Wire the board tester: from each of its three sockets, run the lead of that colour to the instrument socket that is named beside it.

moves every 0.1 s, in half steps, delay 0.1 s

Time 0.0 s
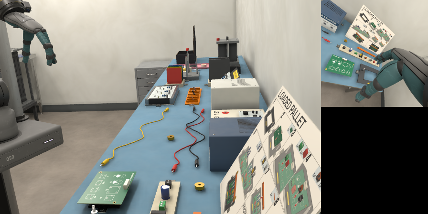C516 R425524452500600500584500446081t513490603i518589604m503590605e355496524

hold
B502503503
B505511511
R503500500 B511523523
B516535535
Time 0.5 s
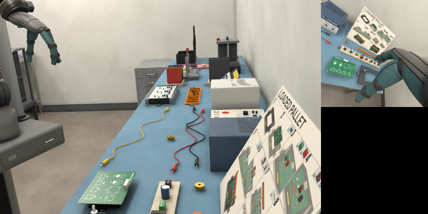C516 R428524455500600500585500447081t513490603i518589604m503590605e357496526

B520546544
B523554552
B525559557
B526562561
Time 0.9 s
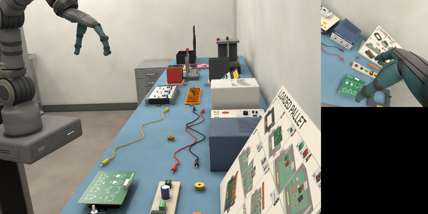C516 R456524480500600500591500459081t513490603i518589604m503590605e374496539

B526563561
B526561560
B524556555
B521549549
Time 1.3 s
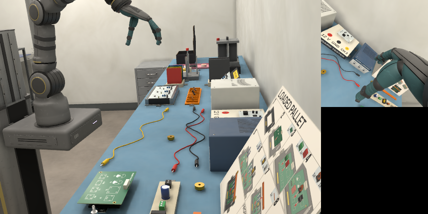C516 R488524518500600500597500475081t513490603i518589604m503590605e396496562

B518540539
B513529529
B508517517
hold
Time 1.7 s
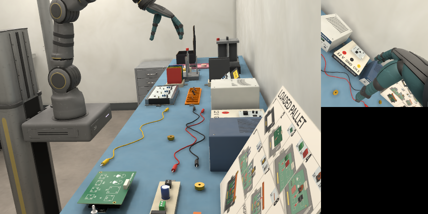C516 R503524544500600500599500485081t513490603i518589604m503590605e410496581

hold
hold
hold
hold
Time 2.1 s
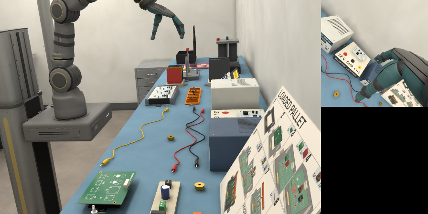C516 R503524544500600500599500485081t513490603i518589604m503590605e410496581

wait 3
Ri499500500m500489500
Ri497500500m500467492
Ri496500500m501452473
Ri496500500m502460461
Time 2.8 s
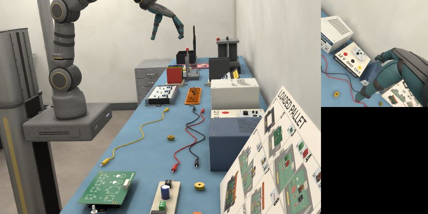C516 R503524544500600500599500485080t513490603i517589604m503576605e410496581

Rm502480466
hold
Rm500499493
hold
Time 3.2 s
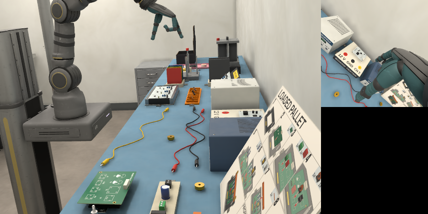C516 R503524544500600500599500485060t513489603i513588604m505537564e410496581

R501502501t500504501i500495501
R504512507t500508500i500490497
R509526516t500511496i500488491
R516548529501502499500t500513490i500491489
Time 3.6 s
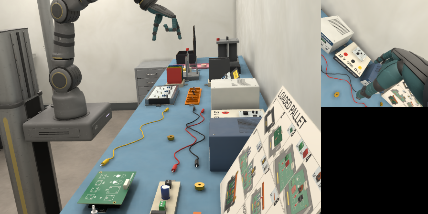C516 R503525545500600500599500485050t513495604i513578605m505537562e410496581

R524568543504506499500t500512487i500491488
R529590558507510496500t500511490i500490493
R533602568510514496500t501511495i501490497
R533608571513518493500t501511498i501490499
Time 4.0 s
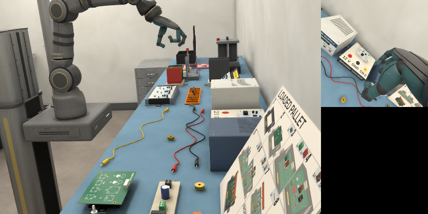C516 R507536552501600503598499482028t513511592i513565592m505537562e409496582

R534608575516522494500i501495500
R532608576516522494500t500502499i501495500
R532606576516522494500t500504500
R532604579517522492500t500499500i500498500
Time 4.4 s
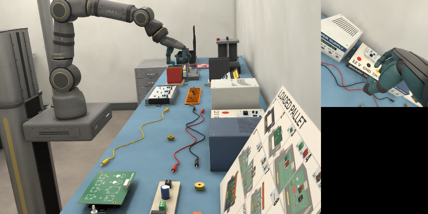C516 R513555565505599511595498470016t514519590i514558592m505537562e409496584

R532602582517522492500t500502500
R532600585517524492500t500499500i500498500
R531596589516522494500t500505499i501494498m500500499
R528588592516522494500t500502500i499500500m501500500
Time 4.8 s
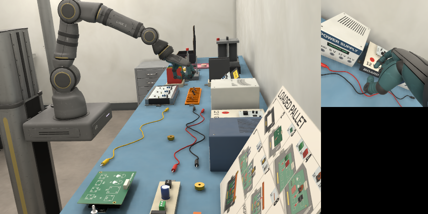C516 R519572579511598519590498457013t514520591i514556592m505536562e415497585

R526582593516522494500i500502500m500500501
R529580593516522494500m500500501
R532582588514520492500
R535586574513518493500
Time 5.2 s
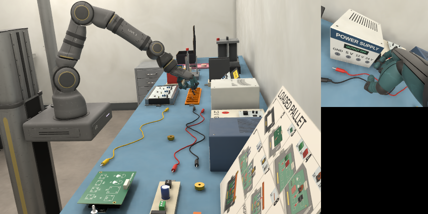C516 R523586595517595525584499446011t514523591i515556591m505536563e424500593

R537586555510514493500
R538584533507510496500
R536576516506506497500
R528560504
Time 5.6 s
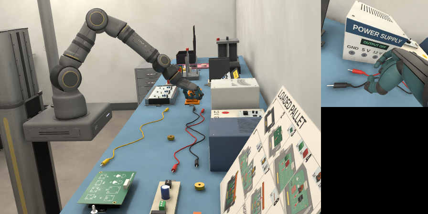C516 R530601605522593529580500440012t514522591i515557591m505536563e434509606

R519540496501502499500
hold
R503506497
R501500499
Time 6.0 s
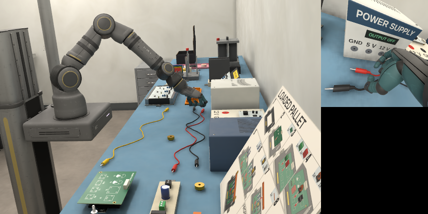C516 R533607605523593530579500439012t514522591i515557591m505536563e440515609

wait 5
R500498497
hold
hold
R500498497
hold
hold
R501510499
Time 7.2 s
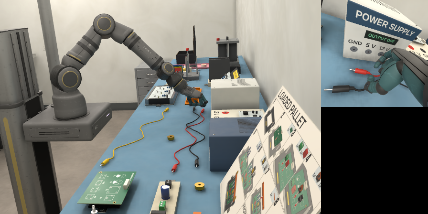C516 R533607605523593530579500439012t514522591i515557591m505536563e440515609

R504520499
R509530498
R511534498t501503500i500498500
R510532496t501505500i500495500
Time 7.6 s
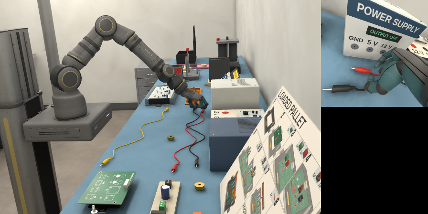C516 R534611605523593530579500439011t514522591i515557591m505536563e441516610

R509526498
R503516497i500495500
R501508499i501495500
Rt500501500i501495500
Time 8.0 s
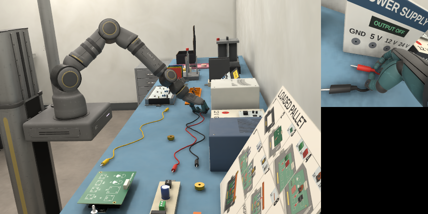C516 R535615605523593530579500439004t515527591i515551591m505536563e444520611

Rt500502500i501495500
Rt500503500i500495500
Rt500503500i500495500
Rt500504500i500499500
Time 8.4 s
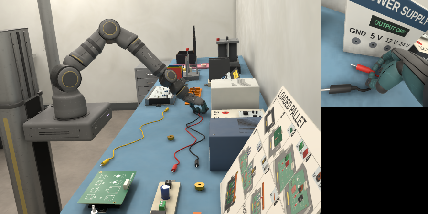C516 R535615605523593530579500439000t515529591i516546592m505536563e444520611

Rt500503498i501497498m500500499
Rt501508495i502492495m500500498
Rt501512493i502488492m500500497
Ri501488492m500500497
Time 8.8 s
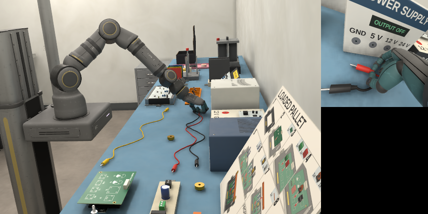C516 R535615605523593530579500439000t515531590i518544591m505536561e444520611

Ri500489493m500500497
Rm500500497
hold
R499494499t502512493m500500497
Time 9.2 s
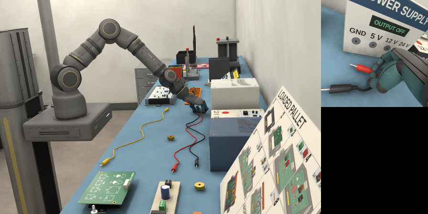C516 R535615605523593530579500439000t514531590i517544591m505536558e444520611

R493486498
R489476500501504501500
R484468501503512503500m500500498
R483468502504524504500
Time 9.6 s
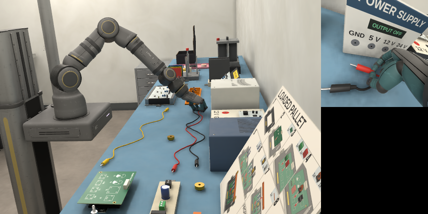C516 R534613605523593530579500438000t514531590i517544591m505536555e443519611

R486472502505534506500
R486478499507542507500m500501499
R487480498508546506500
R487482498507548507500
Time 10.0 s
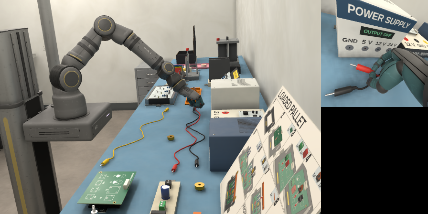C516 R532608605526593528565505424000t514531590i517544591m505537553e439517614

R485482498507550507500
R485484495507550507500
R483486494508550509500
R483490491508548509500
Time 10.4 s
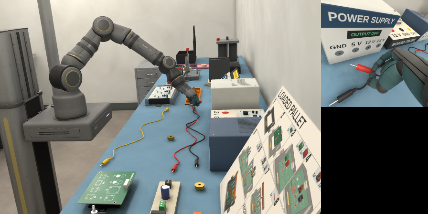C516 R529605604529593524541511409000t514531590i517544591m505537553e437518619

R482494489508548509500
R482496487507548507500
R485498487508548506500
R486500485508548506500
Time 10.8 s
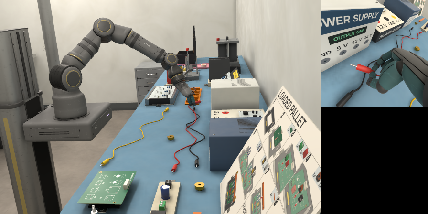C516 R526604603531593520513516402000t514531590i517544591m505537553e437519620

R489504483508548509500
R496504481508548509500
R505506482508548509500
R513506488507546507500
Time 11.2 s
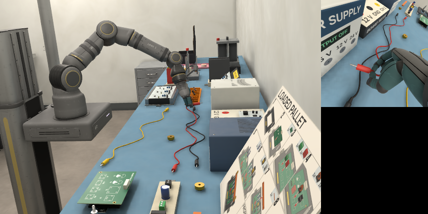C516 R525605600532593515484521403000t514531590i517544591m505537553e440522621

R519508488507542507500
R523508490505534506500
R527506491506522503500
R523504492503512500500
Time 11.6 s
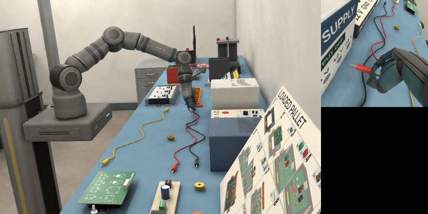C516 R529606598531594511460523411000t514531590i517544591m505537553e448531618

R514502495
hold
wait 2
R504500499
R510500499
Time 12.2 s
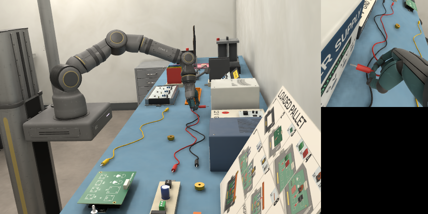C516 R531607598532594510459524412000t514531590i517544591m505537553e450533617

R513500499
R514498498
R511500498
R513500496
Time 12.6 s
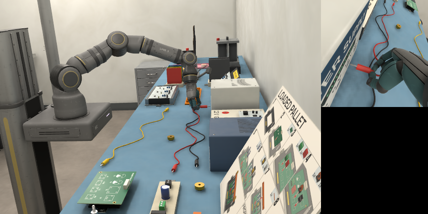C516 R532607598532594510459524412000t514531590i517544591m505537553e451534616

R513500496
R513498496
R513498496
R514498495
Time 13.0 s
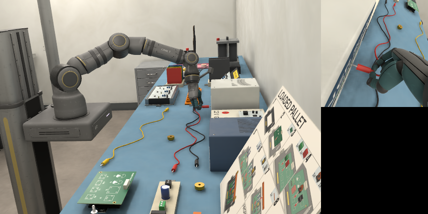C516 R534607598532594510459524412000t514531590i516544591m505537553e452536615

R513500496
hold
hold
R506498497
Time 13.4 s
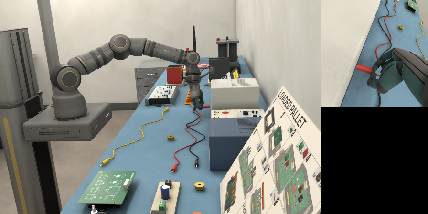C516 R536607597532594510458524412000t513531590i516544591m505537553e453538615

hold
hold
R507498496t503513493i502488492
R509498498
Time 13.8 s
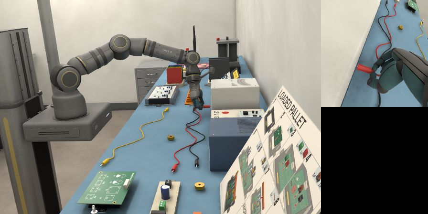C516 R536607597532594510458524412000t513531590i516544591m505537553e453538615

R510498496
R513500496
R514500495
R517500495
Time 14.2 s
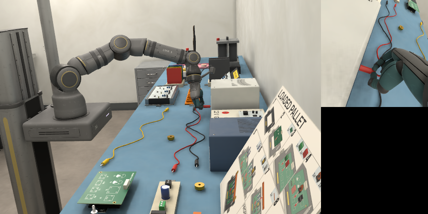C516 R536607597532594510458524412000t512532590i516544591m505537553e454538614

hold
hold
hold
hold
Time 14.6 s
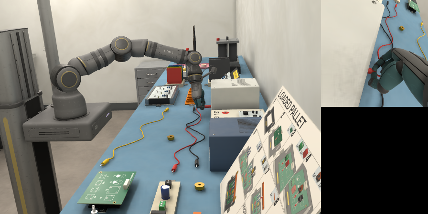C516 R537607597532594510458524412000t511532590i516544591m505537553e455540613

R501500499
R497500500
R494500500
R494500500
R494500500
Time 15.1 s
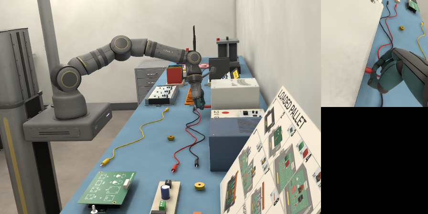C516 R537607597532594511459524412000t512532590i516544591m505537553e454538614

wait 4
R499500499t503511494i502490494
Rt502503498i500499498m500499504
R500498497t502494501i499509500m500500505
Rt501491501i498513501m500499508
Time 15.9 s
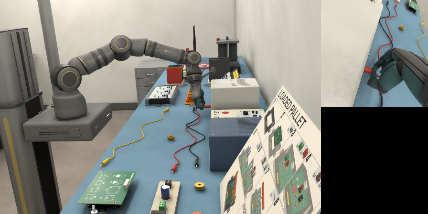C516 R537607597532594511459524412000t513531590i516545591m505537555e454538614

Rt501491501i498513501
R499494499i499506500m500500504
R494488497t500498500i500501500
R489478497
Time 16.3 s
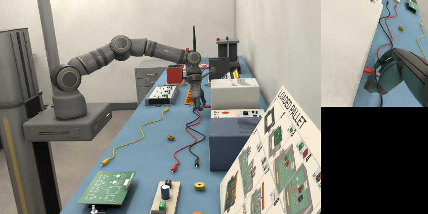C516 R537607597532594510459524412012t514522591i514557591m505536561e454538614

R483462494
R478446491
R474434478500498503500
R472430461498494504500
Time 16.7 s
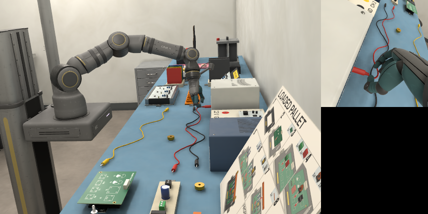C516 R535601597532594510459524412012t514522591i514556592m505537562e452534615

R470430438495486507500
R469434417493478510500
R468442401490470512500
R472452393487464515500
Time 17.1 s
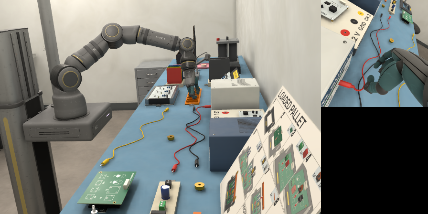C516 R530590588529595511464521409012t514522591i514556592m505537562e447524613

R474460396485460516500
R477464399485458516500
R477468401487458518500
R477470401487458518500
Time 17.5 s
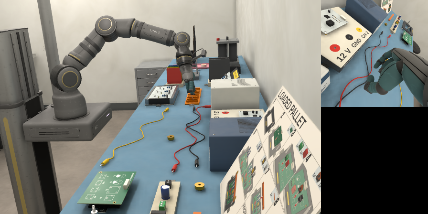C516 R525583571518598508484511402012t514522591i514556592m505537562e443517607

R478474403485458516500
R478478403485458516500
R478482400485458516500
R478486400485458516500
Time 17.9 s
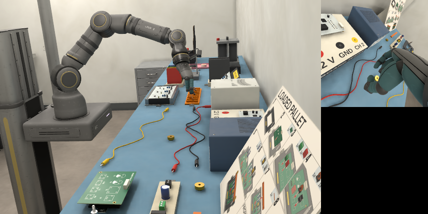C516 R521578554507600503508503400012t514522591i514556592m505537562e440512602

R478490400485458516500
R477496401485458516500
R476500400484458518500
R476506400485458516500
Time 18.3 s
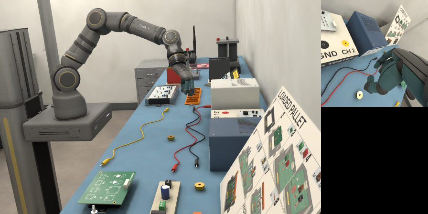C516 R517576537497600495532497405012t514522591i514556592m505537562e439509595

R477510401485458516500
R477514401485458516500
R478520403485458516500
R477522404485458516500
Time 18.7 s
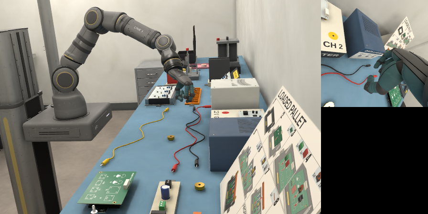C516 R513578521489598485554493416012t514522591i514556592m505537562e438508588

R477528404487458518500
R475530406487458518500
R477532404485456516500
R475534406485456516500
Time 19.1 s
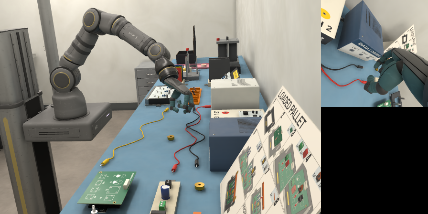C516 R509582504484595474574494433012t514522591i514556592m505537562e439509578

R477540404487458515500
R475548406487462515500
R478560411490468512500
R480568423491474508500
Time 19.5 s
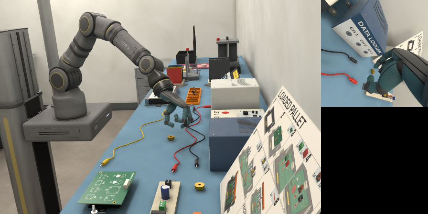C516 R505588488483591462588497453012t514522591i514556592m505537562e437512565

R485574443494482505500
R490574463496488504500
R494562481
R499546493
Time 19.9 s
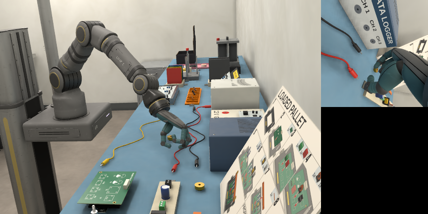C516 R502600477484589457593500464012t514522591i514556592m505537562e437518553

R499526499
R500512500
hold
hold
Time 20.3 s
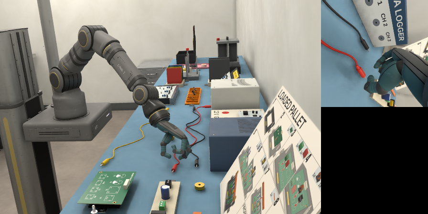C516 R501606476484588456594500466012t514522591i514556592m505537562e439521552

hold
hold
hold
R501500501
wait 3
R500508506
R500518511
R501530516
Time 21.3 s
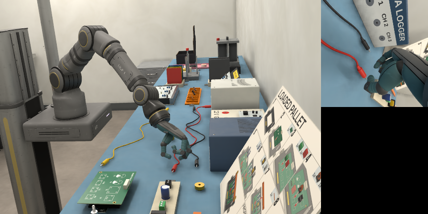C516 R502607476484588456594500465012t514522591i514556592m505537562e439521552

R504536516t500503500i500497500
R505534514t501505500i501495500
R504526510
R501516507i501495500
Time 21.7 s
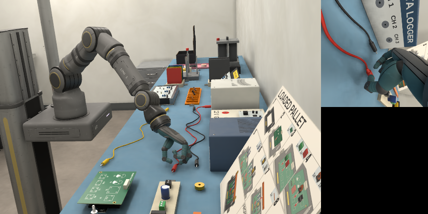C516 R502612479484588456594500465009t514524591i515554592m505537562e442523553

R500506503t500502500i500495500
Ri500495500
Rt500502500i500495500
Rt500503500i501495500
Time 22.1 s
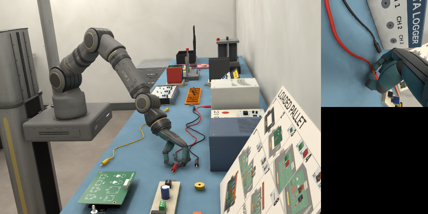C516 R502614479484588456594500465002t515528591i515547592m505537562e443524554

Rt500504500i501495500
Rt500500499i500499499
Rt500504498i500496498
Rt500507496i501493495m500500497
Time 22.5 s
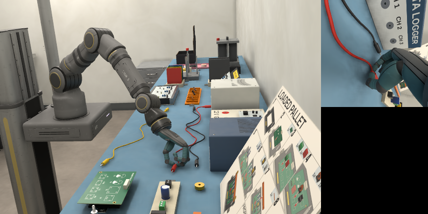C516 R502614480484588456594500465000t515529591i516545593m505537562e443524554

Rt501509496i502491495
Rt501507497i502493496
Rt501504498i501495497m500500497
Ri500496498
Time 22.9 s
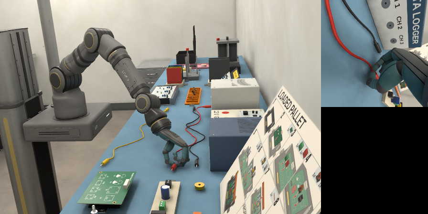C516 R502614479484588456594500465000t514530590i516544592m505537559e443524554

Rm500500497
Rt501504499m500500497
hold
R501494499
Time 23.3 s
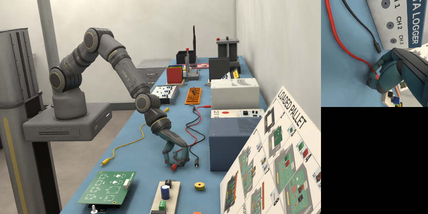C516 R502614480484588456594500465000t514530590i516544592m506537556e443524554

R501486499
R501470501
R500452503501500499500
R502432509506500497500
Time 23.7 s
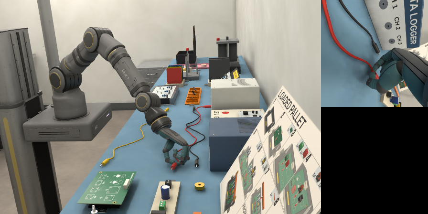C516 R502612479484588456594500465000t514530590i516544592m506537555e442523554

R505418514512502495500
R512414527517504492500
R516416537526504490500
R521424549532506487500
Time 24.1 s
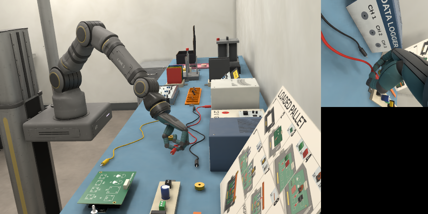C516 R503600482486591461594499465000t514530590i516544592m506537555e436517554

R522434556537506484500i501495497
R524444562540506482500
R526454566545506481500
R528460569545506481500t501505498
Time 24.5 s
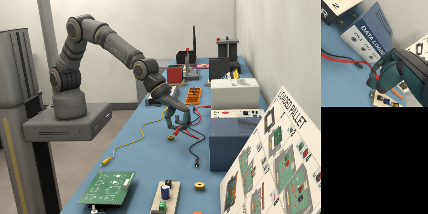C516 R507589491493598480592499461000t514530590i516544592m506537555e429512554

R530466571545508481500i501494496m500501499
R531470572545508481500i501495497
R534476572545508481500t501504498
R535478571545506481500
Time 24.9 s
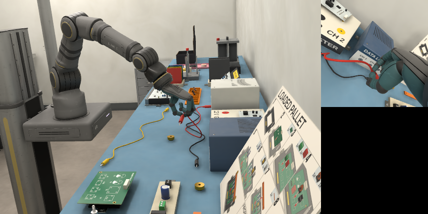C516 R512583504504600505590499457000t514530590i516544592m506538554e425510553

R538480571543506482500m500500501
R540482569543506482500
R543486570543506482500
R546488567545508481500
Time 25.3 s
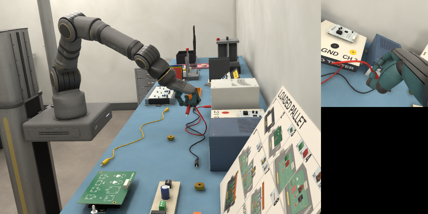C516 R519579517515594530589500453000t514530590i516544592m506538554e424510551

R547490566545508481500t501505498m500500499
R550492566545508481500t501506497i501494496
R551492564545508481500t501507497i502493496
R554496564545508481500i502492495m500500499
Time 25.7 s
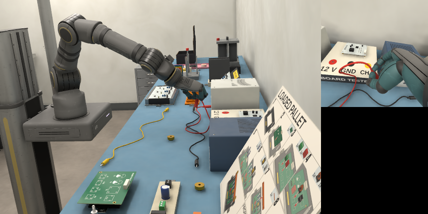C516 R527577529527582551587503450000t514530590i516544592m506538554e424513548

R556498563545506481500i501493496
R557500562542506480500t501507497i499493495
R557500562542508480500t502508497i501492495
R560504565542508480500
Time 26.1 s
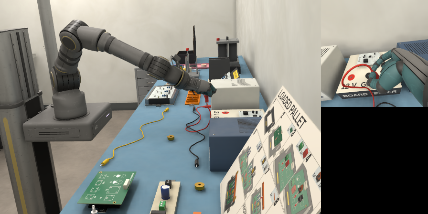C516 R536576540537562569585507448000t514530590i516544592m506538553e426519543

R564508569543508482500
R565516570539506483500
R564526569533506486500
R553538557525504488500
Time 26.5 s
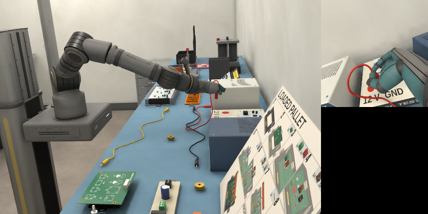C516 R547576552546540580584511447000t514531590i516544592m506538553e430529538

R539548543516504494500
R524550526509502495500
R512546513t501506497i501494496
R504534504t501503499i501496498
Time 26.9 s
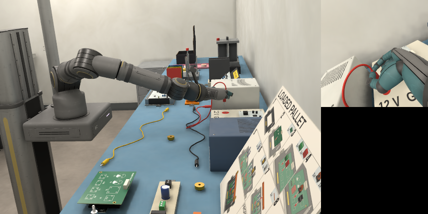C516 R555583560549528582583513446000t514531590i516544592m506538553e436542535

Rm500500501
hold
Ri501495497
hold
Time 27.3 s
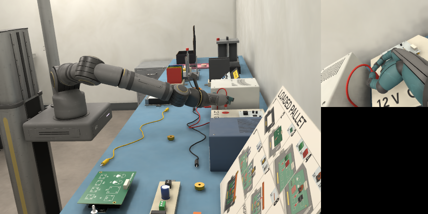C516 R555587561549527583583512446000t514530590i516544593m506538554e436547534

hold
R497504500
R496510498
R496512496
R497512497
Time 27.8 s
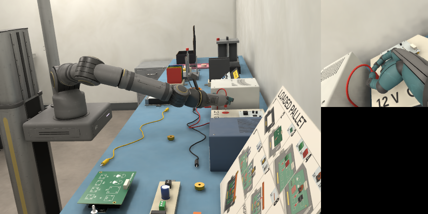C516 R555588561549527583583512446000t514530590i516544593m506538554e436547534

R499512499
R500512500
R501512501
R501512501
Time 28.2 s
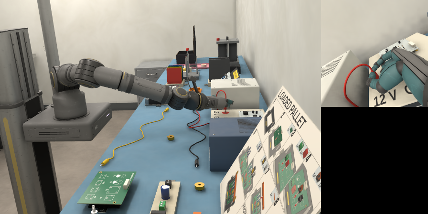C516 R555590561549527583583512446000t514530590i516544593m506538554e436549533

R503514503
R501514501t501504498m500500501
R501512501t501505498i501494497
Rt501506497i501494496m500500499
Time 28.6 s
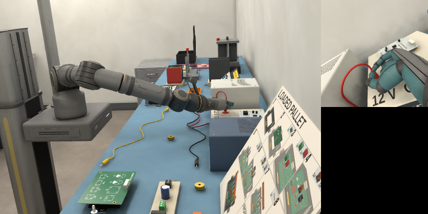C516 R555592561549527583583512446000t515530590i516544592m506538554e436551533

Rt500507497i501493496
Rt500508497i500492495
Ri500492495
Rt500508496
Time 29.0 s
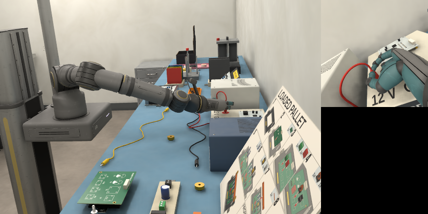C516 R555592561549527583583512446000t515530590i519544592m506538553e436551533

hold
R503504500t501512494i499489493
R503506500t501514493i499487491
R504508499t501514492
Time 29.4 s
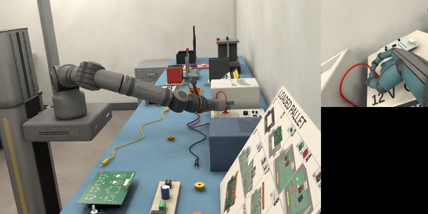C516 R555592561549527583583512446000t515530590i518543592m506538553e436551533

R501512499i502487490
R501516499
R501518499
R501520499
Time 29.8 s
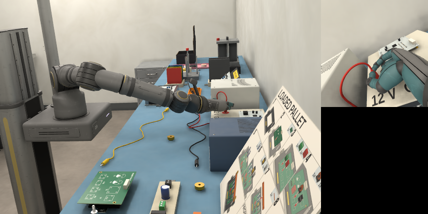C516 R555593561549527583583512446000t515531590i516543592m506538553e437551533

R501516499
R500516500
hold
hold
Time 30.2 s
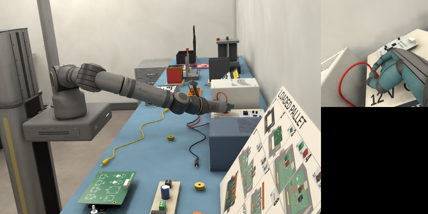C516 R555594561549527583583512446000t515530590i516543592m506538553e437553533

hold
R501508499
R501502499
R501498499
R501494499
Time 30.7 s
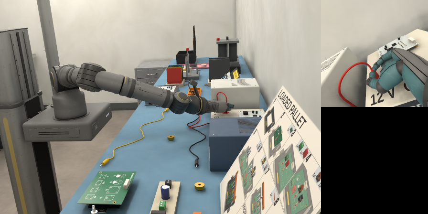C516 R555594561549527583583512446000t515530590i516543592m506538553e437552533

hold
hold
hold
Rt502512494i502489492
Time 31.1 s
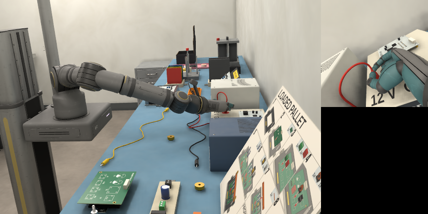C516 R556593561549527583583512446000t514531590i516543592m506538553e437552533

R499500499t501504498i500498497m500499504
Rt501495500i499509499m500500506
Rt500492502i498513500m500499508
R500500497t500491502i498513500
R499500496t500494501i499507501
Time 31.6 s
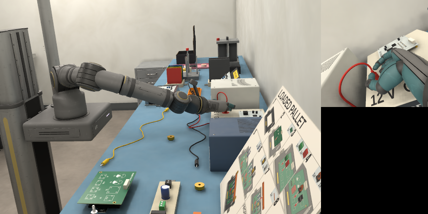C516 R555593561549527583583512446007t514525591i515553591m506537560e437552533

R495496491t500498499i500502500
R489490483i500499500
R479484465
R468478448499500501500
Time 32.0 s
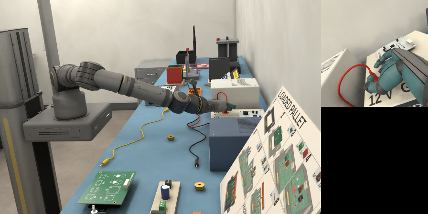C516 R554593559549527583583512446012t514522590i514557592m506536562e436551533

R450472429489496502500
R437464420479492503500
R432462421467488506500
R433462431462486506500
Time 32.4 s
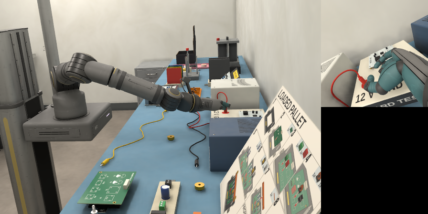C516 R546588547547534581584509447012t514522590i514556591m506536562e431543531

R441466443457484507500
R445468450456484508500
R449468457456482508500
R448470458456484508500
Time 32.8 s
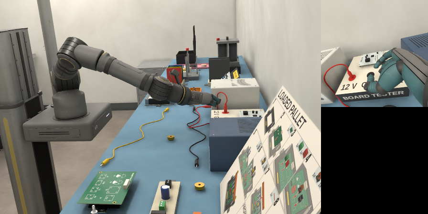C516 R536583537539555574589501453012t514522590i514556591m506536562e425531533

R448470458456484508500
R448472458454484507500
R449474457456482508500
R451478456456482505500
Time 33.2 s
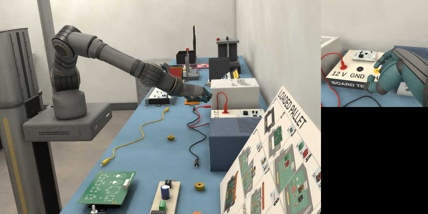C516 R527579530530574560593493463012t514522590i514556591m506536562e421522538

R452482451457484507500
R455486449457484507500
R457490447456484508500
R460496445454484507500
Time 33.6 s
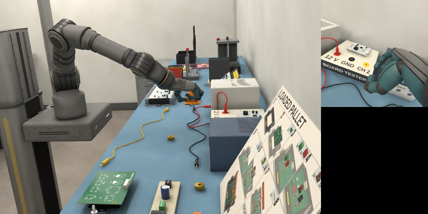C516 R518576521522588542596489474012t514522590i514556591m506536562e417516541

R464502443454484507500
R470508441456484508500
R474516440456484508500
R480522440456484508500
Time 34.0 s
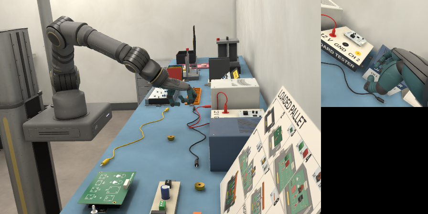C516 R512577511515597519598488486012t514522590i514556591m506536562e416514543

R484528441454484507500
R488532440454484507500
R494536443456484505500
R497540443457484507500
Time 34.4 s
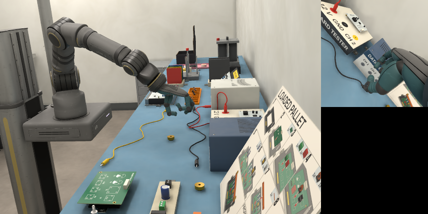C516 R509582500510599495599490499012t514522590i514556591m506536562e416515542

R499546446457484507500
R502552446454486507500
R508562449457486507500
R515570451462486506500t500497500i500503500
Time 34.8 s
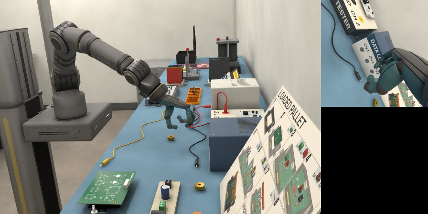C516 R509590490508595471599495510012t514522590i514556591m506536562e419518540

R523578463469490504500t499494500i499506500
R528576474477492502500
R526562487
R521544494493498501500t500499500
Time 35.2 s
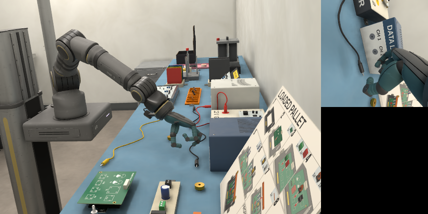C516 R513603483508589455599500517020t513517590i514562592m506536562e425527536

R511524498
hold
hold
R500500500
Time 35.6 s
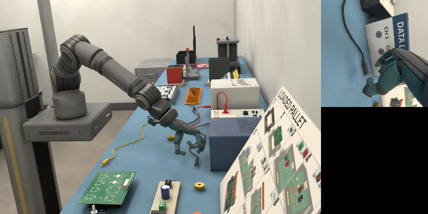C516 R515607482508588453599500517020t514516590i514562592m506536562e427529536

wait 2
R501510504
R504520507
R507532513500502500500
R508534514t500503500i500497500
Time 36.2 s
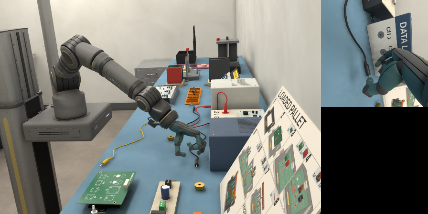C516 R515609483508588454599500517020t514516590i514562592m506536562e427529536

R508532514t501505500i501495500
R505526512
Ri501495500
Rt500502500i500495500
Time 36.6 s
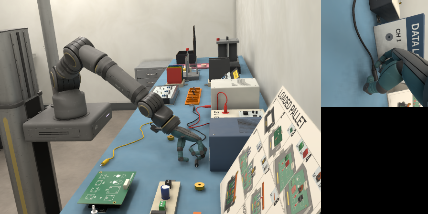C516 R516614485508588453599500516013t514521590i515557592m506536562e430531536

Ri500497500
Rt500502500i500501500
Rt500503500
Rt501504500
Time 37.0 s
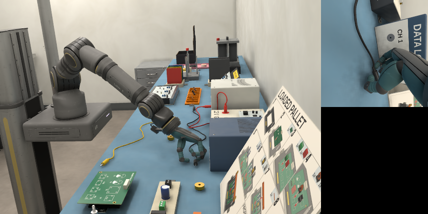C516 R516614485508588453599500516010t514523590i514556592m506536562e430532536

Rt500504500
hold
Rt500502500
hold
Rt500501500
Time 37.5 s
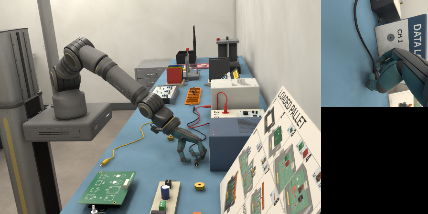C516 R516614485508588453599500516006t515528591i514557592m506536562e430532536

Rt500501500
Rt500501500
Rt500498499i500498499
Rt500500499i500496499m500500499
Rt501503498i501493498m500500497
Rt501506497i501493497
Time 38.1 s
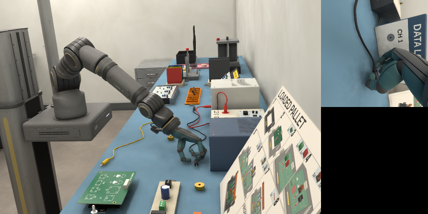C516 R516614485508588453599500516006t515527590i515555591m506536562e430532536

Rt501506498i501494498m500500497
Rm500500497
Rt500503499
Rt500504499i501496499m500500497
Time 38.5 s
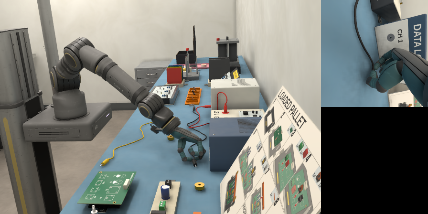C516 R516614485508588453599500516000t515532588i515549589m506536558e430532536

Rt500505499
Rt500505498i501495498m500500497
hold
Rt500505498i500494498m500501498
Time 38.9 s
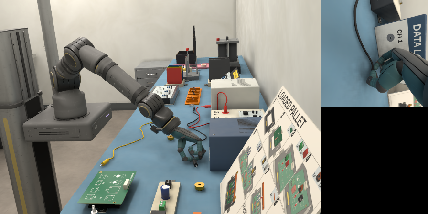C516 R516614485508588453599500516000t515533589i516549590m506536555e430531536

hold
Ri501494498m500501499
Rt500506497
hold
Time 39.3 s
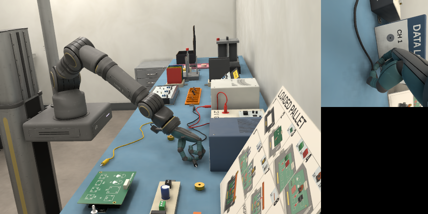C516 R516614486508588453599500516000t515532590i515549591m506537553e430531536

Rt500501499i500498499m500500502
Rt499492501i499507500m500499505
Rt499485501i498513501m500499509
Ri498513501
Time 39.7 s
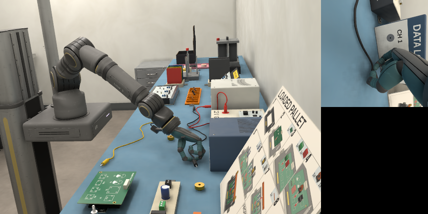C516 R516614486508588453599500516000t515531589i515550590m506537554e430531536

Rt499490501m500500505
Rt500496500
Rt500498500
hold
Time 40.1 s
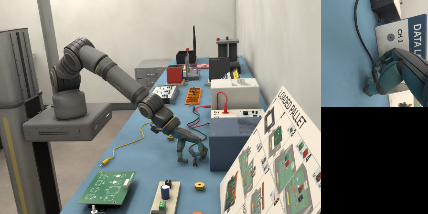C516 R516614485508588453599500516020t514517591i514562592m506536562e430532536

R500492500
R500482497
R496470493
R493464487
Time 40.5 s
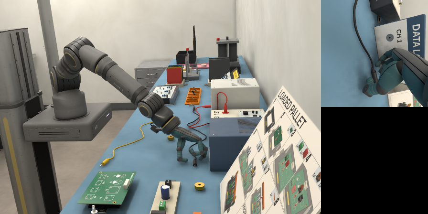C516 R516613485508588453599500516020t514517591i514563592m506536562e429531536

R491466484
R492472486
R495484491
R499492496
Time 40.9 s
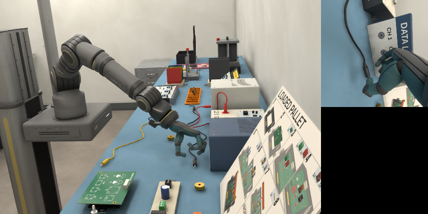C516 R515608483508588453599500516020t514517591i514563592m506536562e428529536

hold
hold
hold
R501502501500502500500
R501506504500506500500
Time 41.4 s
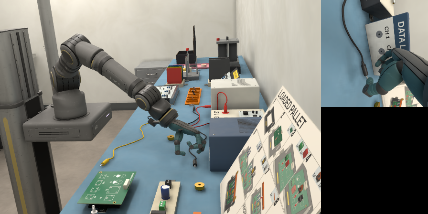C516 R514607482508588453599500516020t514517591i514563592m506536562e427529536

R503510506500514500500
R504514507500520500500
R504516507500526500500
R504518507500526500500
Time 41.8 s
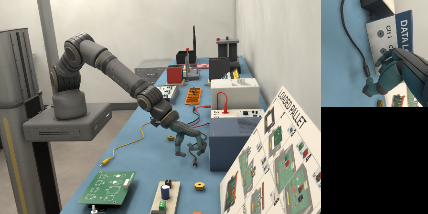C516 R515609484503588453600500506020t514517591i514563592m506536562e432527540

R505518509500522500500
R505520509500514500500t500503500i500497500
R505520509t501505500i501495500
R504518507i501495500
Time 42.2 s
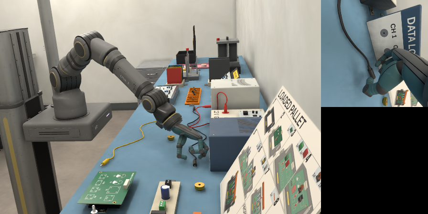C516 R515612485498588453600500496019t514518591i514561592m506536562e436527544

R503512506t500503500i500495500
Rt500502500i500495500
Ri501495500
Rt500502500i501495500
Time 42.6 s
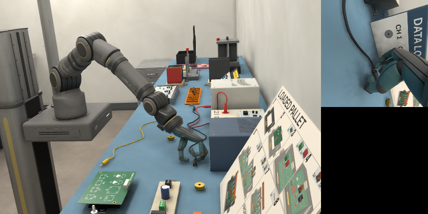C516 R516614486498588453600500496011t514522591i514555592m506536562e438528545

Rt500503500i500495500
Rt500504500i500495500
Rt500504500i500495500
Ri500495500
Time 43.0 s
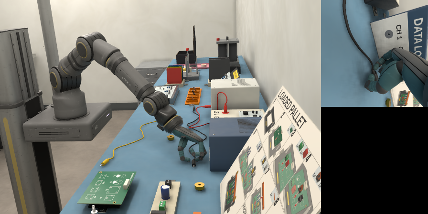C516 R516614486498588453600500496004t514526591i515548592m506536562e438528545

Rt500503500i500495500
Rt500503500i500499500
Rt500504500i500501500
Rt500501499i500498499
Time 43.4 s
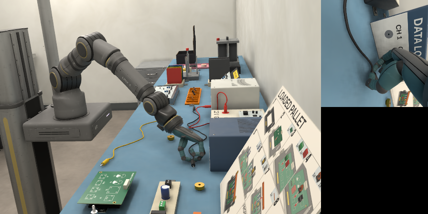C516 R516614486498588453600500496000t514528591i516546592m506536562e438528545

Rt500502498i501494497m500500498
Rm500500497
R497496500t501503498i501495498
R493488501m500500497
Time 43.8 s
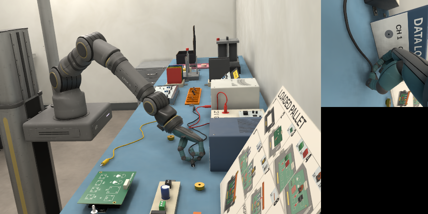C516 R516614486498588453600500496000t514528590i516544592m506537560e438528545

R486472502
R479452503503502500500t500505498i501495497m500500497
R471434507509504498500
R468418513517506495500m500500497
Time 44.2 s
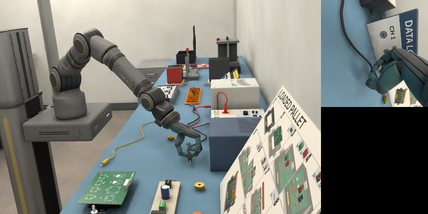C516 R513609486498589454600500496000t515528590i516544592m506537557e436525545

R471412522529508493500
R479414527537510490500t501506498i501494497m500500498
R489424535543512490500m500501498
R500434541544514489500t501507497i501493496
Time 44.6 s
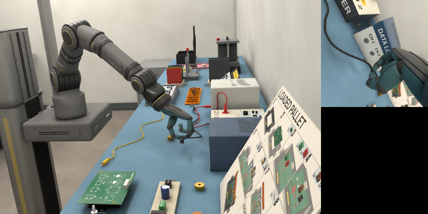C516 R509594491501596472599496489000t514529590i516543592m506537554e425515546

R510444546546514488500t501508497i501492495
R516452550546514488500i502492495
R522458553546512488500t501508496
R526462555546512488500t501508496
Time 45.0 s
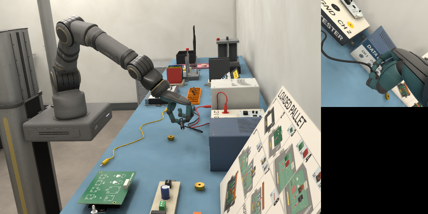C516 R510586499506600494598493481000t514530590i516543592m506538553e423513547

R529468555546514488500
R533472554546514488500
R536476554544514489500
R540480553544512489500
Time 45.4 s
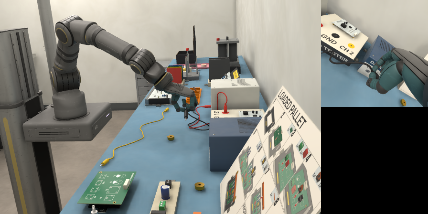C516 R515581509513597519596493471000t514530590i516543592m506538553e422513547

R545482554546512488500
R546486553546514488500
R548488551546514488500
R550490549544514489500
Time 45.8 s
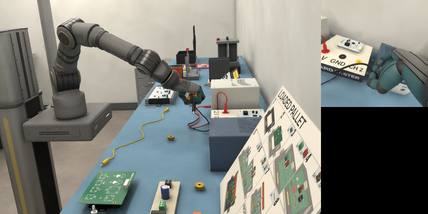C516 R523577519522588542593495463000t514530590i516543592m506538553e424515545

R552494547546514488500
R553496546544514486500
R555498545544514486500
R556500543543514488500
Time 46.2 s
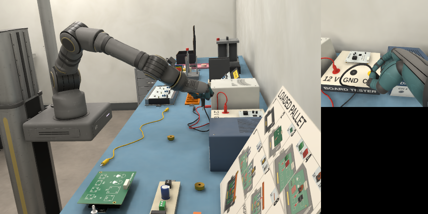C516 R532576527532572562589500455000t514530590i516543592m506538553e426519543

R558504545544512489500
R559508546544514489500
R560514548543512488500
R562524549537512490500
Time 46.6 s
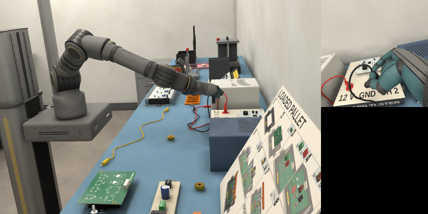C516 R542576535541552575586507449000t514530590i516543592m506538553e430526540

R555536545530510491500
R543548534520508495500
R527552521513504496500
R514548512
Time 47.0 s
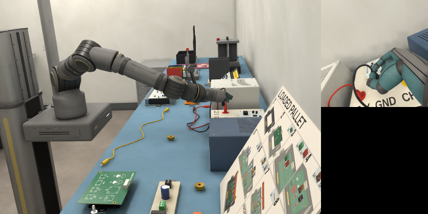C516 R551582543547537580583512446000t514530590i516543592m506538553e435534538

R506534503
R501518501
hold
hold
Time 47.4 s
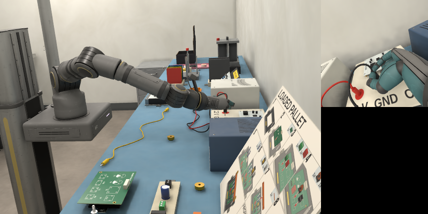C516 R552587544547535581583512446000t514530590i516543592m506538553e437540537

hold
R500502500506500497500
R501504499512500495500
R501508499517500492500
R503510500517500492500
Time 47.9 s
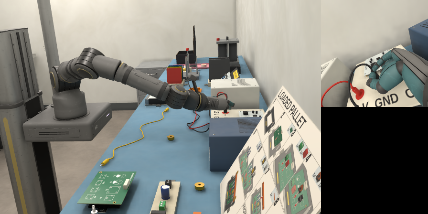C516 R552587544548533581583513446000t514530590i516543592m506538553e437541536

R503510500513500493500
R503510500
R500512500
R500512500
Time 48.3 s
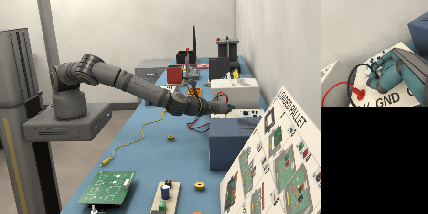C516 R553589544549524584584514447000t514530590i516543592m506538553e437546534

R500512500
R500512500
R500514500
R500514500
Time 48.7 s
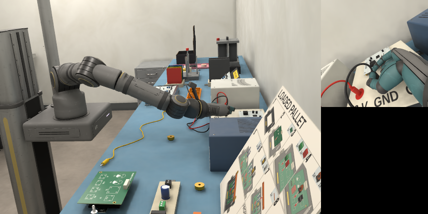C516 R553591544549524584584514447000t514530590i516543592m506538553e437548534

R500512500
hold
hold
R500508500t501510496i502490494
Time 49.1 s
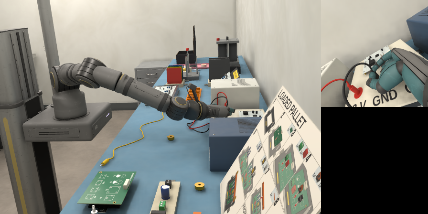C516 R553592544549524584584514447000t514530590i516543592m506538553e437549534

R501510501t502514493i503487490
R501512501
R501516501
R500518500i503487490
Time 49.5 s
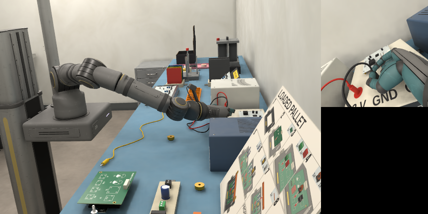C516 R553593544549524584584513447000t515530590i516543592m506538553e438549534

R500520500
hold
hold
hold
R500506500
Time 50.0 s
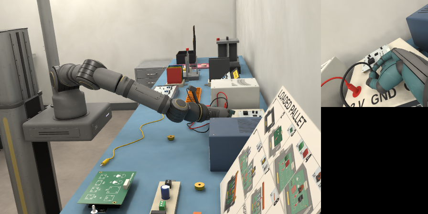C516 R553594544549524584584513447000t515530590i516543592m506538553e438550534

R500500500
R500496500
R500494500
R500494500
hold
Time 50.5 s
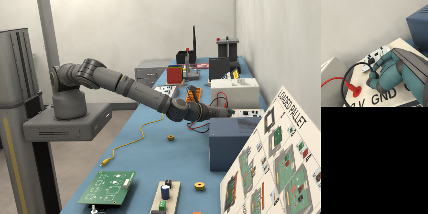C516 R553593544549524584584514447000t514530590i516543592m506538553e438549534

hold
R500498500t502512494i502489492
R500500500t502504498i501498497m499500503
Rt501496500i499509499m499500505
Rt500492501i498513500m500498507
R499500499t500491501i498513500m500499507
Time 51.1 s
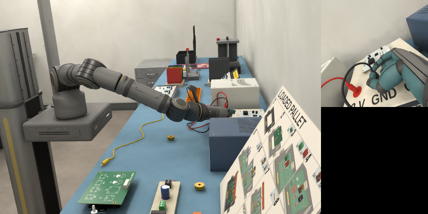C516 R553593544549524584584514447000t514530590i516545591m505537556e437549534

R499500496t500494501i499507501
R493496490t500498500
R489490480
R480486467t500501500i500499500
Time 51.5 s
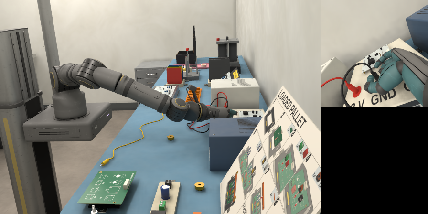C516 R553593543549524584584514447012t514522591i515557592m505536562e437549534

R472482455
R462474459499500501500
R459464473497500503500
R457448504494498503500
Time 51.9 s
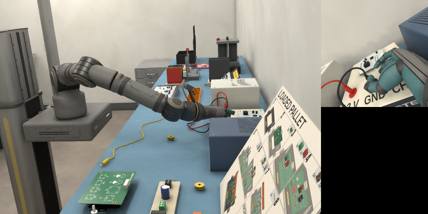C516 R548590537549524584584514447011t514522591i515556592m505536562e434547532

R458436534489494502500
R458424566480490505500
R458420588471488507500
R462420600466488510500
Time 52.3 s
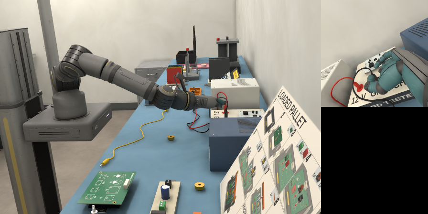C516 R541581540547530583585512448011t514523591i515556592m505536562e427535532

R466428605466486510500
R470440604467488511500
R473452601468488510500
R476466598470488509500
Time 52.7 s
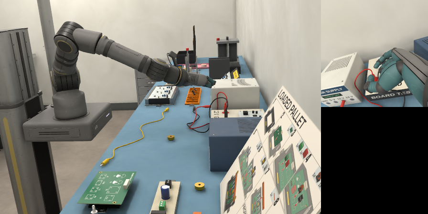C516 R535569557539548578588507452011t514523591i515556592m505536562e422517543

R479480598471488507500
R483498600473488509500
R486512600473488509500
R490528599473488509500
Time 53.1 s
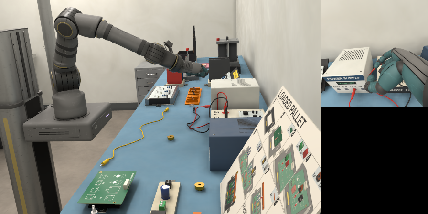C516 R531565574531563571590504457011t514523591i515556592m505536562e420506555

R493542599470488509500
R498558600467488509500
R500572603464488511500
R500582603463486510500
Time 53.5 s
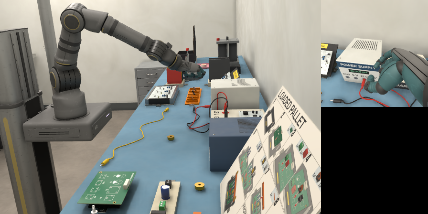C516 R529572590523576561593502463011t514523591i515556592m505536562e423503566

R500588598463486510500
R501594589467488509500
R500600579471490507500
R501598559479492506500
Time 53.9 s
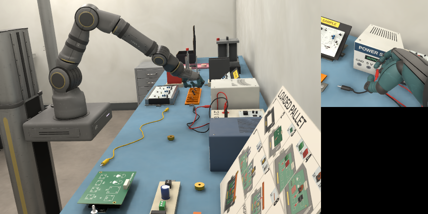C516 R529587606514588545595500470011t514523591i515556592m505536562e432504581

R498594540486494502500
R499576520
R500556508497500500500
R500532503
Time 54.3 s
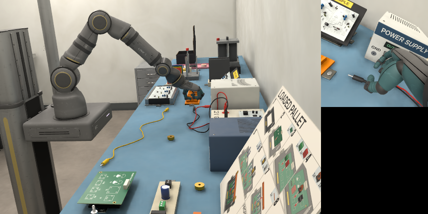C516 R529603614510592537596500474011t514523591i515556592m505536562e440510590

hold
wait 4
R500498497
hold
hold
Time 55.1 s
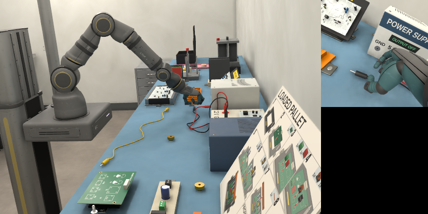C516 R529607615510593536596500473011t514523591i515556592m505536562e442511590

hold
R499508499
R499518499
R499530499
R501534499t500502500i500497500
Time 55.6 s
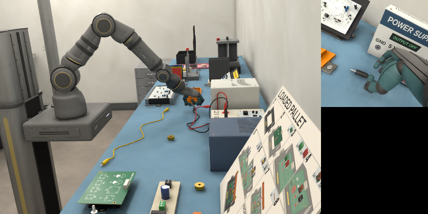C516 R529609615510593536596500473011t514523591i515556592m505536562e443512589

R501532499500498500500t500504500i500495500
R500526500i500495500
Rt501503500i501495500
R499508499i501495500
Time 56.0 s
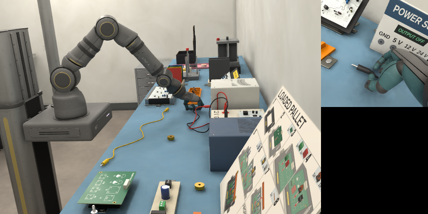C516 R529614615510593536597500474006t514526591i515552592m505536562e446515588

Rt500502500i500495500
Rt500502500i501495500
Rt500503500i501495500
Rt500504500i501495499
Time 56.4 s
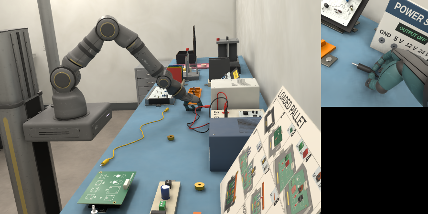C516 R529615615510593536597500474001t515528591i516546592m505536562e447515588

Rt500500499i500499499
Rt500505497i500495496m500500499
Rt501510495i502490494m500500497
Rt502513493i503488492
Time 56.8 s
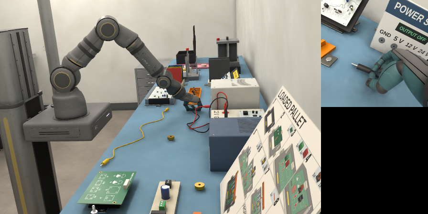C516 R529615615510593536597500474000t515529590i516544591m505536562e447515588

Rt501509496i502492495m500500497
Rt501505498i501495497m500500497
hold
Rm500500497
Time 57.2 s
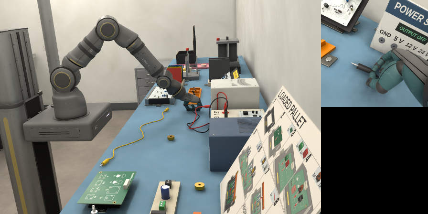C516 R529615615510593536597500474000t515530590i516544591m505536558e447515588

R501494499
R501486499
R500472497501504501500m500500498
R499458499503510503500
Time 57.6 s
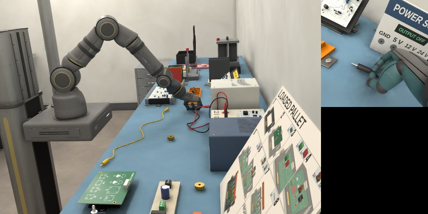C516 R529614615510593536597500474000t515530590i516544591m505536556e446515588

R497452500504518504500
R497452500507528507500m500501498
R497456500510536510500
R499460499512542510500
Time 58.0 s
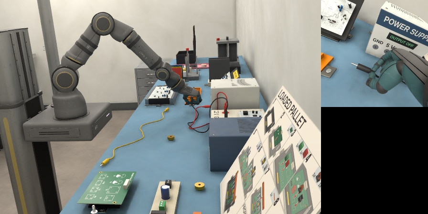C516 R529606615511592538592505461000t515530590i516544591m505537553e440510598

R497464500512544510500t501507497i502493496
R497466500512546510500t501506497i501494497
R496466498512546510500
R494466500512546510500
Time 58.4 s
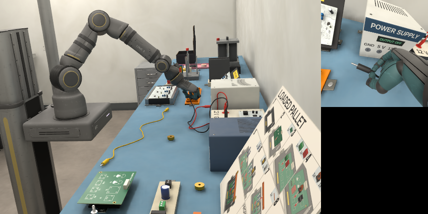C516 R528601615515590541580513442000t515530590i516544592m505538553e435511609

R494466500512544510500
R491468502512544510500
R489470502511544509500
R486472505511544509500
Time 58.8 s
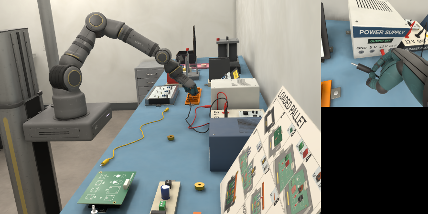C516 R527595615521588543562523425000t515530590i516544592m505538553e430513619

R486480505511544512500
R486496505511542512500
R490514504511542512500
R494526505512542510500
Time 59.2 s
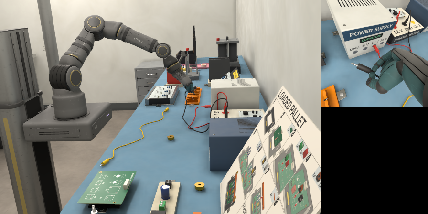C516 R525593617526586543540531414000t515530590i516544592m505538553e427516626

R500530503512542510500
R501532501512544510500
R503532500512544510500
R506530500512544510500
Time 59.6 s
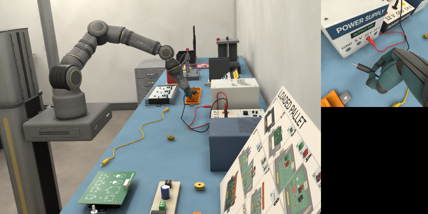C516 R525598617532585542515539409000t515530590i516544592m505538553e429522630

R510530499514544512500
R516528496514544512500
R523528495512542510500
R531526496511538509500
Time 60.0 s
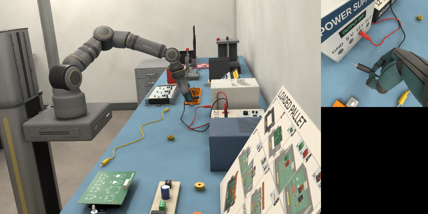C516 R527603617537584539489546412000t515530590i516544592m505538553e434528631

R536522494508528506500
R536518494507518505500
R527510494
R516504496
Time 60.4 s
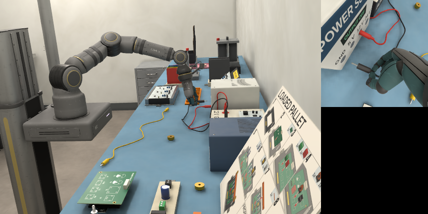C516 R533607617540584537473549417000t515530590i516544592m505538553e442535628

hold
hold
hold
R506498497
R510498496
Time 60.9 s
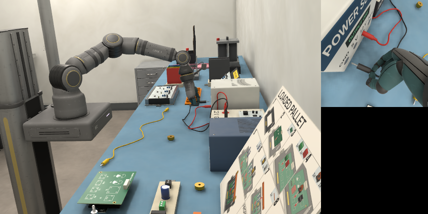C516 R534607617540584537472549417000t515530590i516544592m505538553e444536627

R513498496
R511500498
R511500498
R512500495
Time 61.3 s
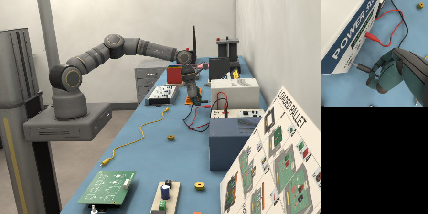C516 R536607616540584537473549417000t515530590i516544592m505538553e445537626

R513498496
R513498496
R514498498
R516498496t501507497i501493496
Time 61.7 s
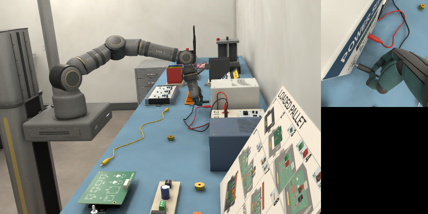C516 R538607616540584537473549417000t514530590i516544592m505538553e447539625

R513498496t502508496i502492495
Rt502510495i502491494
Rt502511495i502490493
Ri503489493
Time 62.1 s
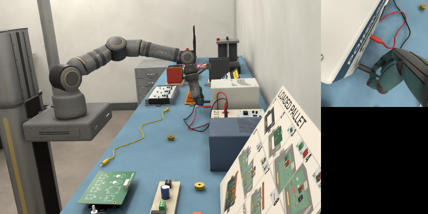C516 R539607616540584537472549417000t513530590i516544591m505537553e448540624

Rt503512494i503488492
hold
R506498497t503513493i503487491
R509498498
R510498496
R513498496
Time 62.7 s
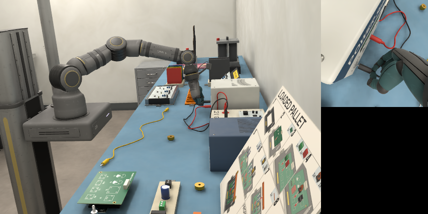C516 R539607616540584537472549417000t513531590i516544591m505537553e448540624

R517498495
R520498495
R520498495
hold
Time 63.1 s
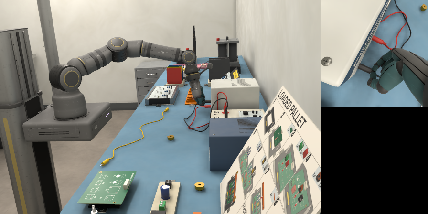C516 R540607616540584537472549417000t513531590i516544591m505537553e450541623

hold
hold
R506500497
R500500497
R496500498
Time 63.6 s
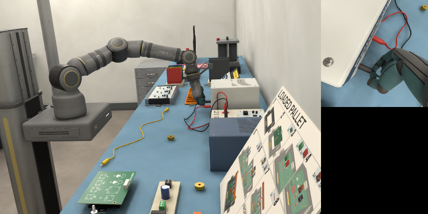C516 R540607616540584537472549417000t513531590i516544591m505537553e450541623

R493500498
hold
R496498498t502510495i502490494
Rt502511495
Rt502512493i502488492
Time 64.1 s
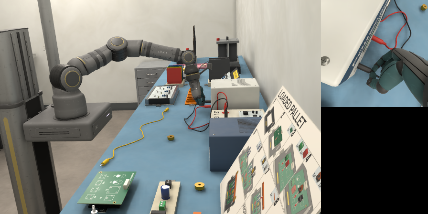C516 R540607616540584537472549417000t514530590i516543591m505537553e449540624

Rt503514492i503487491
hold
Rt502512493i502489492m500500501
R499498499t501504497i500498497m500499504
R501498499t501496500i499509500m500499508
Rt500492501i498513500m500500506
R500498497t500491502i499513501m500500503
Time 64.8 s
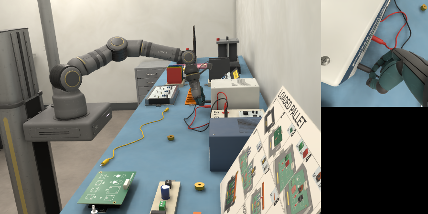C516 R540607616540584537473549417000t515530590i516545591m505536556e449540623

R499496496t500494500i499507500m500500502
R495492494t500498500i500502500m500500503e494500508
R490486493e490492510
R482472489
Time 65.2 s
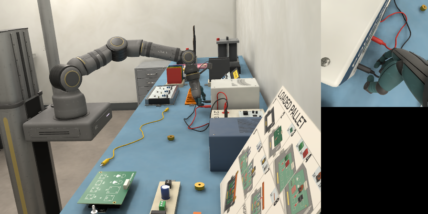C516 R540606616540584537473549417012t514522591i514557591m505536561e449540624

R477454481499498499500
R465446477496490498500
R457444477492478494500
R450454484488466492500
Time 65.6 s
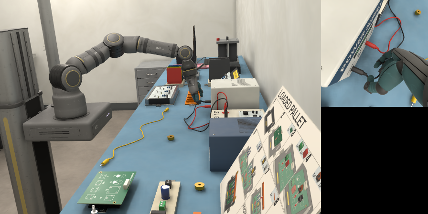C516 R535599613540584537476548416012t514522591i515557591m505537562e443532626

R448466491486460491500
R448478497483456491500
R449486501483456491500
R449490504482456489500
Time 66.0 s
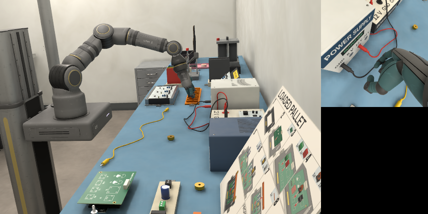C516 R528594612536585539495543410012t514522591i515557591m505537562e434525629

R450492505482456489500
R450494508482454489500
R450496508483454491500
R450500508483454491500
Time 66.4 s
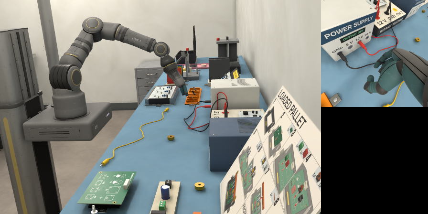C516 R519592613532587539522533408012t514522591i515557591m505537562e423517629

R450502508483456491500
R450504508483456488500
R450506511483456488500
R452510509485454490500
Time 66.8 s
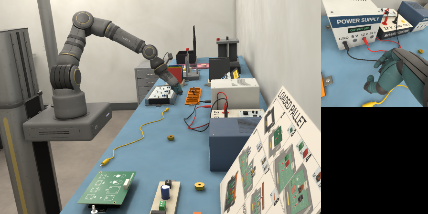C516 R510593614527589538547522415012t514522591i515557591m505537562e414510626

R453514511483456491500
R456522508483454491500
R459528508482456489500
R466540507485458490500
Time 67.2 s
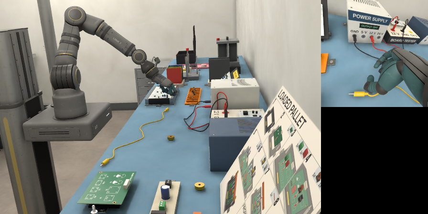C516 R502595616523591535569511428012t514522591i515557591m505537562e408505620

R473552506486462491500
R481556504490472493500
R490548501494482497500
R496534498
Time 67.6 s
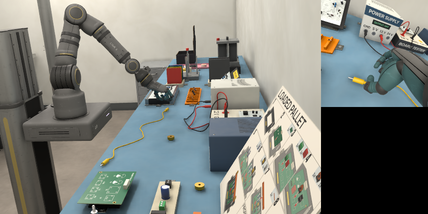C516 R497603617520592532584501445012t514522591i515557591m505537562e410503617

R499518499
hold
hold
R501500499
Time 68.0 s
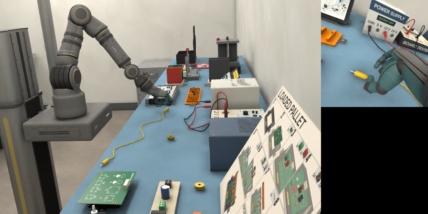C516 R496607618519593532586500448012t514522591i515557591m505537562e414504617

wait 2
R501508499
R501518499
R501530499500502500500
R501534499t500503499i500497500
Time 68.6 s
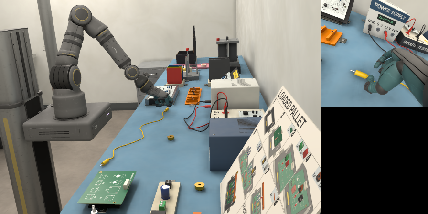C516 R496609618519593532586500448012t514522591i515557591m505537562e415505617

R501532499t500505499i500495500
R500526497t500505500
R499516499i500495500
R499508499i500495500
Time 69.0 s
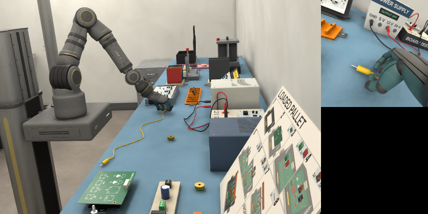C516 R497614618520593532585500448006t514526590i515553592m505537562e419508620

Rt500501500i500495500
Rt500502500i500495500
Rt500502500i500495500
Rt500504500i501495500
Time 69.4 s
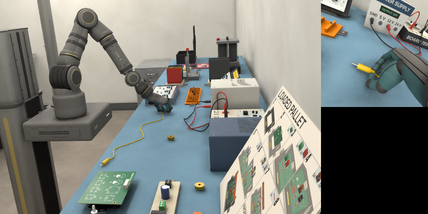C516 R496615618520593532585500448002t514528591i515547592m505537562e419508620

Rt500504500i500498500
Rt501503498i501497498
Rt501508496i502492495m500500498
Rt502512493i503488492m500500497
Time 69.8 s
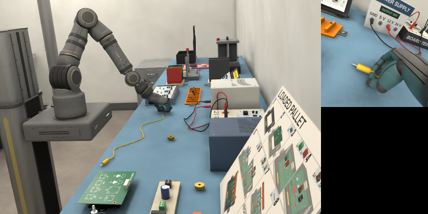C516 R496615618520593532585500448000t514530591i516545592m505537562e419508620

Rt501513493i501488492
Rt501509495i499492495m500500497
Rt501506497i500495497m500500497
hold
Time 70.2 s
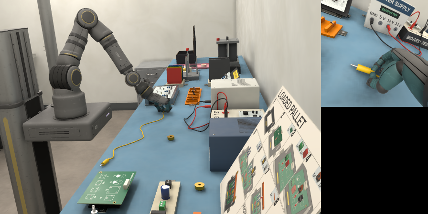C516 R496615618520593532585500448000t514530590i516543591m506537559e419508620

R501494499m500500497
R501486499t502506497
R501470499
R500450497499500499500m500500498
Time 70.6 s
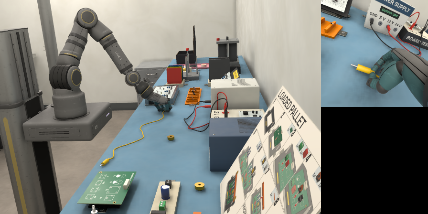C516 R496614618520593532585500448000t514530591i516544591m506537556e419508620

R500428494496498498500
R502408487490496498500
R504400480483492497500m500501498
R505398470478490493500t502508496i502493496
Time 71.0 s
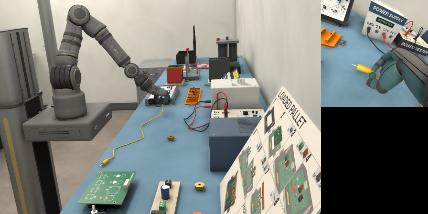C516 R497602616520594529586497449000t514530591i516544591m506537554e407503616

R507404461473486492500t502509496i502492496m500501499
R509412451468484492500t502510495i502491495
R511422441464482490500t502511494i502490494
R512432434459482489500t502513493i502489493
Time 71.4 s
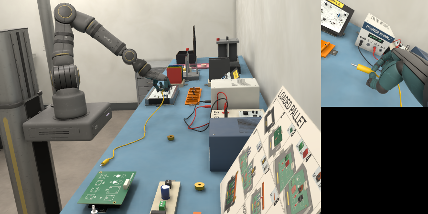C516 R497588611522596518589488456000t514530591i516543592m506538552e399501615

R514442427459480489500i503489492
R513450420458480490500
R516458414458480490500t503513493i502489492
R520464413457480488500
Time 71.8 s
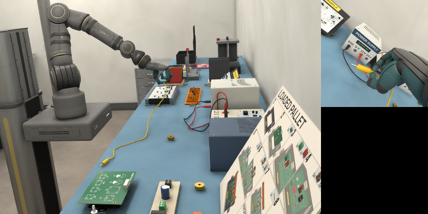C516 R500577599527596498592474471000t514530591i516543591m506538552e394501614

R527470412457480488500
R533476412457480488500
R537480411458480490500
R543486414459478489500
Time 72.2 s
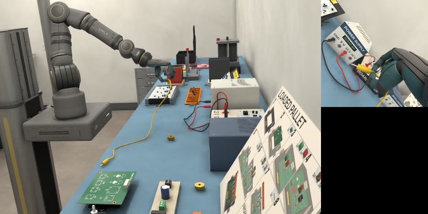C516 R504572584534591478592463490000t514530591i516543591m506538552e397500612

R546490417459478489500
R550494418459480489500
R553496419458480487500
R557500420457480488500
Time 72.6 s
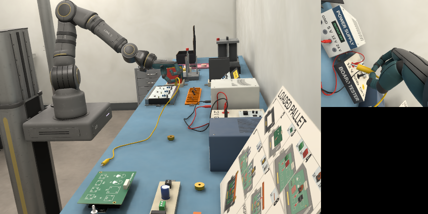C516 R512569569544581462590457512000t514530590i516543591m506538552e407499609

R560502420458480490500
R561506422458480490500
R562510423459480489500
R562514423459480489500e613570507
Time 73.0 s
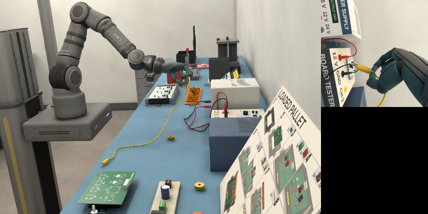C516 R522569556554567449584457533000t514530590i516543591m506538552e423503608

R564516425459480489500
R564516425458478490500
R568518423458478490500
R571522418461480490500
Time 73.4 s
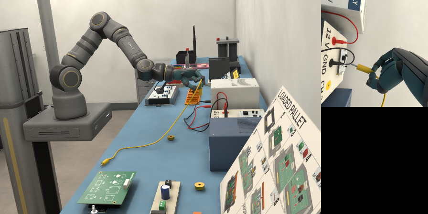C516 R533570543564550442577462552000t514530590i516543591m506538552e441515608

R572530419466482490500
R567538425473486492500
R555546438480490494500
R539556456487494495500
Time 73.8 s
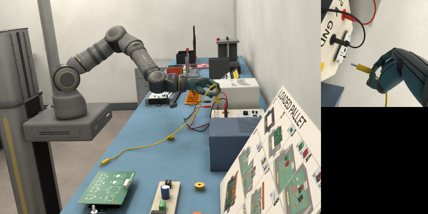C516 R545575530573534441568471567000t514530590i516543591m506538552e456530598

R524556473e527558473
R512548486
R504532496t502510495i501492495
R500516497t502507497i501495497
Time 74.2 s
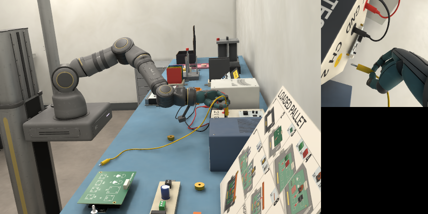C516 R551585524575529441566474571000t514530590i516543591m506538552e461541591

hold
hold
hold
hold
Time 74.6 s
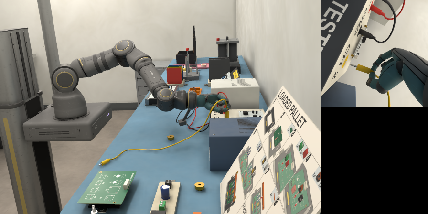C516 R551586524575529441566474571000t514530591i517543592m506538552e462541591

R497504503
R494508505
R494512505
R497512503
R499512499
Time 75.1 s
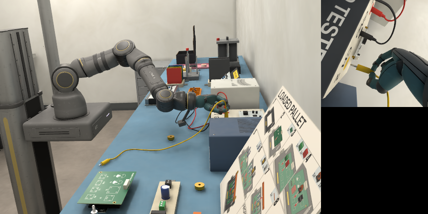C516 R550587525575529441566474571000t514530591i517543592m506538552e462542592

R500512497
R501512499
R501512499
R501514499
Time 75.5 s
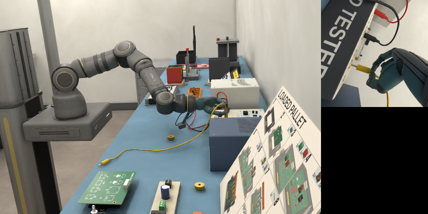C516 R550589525575529441566474571000t514530591i518543592m506538552e462543591

R501516499i500493496
Rt502509496i500492496
Rt502510495i500491495
R501506499499500501500t503511494i501490494
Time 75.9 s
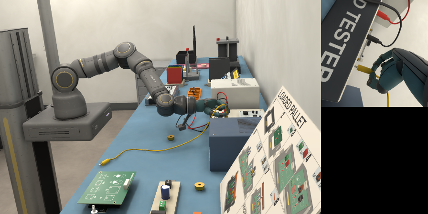C516 R550591525575529441566473571000t513530591i517543592m506538552e462544591

Rt504512494i502489493
Rt504513493i502488492
hold
hold
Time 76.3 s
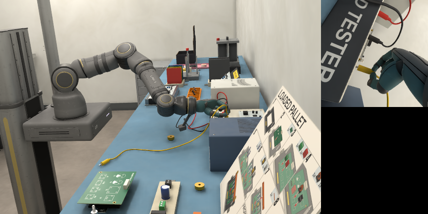C516 R551591525575529441566474571000t512530591i516543591m506538552e462544591

R499506499t504514492i503487492
R499508499i503487491
R499512499
R499516499t504515492
R500518497
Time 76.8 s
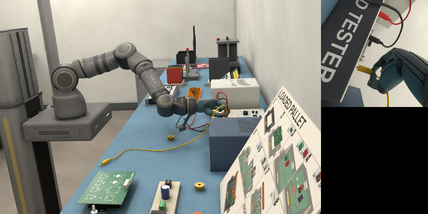C516 R550591525575529441566474571000t512531591i516543591m506538552e462544591

R500520497
R500520497
hold
hold
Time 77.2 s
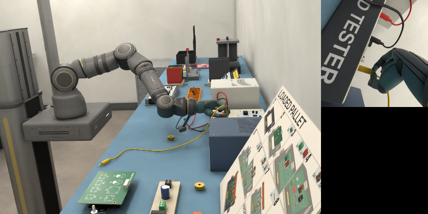C516 R550592525576528441565474571000t511532591i516544592m506538552e463545591

R499520496
R499522493
R499524493
R499518496
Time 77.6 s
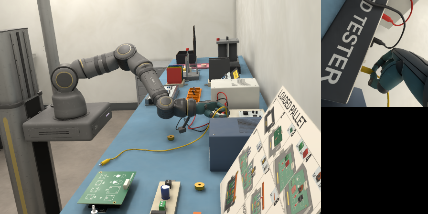C516 R550593525576528441565474571000t511532591i516544592m506538552e463545590

hold
hold
R500512497
R500506497
R502500496
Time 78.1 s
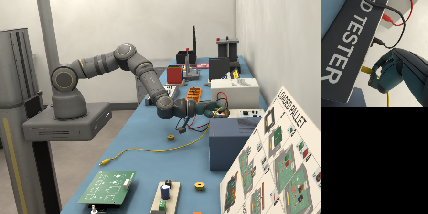C516 R550593525575528441565474571000t511532591i516544592m506538552e463545590

R500498497
R500496497
hold
Rt504512493i502488492
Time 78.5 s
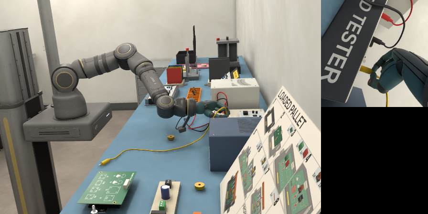C516 R550592525575529441566474571000t512531591i516543592m506538552e462545591

Rt504508495i502491495
Rt504510494i502490494
Rt503508495i501492495
R499500496t502507496i501494496m500500501
R500504497t502501498i500501498m500499504
Rt502495500i499510500m500499508
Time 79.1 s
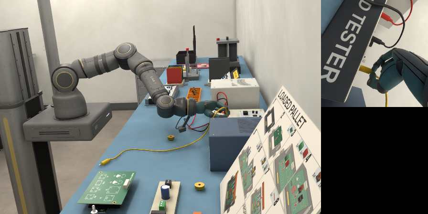C516 R550592524575529441566474571000t513530591i516543591m506538553e462544591

Rt501492501i498512500
Rt501491502i498512501m499500505
R499500501t500494500i499506501m500500503
R493496504t500498499i500502500m500500502
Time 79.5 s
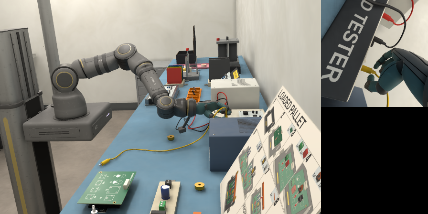C516 R550593524575529441566474571011t514523592i514556591m505537561e463545590

R487492509
R474486519t500501500
R459480530
R442476532503504500500e480460546
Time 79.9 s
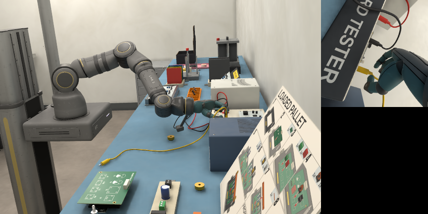C516 R547591527575529441566474571012t514522591i515557591m505537562e461542594

R428472523504506502500e476454547
R419470504508514503500
R412466478510522505500
R411468457515530508500
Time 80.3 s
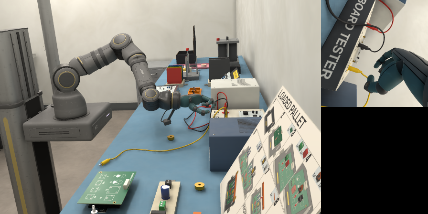C516 R536587529572531438569473567012t514523591i515557591m505537562e458536599

R414470443518538508500
R419476439521542511500
R417482440521544511500
R416488444521544511500
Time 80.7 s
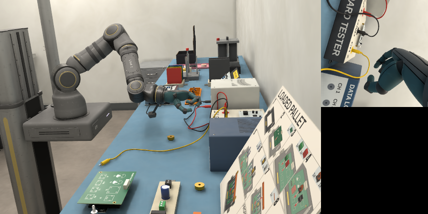C516 R521582520556541428583471548012t514523591i515557591m505537562e453526601

R411494448521544511500e466460507
R411498454522544509500
R408502457522544509500
R410506461522544509500
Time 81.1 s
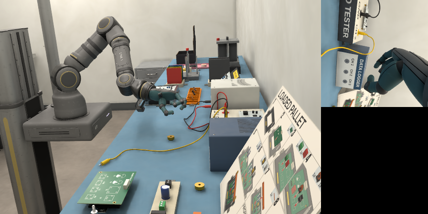C516 R505582512534553423594472522012t514523591i515557591m505537562e447518602

R408508462521544511500
R408510465521544511500
R405512468521544511500
R405516468521544511500
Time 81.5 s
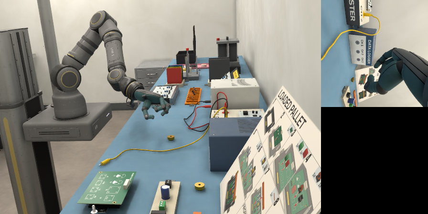C516 R489583506511564424597476494012t514523591i515557591m505537562e441512602

R405516468521544511500
R406518469521544511500
R405518471521544511500
R405522471521544511500
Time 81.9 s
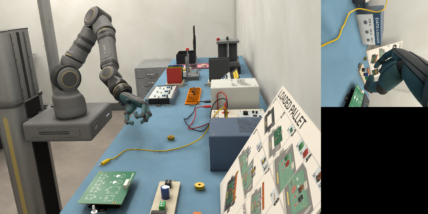C516 R472587501489573433593484467012t514523591i515557591m505537562e436508600

R406526469521544511500
R411536471519540509500
R419546474517534509500
R431560479514524506500
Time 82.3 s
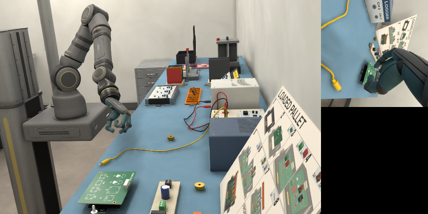C516 R456592496470579447583494444012t514523591i515557591m505537562e434506595

R451568485510516505500
R471566489506510503500
R486556494
R496538498
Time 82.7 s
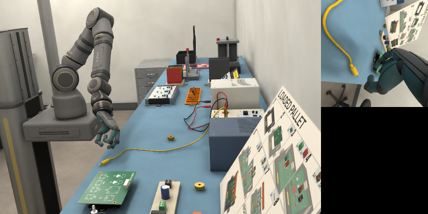C516 R447602494463581454577500436012t514523591i515557591m505537562e440509588

R500520500
hold
hold
hold
R503510503
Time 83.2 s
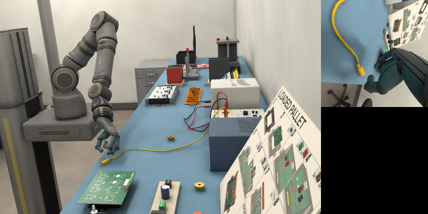C516 R447606494462581455577500436012t514523591i515557591m505537562e444513587

R504520507
R508532512e529532511
R509536513t500502500i500498500
R511534512t500504500i500495501
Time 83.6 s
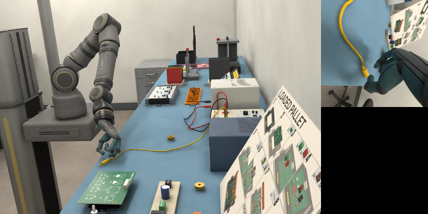C516 R448610496462581455577500436011t514523591i515556591m505537562e448517588

R508526509
R504516504t501503500i501495500
R503508503i501494500
Rt501502500i501494500
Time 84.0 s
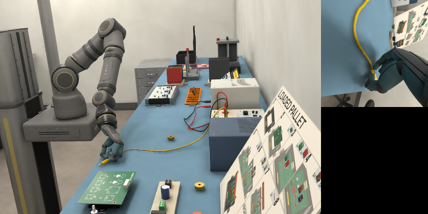C516 R449614497462581455577500436005t515526591i515551592m505537562e450520589

Rt500502500i501495500
Rt500502499i501494499
Rt499503500
Rt500502500i500498500
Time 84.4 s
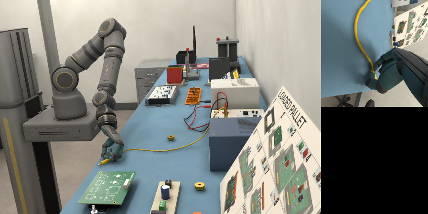C516 R449614497462581455577500436000t515528591i516545592m505537562e450520589

Rt500503498i500497498
Rt501506496i501493496m500500497
Rt501506497
Rt501504498i501495497
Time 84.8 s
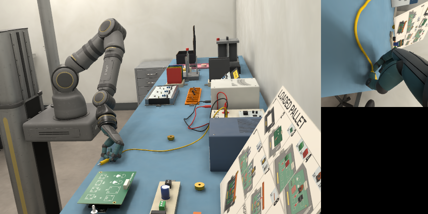C516 R449614497462581455577500436000t515529591i516545592m506537561e450520589

Rm500500497
hold
Rm500500497
R501494499
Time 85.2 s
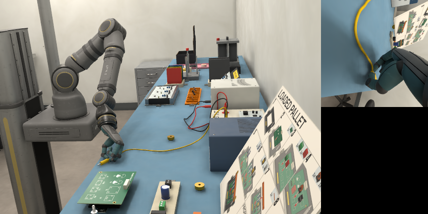C516 R449614497462581455577500436000t515528591i516544592m506537557e450520589

R501486499
R501470499
R503452500499496501500
R508436500498488504500
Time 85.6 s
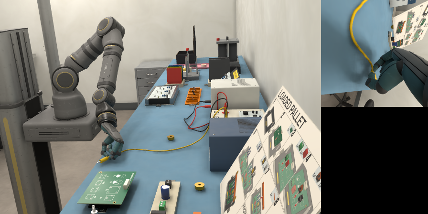C516 R449611497462581455577500436000t515528591i516544592m506537556e449518589

R518428499497478511500
R528432498497468517500
R535442497495462518500
R538456497495458521500
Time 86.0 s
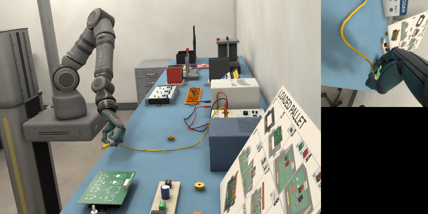C516 R452600497464578448584504447000t515528591i516544592m506537556e440510591

R541466497495458521500
R544474497495458521500
R547480498495458521500
R548486499495456521500
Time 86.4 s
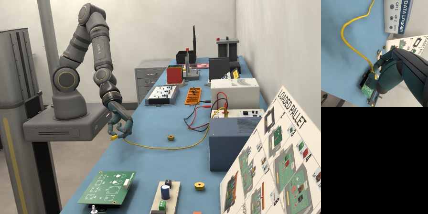C516 R459594496468572438594514468000t515528591i516544592m506537556e433504589

R550490498494456520500
R550492498494456520500
R550496498495458521500
R550498498495458521500
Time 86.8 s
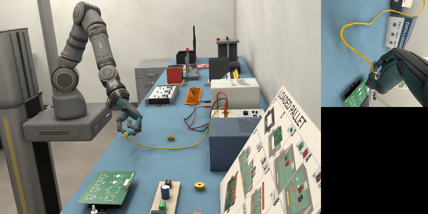C516 R468592496477566428597525492000t515528591i516544592m506537556e429502584

R550500495496458520500
R550502495495458518500t500505498m500500499e488500454
R550504495495456518500i501496498e499506460
R550508498494456520500i501495498e517512474
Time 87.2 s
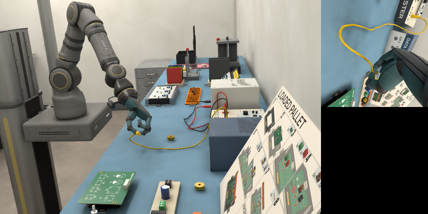C516 R476592495488562422592536514000t515528591i516544592m506537556e425501576

R548512496495456521500t501506498i501494497m500501498e528518483
R547514495495456521500i500495497
R547516495495456521500t500505498
R545518496495456521500
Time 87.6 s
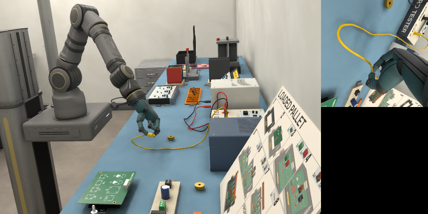C516 R485594494501558419581547535000t515529591i516544592m506538554e429504573

R545520496495458521500m500500501
R545520496495458521500t501505498
R545520496494458520500t501504498
R544520495494456520500
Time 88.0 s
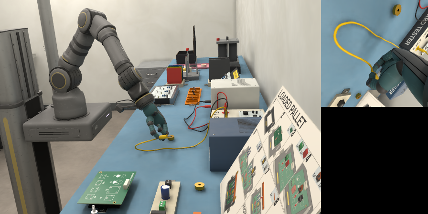C516 R493597493514557419564558552000t514529591i516544592m506538554e436508571

R546520493494456520500t501505498
R550520492495456521500
R555520492495458521500t501504498
R563522491494462520500t501505498i501495497
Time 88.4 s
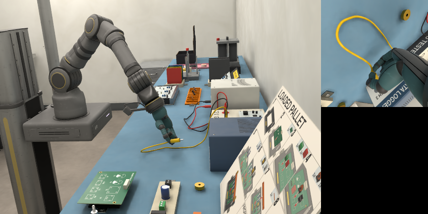C516 R501600492528557422541566563000t515529591i516544592m506538554e442514568

R571526491495466515500t500506498i501494497m500500499
R570524490497476511500t501507497i502493496
R557518491
R536510494499494501500t501508496i501492495m500500499
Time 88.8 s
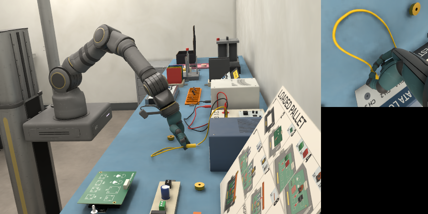C516 R513605491536558427523570567000t514530590i519544592m506538554e449524565

R517504498t501508496
R506500500t501506497i497494496
R503498500t502504499i501496498
Rm500500501
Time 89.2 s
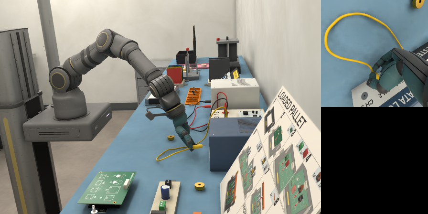C516 R516606490537558427522571567000t513530590i516544592m506538553e452528564

hold
Ri500495497
R500500500500502500500
R501500499501508501500
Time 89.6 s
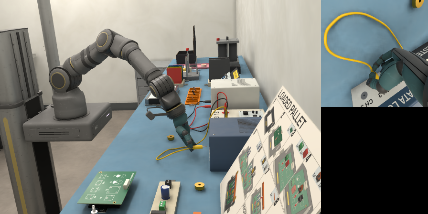C516 R516605490537558427522571567000t514530591i516544593m506538554e452528564

R503498500501514501500
R506498500500518503500
R506500500499518501500
R508500500499514501500
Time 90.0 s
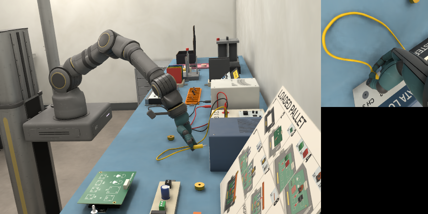C516 R517605490531558425526571566000t514530591i516544593m506538554e453529565

R510500499
R511500498
R511500498
R511498498
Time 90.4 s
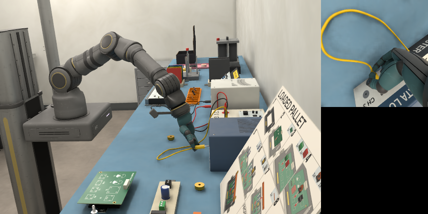C516 R518606490527558423529571564000t514530591i516544593m506538554e454531566

R511500498
Rt500505498
Rt500506497i501494496
Rt500507497i501493496
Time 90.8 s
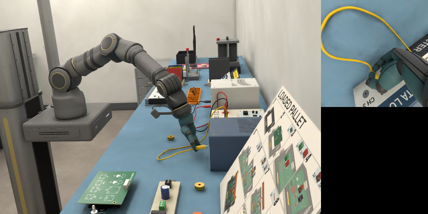C516 R519606490527558423529571564000t515530591i516544592m506538554e455533566

Rt501508496i502492495m500500499
hold
Rt501509496
hold
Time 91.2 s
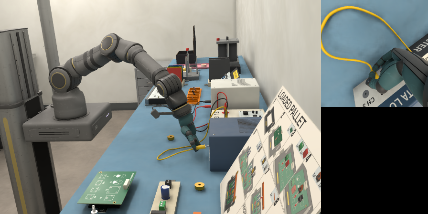C516 R519606490527558423529571564000t515530590i516544592m506538553e455533566

R510496499
R516496499
R517496498
hold
hold
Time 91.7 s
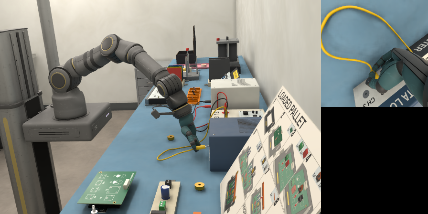C516 R519606490527558423529571564000t516530590i516544592m506538553e455533565

hold
R517494501t500510496i502490494
R520494501t501514493i503487491
hold
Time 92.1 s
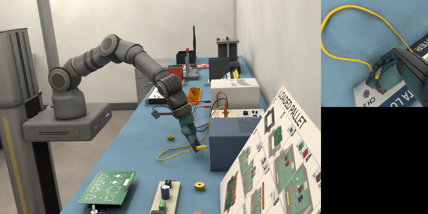C516 R519606489527558423529571564000t516530590i516543592m506538553e455534565

R523494501
R524494500i503487491
R527494500
hold
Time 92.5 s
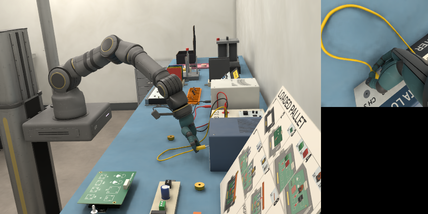C516 R519607489526558423529571564000t516530590i516543592m506538553e455534565

hold
Rt500512494i503489492
Rt500513493i503487491
Rt500514492i503487490
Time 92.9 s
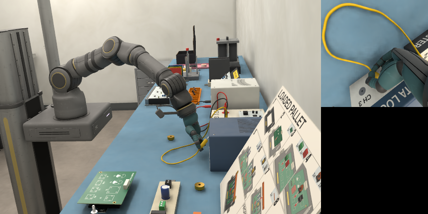C516 R523606489528558423529571564000t516531590i516543592m506538553e456535565

hold
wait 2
R502504509
R505506514t499510494i502490493
R505506514t499507497i501493496
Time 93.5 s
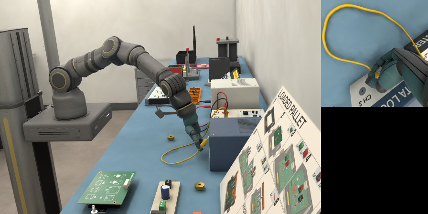C516 R523606489528558423529571564000t516531590i516543592m506538553e456535565

Rt499508496i502492495
Rt499510495i501490493
Rt499507497i499493495
hold
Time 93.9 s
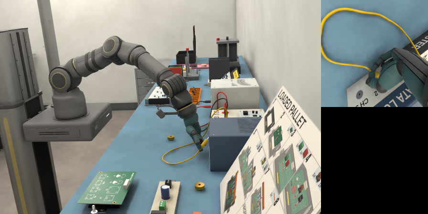C516 R523607491528558423529571564000t515530591i516543592m506538553e456535566

hold
R501500499
hold
R501502504
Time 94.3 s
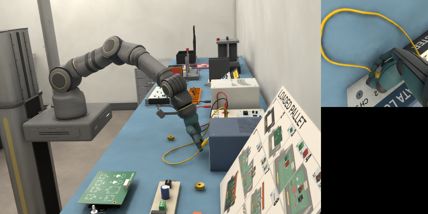C516 R523607491527558423529571564000t515530591i517543592m506538553e456535566

R504506513
R505508517
hold
R504502504
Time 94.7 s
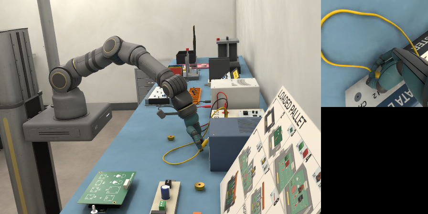C516 R524607493527558423529571564000t515530591i517543592m506538553e456535567

hold
hold
hold
hold
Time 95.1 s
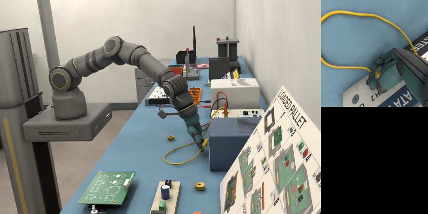C516 R524608493527558423529571564000t515530591i517543592m506538553e457535567

hold
hold
hold
hold
hold
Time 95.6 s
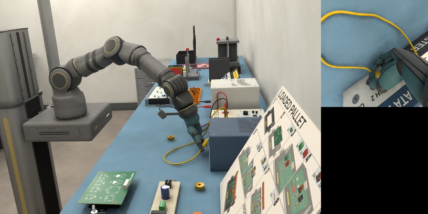C516 R524608493527558423529571564000t515530591i517543592m506538553e457535567

hold
hold
hold
hold
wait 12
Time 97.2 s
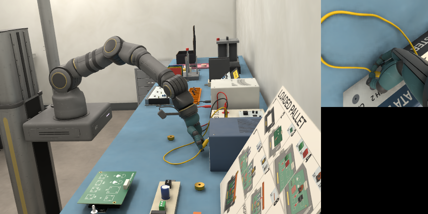C516 R524608493527558423529571564000t515530591i517543592m506538553e457535567

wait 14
R501504510
R504506519
R506506519
R505504512
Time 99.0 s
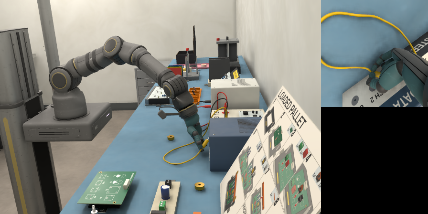C516 R524608495527558423529571564000t515530591i517543592m506538553e457535568

hold
hold
hold
hold
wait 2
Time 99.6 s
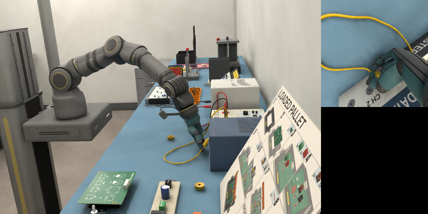C516 R525609496527558423529571564000t515530591i517543592m506538553e457535569

hold
hold
hold
hold
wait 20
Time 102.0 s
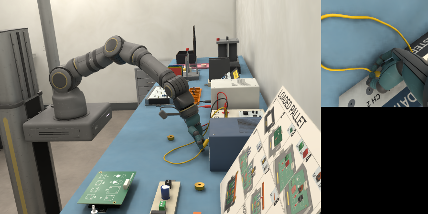C516 R525609496527558423529571564000t514530591i517543592m506538553e457535569

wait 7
R501500501
R502504511
R505508520
R505508520
R505504512
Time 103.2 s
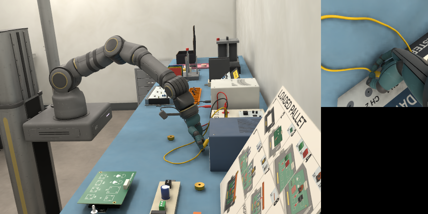C516 R525610497527558423529571564000t514530591i517543592m506538553e457535570

hold
hold
hold
hold
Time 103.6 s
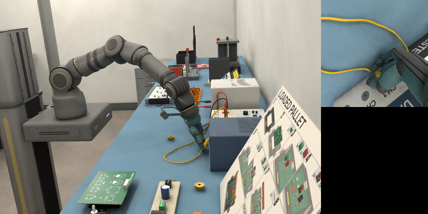C516 R526610499527558423529571564000t514530591i517543592m506538553e457535570

Rt501509495i501491494
Rt501508496i501492495
Ri501493495
hold
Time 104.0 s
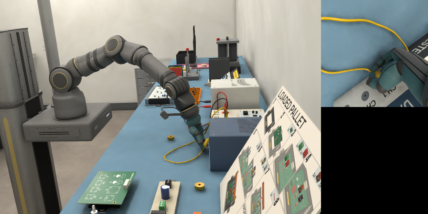C516 R526610499527558423529571564000t514530591i516543592m506538553e457535570

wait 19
Rt501506497i501495496m500500501
R497500500t500500498i500502498m500499504
Rt500495500i499510499m500499507
R496500501t500493501i499511500m500499508
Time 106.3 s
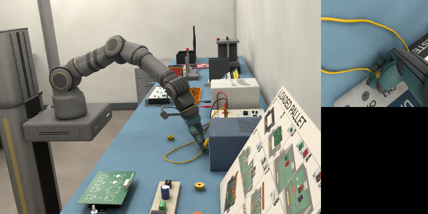C516 R526610499527558423529571564000t514530590i516545591m506537555e457535570

Rt500493501i499510501
R497500500t500496500
R496498496i499505500
R493496490
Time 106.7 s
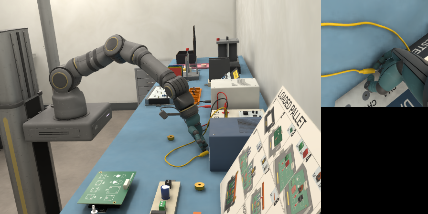C516 R525610499527558423529571564009t514523591i515553591m506536562e457534571

R489492483i499505501
R487490477
R487488474
R488488473i500498500
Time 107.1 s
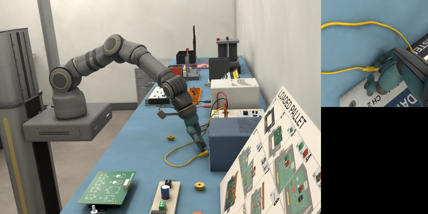C516 R524609496527558423529571564012t514523590i514558592m506536562e457534569

R487488474
R487488474
R487488477i500499500
R489488480i500499500
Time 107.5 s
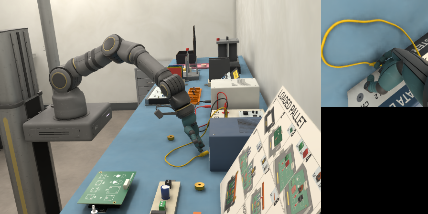C516 R522607492527558423529571564011t514523591i514556592m506536562e456534567

R493492487
hold
hold
hold
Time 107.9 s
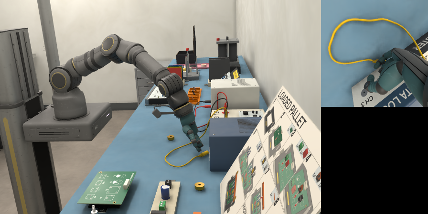C516 R520606490527558423529571564011t514523590i514555592m506536562e455534566

R501500501t500502500i500497500
R503502503t500505500i500495500
Ri501495500
Ri501495500
Ri501495500
Rt500501500i500495500
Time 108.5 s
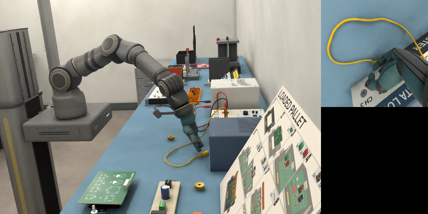C516 R521606490527558423529571564004t514527591i515550592m506536562e455534566

Rt500502500i500495500
Rt500503500i500495499
Rt500504500
Rt500504500
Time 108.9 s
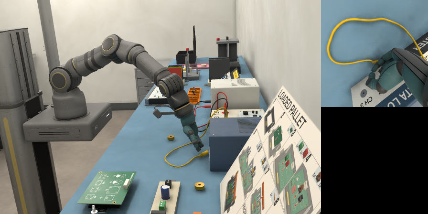C516 R521606490527558423529571564000t515529591i516544592m506536562e455534566

Rt500504500i500499500
Rt500505500
Rt500501500
Rt501502498i501497498m499500499
R497496506t501502498m500500498e496490498
R495490513m500500497
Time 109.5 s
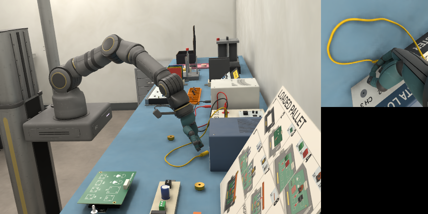C516 R521606490527558423529571564000t514533591i516543592m506536562e455534566

R492480524501502499500t500501499i500499499m500500498
R489472532504506499500t500496500i499505500m500500501
R489472535509514495500t500491501i499512500m500500503
R490476528513524491500t500490500i498513500m500500502
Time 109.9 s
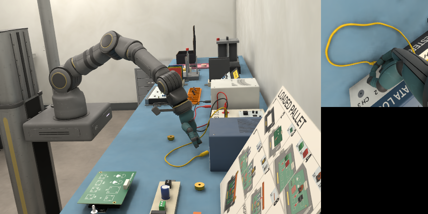C516 R519603494526559423531570564000t515532590i516545591m505536560e454528569

R496484520519532488500m500500502
R500488511522538485500
R500490508523540484500
R500490506523540484500
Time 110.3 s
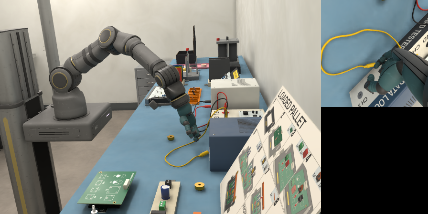C516 R518600497518564425545562564010t515523590i514556591m505536562e453526571

R498492504523540484500
R498492504523540484500
R498492504523540484500
R498492504522540485500
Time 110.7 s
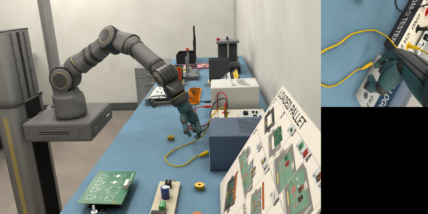C516 R518599499508572431565549559011t515523590i514556591m505536563e452526571

R498492504522540485500
R498492504522540485500
R498492504522540482500
R498492504522540482500
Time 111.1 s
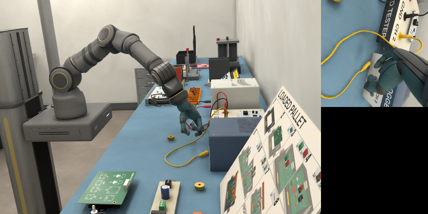C516 R517598500499580441581535547011t515523590i514556591m505536563e452525571

R496496501523540484500
R499498496522540485500
R499502490522540485500
R500504489522540485500
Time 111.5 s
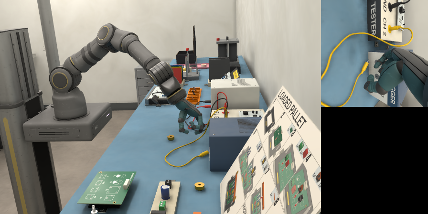C516 R517598500495588452593522530011t515523590i514556591m505536563e452524571

R500504489523540484500
R500504489523540484500
R500504489522540482500
R502504490522540482500
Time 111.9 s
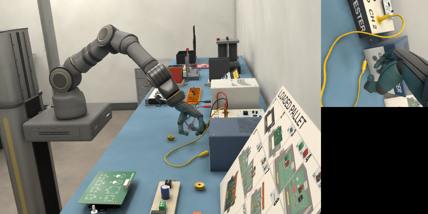C516 R517599499493594466599511509011t515523590i514556591m505536563e452525570

R502504490520540484500
R502506490522540485500
R500506489522540485500
R500506489523540484500
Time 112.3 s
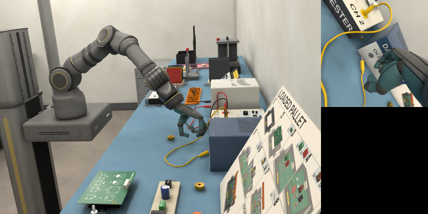C516 R517600498496598479599501487011t515523590i514556591m505536563e452526569

R499506490523540484500
R500506492523540484500
R502508493520540484500
R502508493520540484500
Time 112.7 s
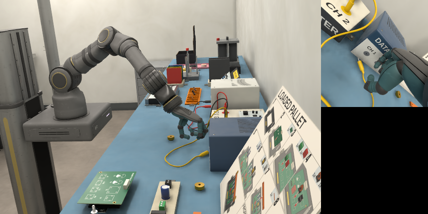C516 R517601497502600493593496464011t515523590i514556591m505536563e452527568

R502508493520540484500
R500508492523540484500
R502508493523540484500
R502508493523540484500
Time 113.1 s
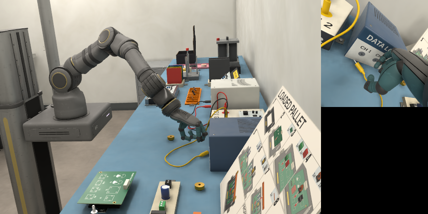C516 R518602496512599506580494440011t515523590i514556591m505536563e453527568

R500508494522540485500
R500510494522540485500
R502512493520538484500
R503514494519534485500
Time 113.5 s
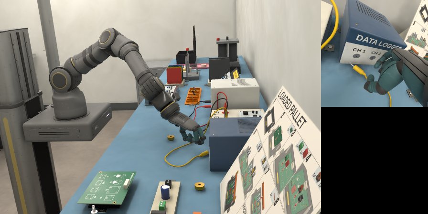C516 R519604495523596514563496422011t515523590i514556591m505536563e453528569

R504516496515528489500
R506516497510518493500
R507514499
R506508497503504497500
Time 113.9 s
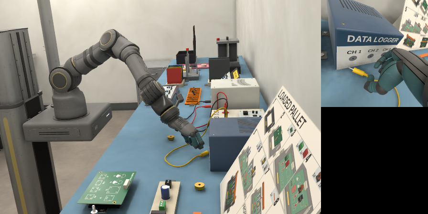C516 R519606495531593518551499414011t515523590i514556591m505536563e454529568

hold
hold
hold
R501508501
R503520500
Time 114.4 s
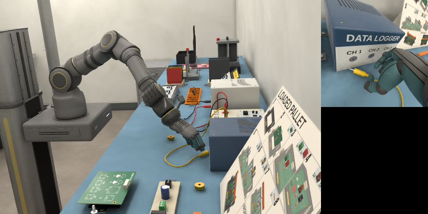C516 R520607494533593519549500413011t515523590i514556591m505536563e454530568

R506530500
R510536499500498500500t500503500i500498500
R510532499t500505500i500496500
R507526499i500496500
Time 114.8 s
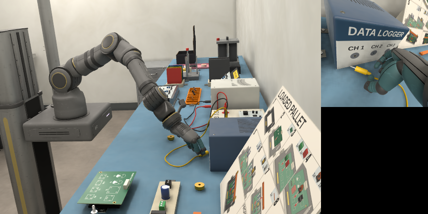C516 R521611494533593519549500413011t515523590i514556591m505536563e455533567

R504514499i501496500
Ri501495500
Rt500501500
R500500500t500501500i500496500
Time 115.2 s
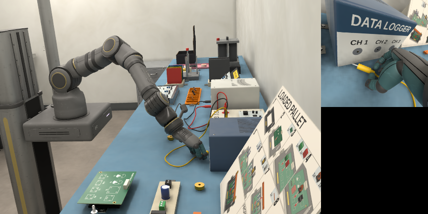C516 R522615494533593519550500413004t515528590i515551591m505536563e456535566

Rt500502500i500495500
Rt500503500
Rt500504500i501495500
Rt500500499i500499500
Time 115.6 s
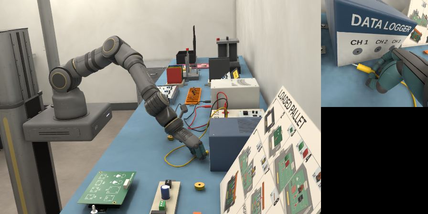C516 R522615494533593519550500413000t515529591i516546592m506536563e456535566

Rt501505497i501495497m500500499
Rt501510495i502490494m500500497
Rt502513493i503488492
Rm500500497
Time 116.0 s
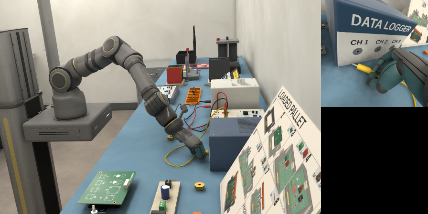C516 R522615494533593519550500413000t515530590i516544591m506536561e456535566

Rm500500497
hold
R497496500m500500497
R490490501
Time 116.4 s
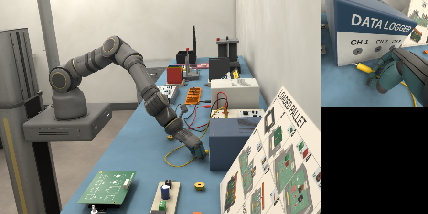C516 R522615494533593519550500413000t514530590i516544591m506537557e456535566

R484484504497504500500
R480482505494510500500m500500498
R480482505489518500500
R480484505483526497500
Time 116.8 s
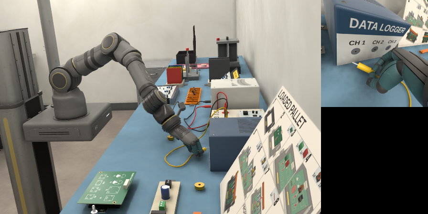C516 R520613495533593516547498412000t514531590i516544591m506537555e455532567

R484486506479532498500m500501498
R483488508476536498500
R483488505476538498500
R483488502476540498500
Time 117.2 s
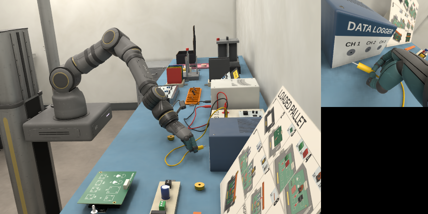C516 R517610495537593498530487406000t514531590i516544591m506538553e455528574

R484488501475540496500
R487488498475540496500
R489488497475540496500
R490490493475540496500
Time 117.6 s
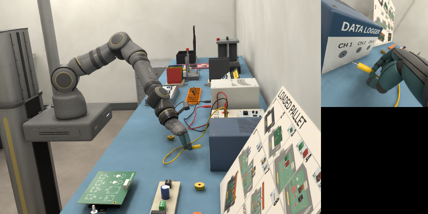C516 R514608494535591477508473404000t514531590i516544591m506538553e459533587

R492492491473540498500
R493494490473540498500
R498494489475536496500
R501496486477532496500
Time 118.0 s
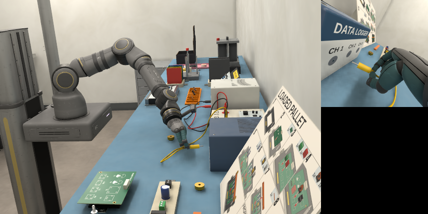C516 R513606492528584454483457411000t514531590i516544591m506538553e461541593

R506496486483526497500
R512498489490518498500
R512498492494510500500
R510500496497504500500
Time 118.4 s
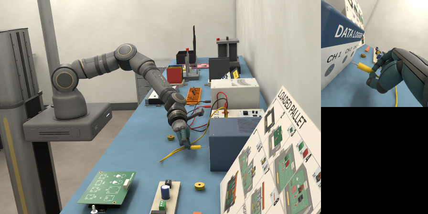C516 R514606490524580445472451417000t514531590i516544591m506538553e463545591

hold
hold
hold
R504500499
R510502499
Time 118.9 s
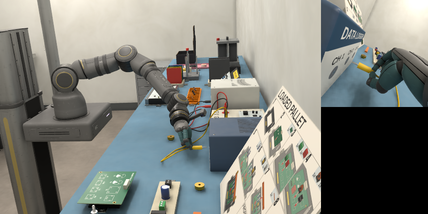C516 R514606490523579444471450418000t514531590i516544591m506538553e463547590

R511502498
R511502498
R511500498
R511500498
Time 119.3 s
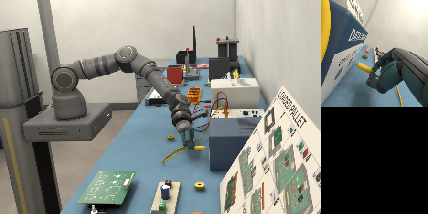C516 R516606489523579444471450418000t514531590i516544591m506538553e463547589

R511498498
R513498499
R514498498
R516498499
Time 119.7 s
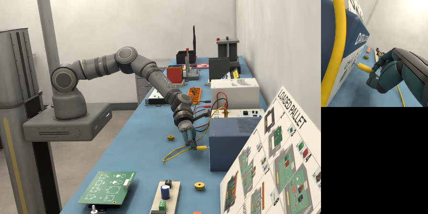C516 R518606489523579444471450418000t514531590i516544591m506538553e463548588

R514498498
hold
hold
hold
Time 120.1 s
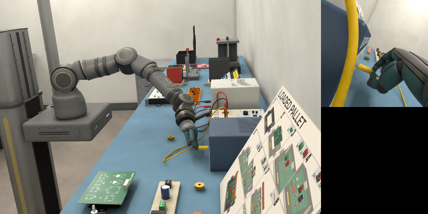C516 R519606489523579444471450418000t513531590i516544591m506538553e463548586

R508502503
R511502503t503513493i502488493
R514502503
R517502501
R520502501
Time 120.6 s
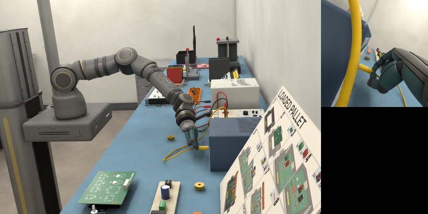C516 R519606489523579443471450418000t513531590i516544591m506538553e464549586

R523502501
R524502502
R527502502
hold
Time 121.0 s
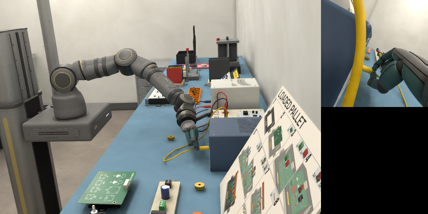C516 R520606488522579443470450419000t512531590i516544591m506538553e464549585

hold
hold
R527500505
R528500507
R529500508
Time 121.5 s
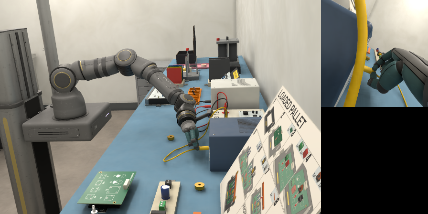C516 R520606488522579443470450419000t512532590i516544591m506538553e464550585

R523502504
hold
hold
R515502505
R507502505
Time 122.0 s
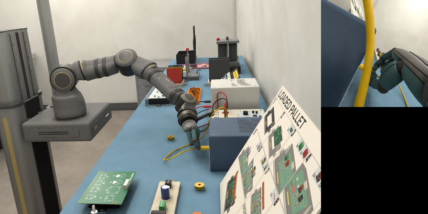C516 R521606489522579443470450419000t512532590i516544591m506538553e464550585

R500502506
R497500506
R496500504
Rt503514492i502487491
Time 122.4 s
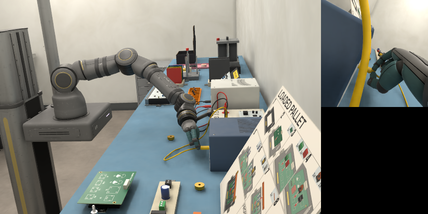C516 R521606489523579444471450418000t513532590i516544592m506538553e464549586

R497500503
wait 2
R500500503
R501500501t502508495i501492495m500500502
Rt501499498i499503498m500499506
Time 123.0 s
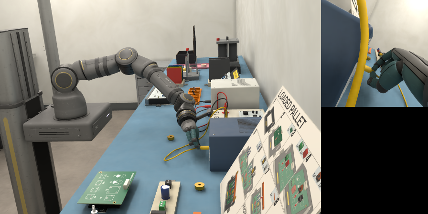C516 R520606490523579444471450418000t514532590i516544592m506538553e464549587

Rt501492501i498511500
R501498501t500490502i496512500m500500505
R500496503t500491501i498510500m499500505
R494490505t500496500i499504500
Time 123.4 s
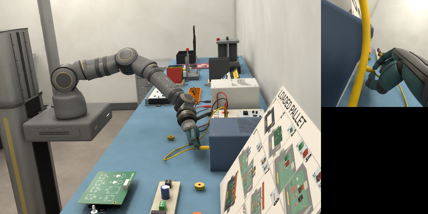C516 R521606490523579444471450418009t515524591i515555592m506537559e463549587

R491484511
R486470521i500499500m500500501
R485452531i500499500
R474432540
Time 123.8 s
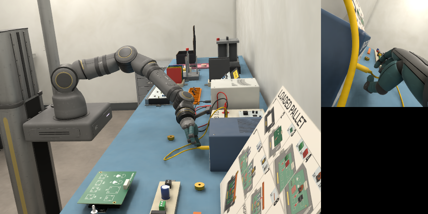C516 R519604492523579444471450418012t515522591i514557591m505536562e463546589

R461414544t499497499i499503500
R445404540t499492500i499509500
R435402533t497488501i498513500e446408547
R433410521t498490501i499510500
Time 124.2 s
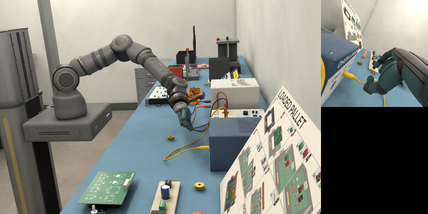C516 R514591499523579444472450418017t514519590i514560592m505536562e458535598

R439424513
R452444507
R467462503t501499500
R483480502
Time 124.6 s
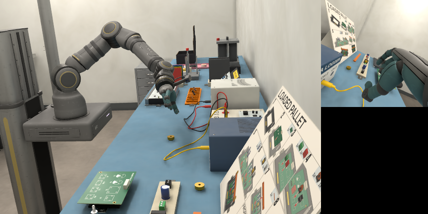C516 R503577502523579444471450418031t512509591i513570591m505536563e449522603

hold
hold
hold
hold
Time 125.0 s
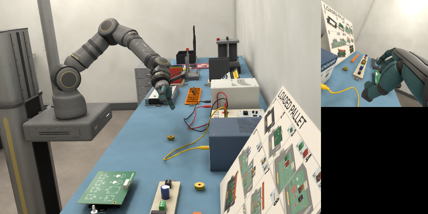C516 R501575502523579444471450418031t513509591i513570591m505536563e448520604

hold
hold
hold
hold
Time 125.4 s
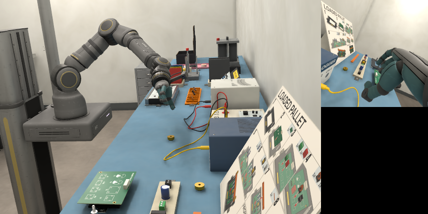C516 R501575502523579444471450418031t513509591i513570591m505536563e448520604

hold
hold
hold
hold
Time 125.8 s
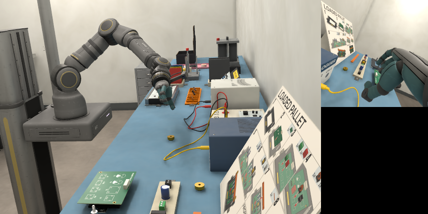C516 R501575502523579444471450418031t513509591i513570591m505536563e448520604

done
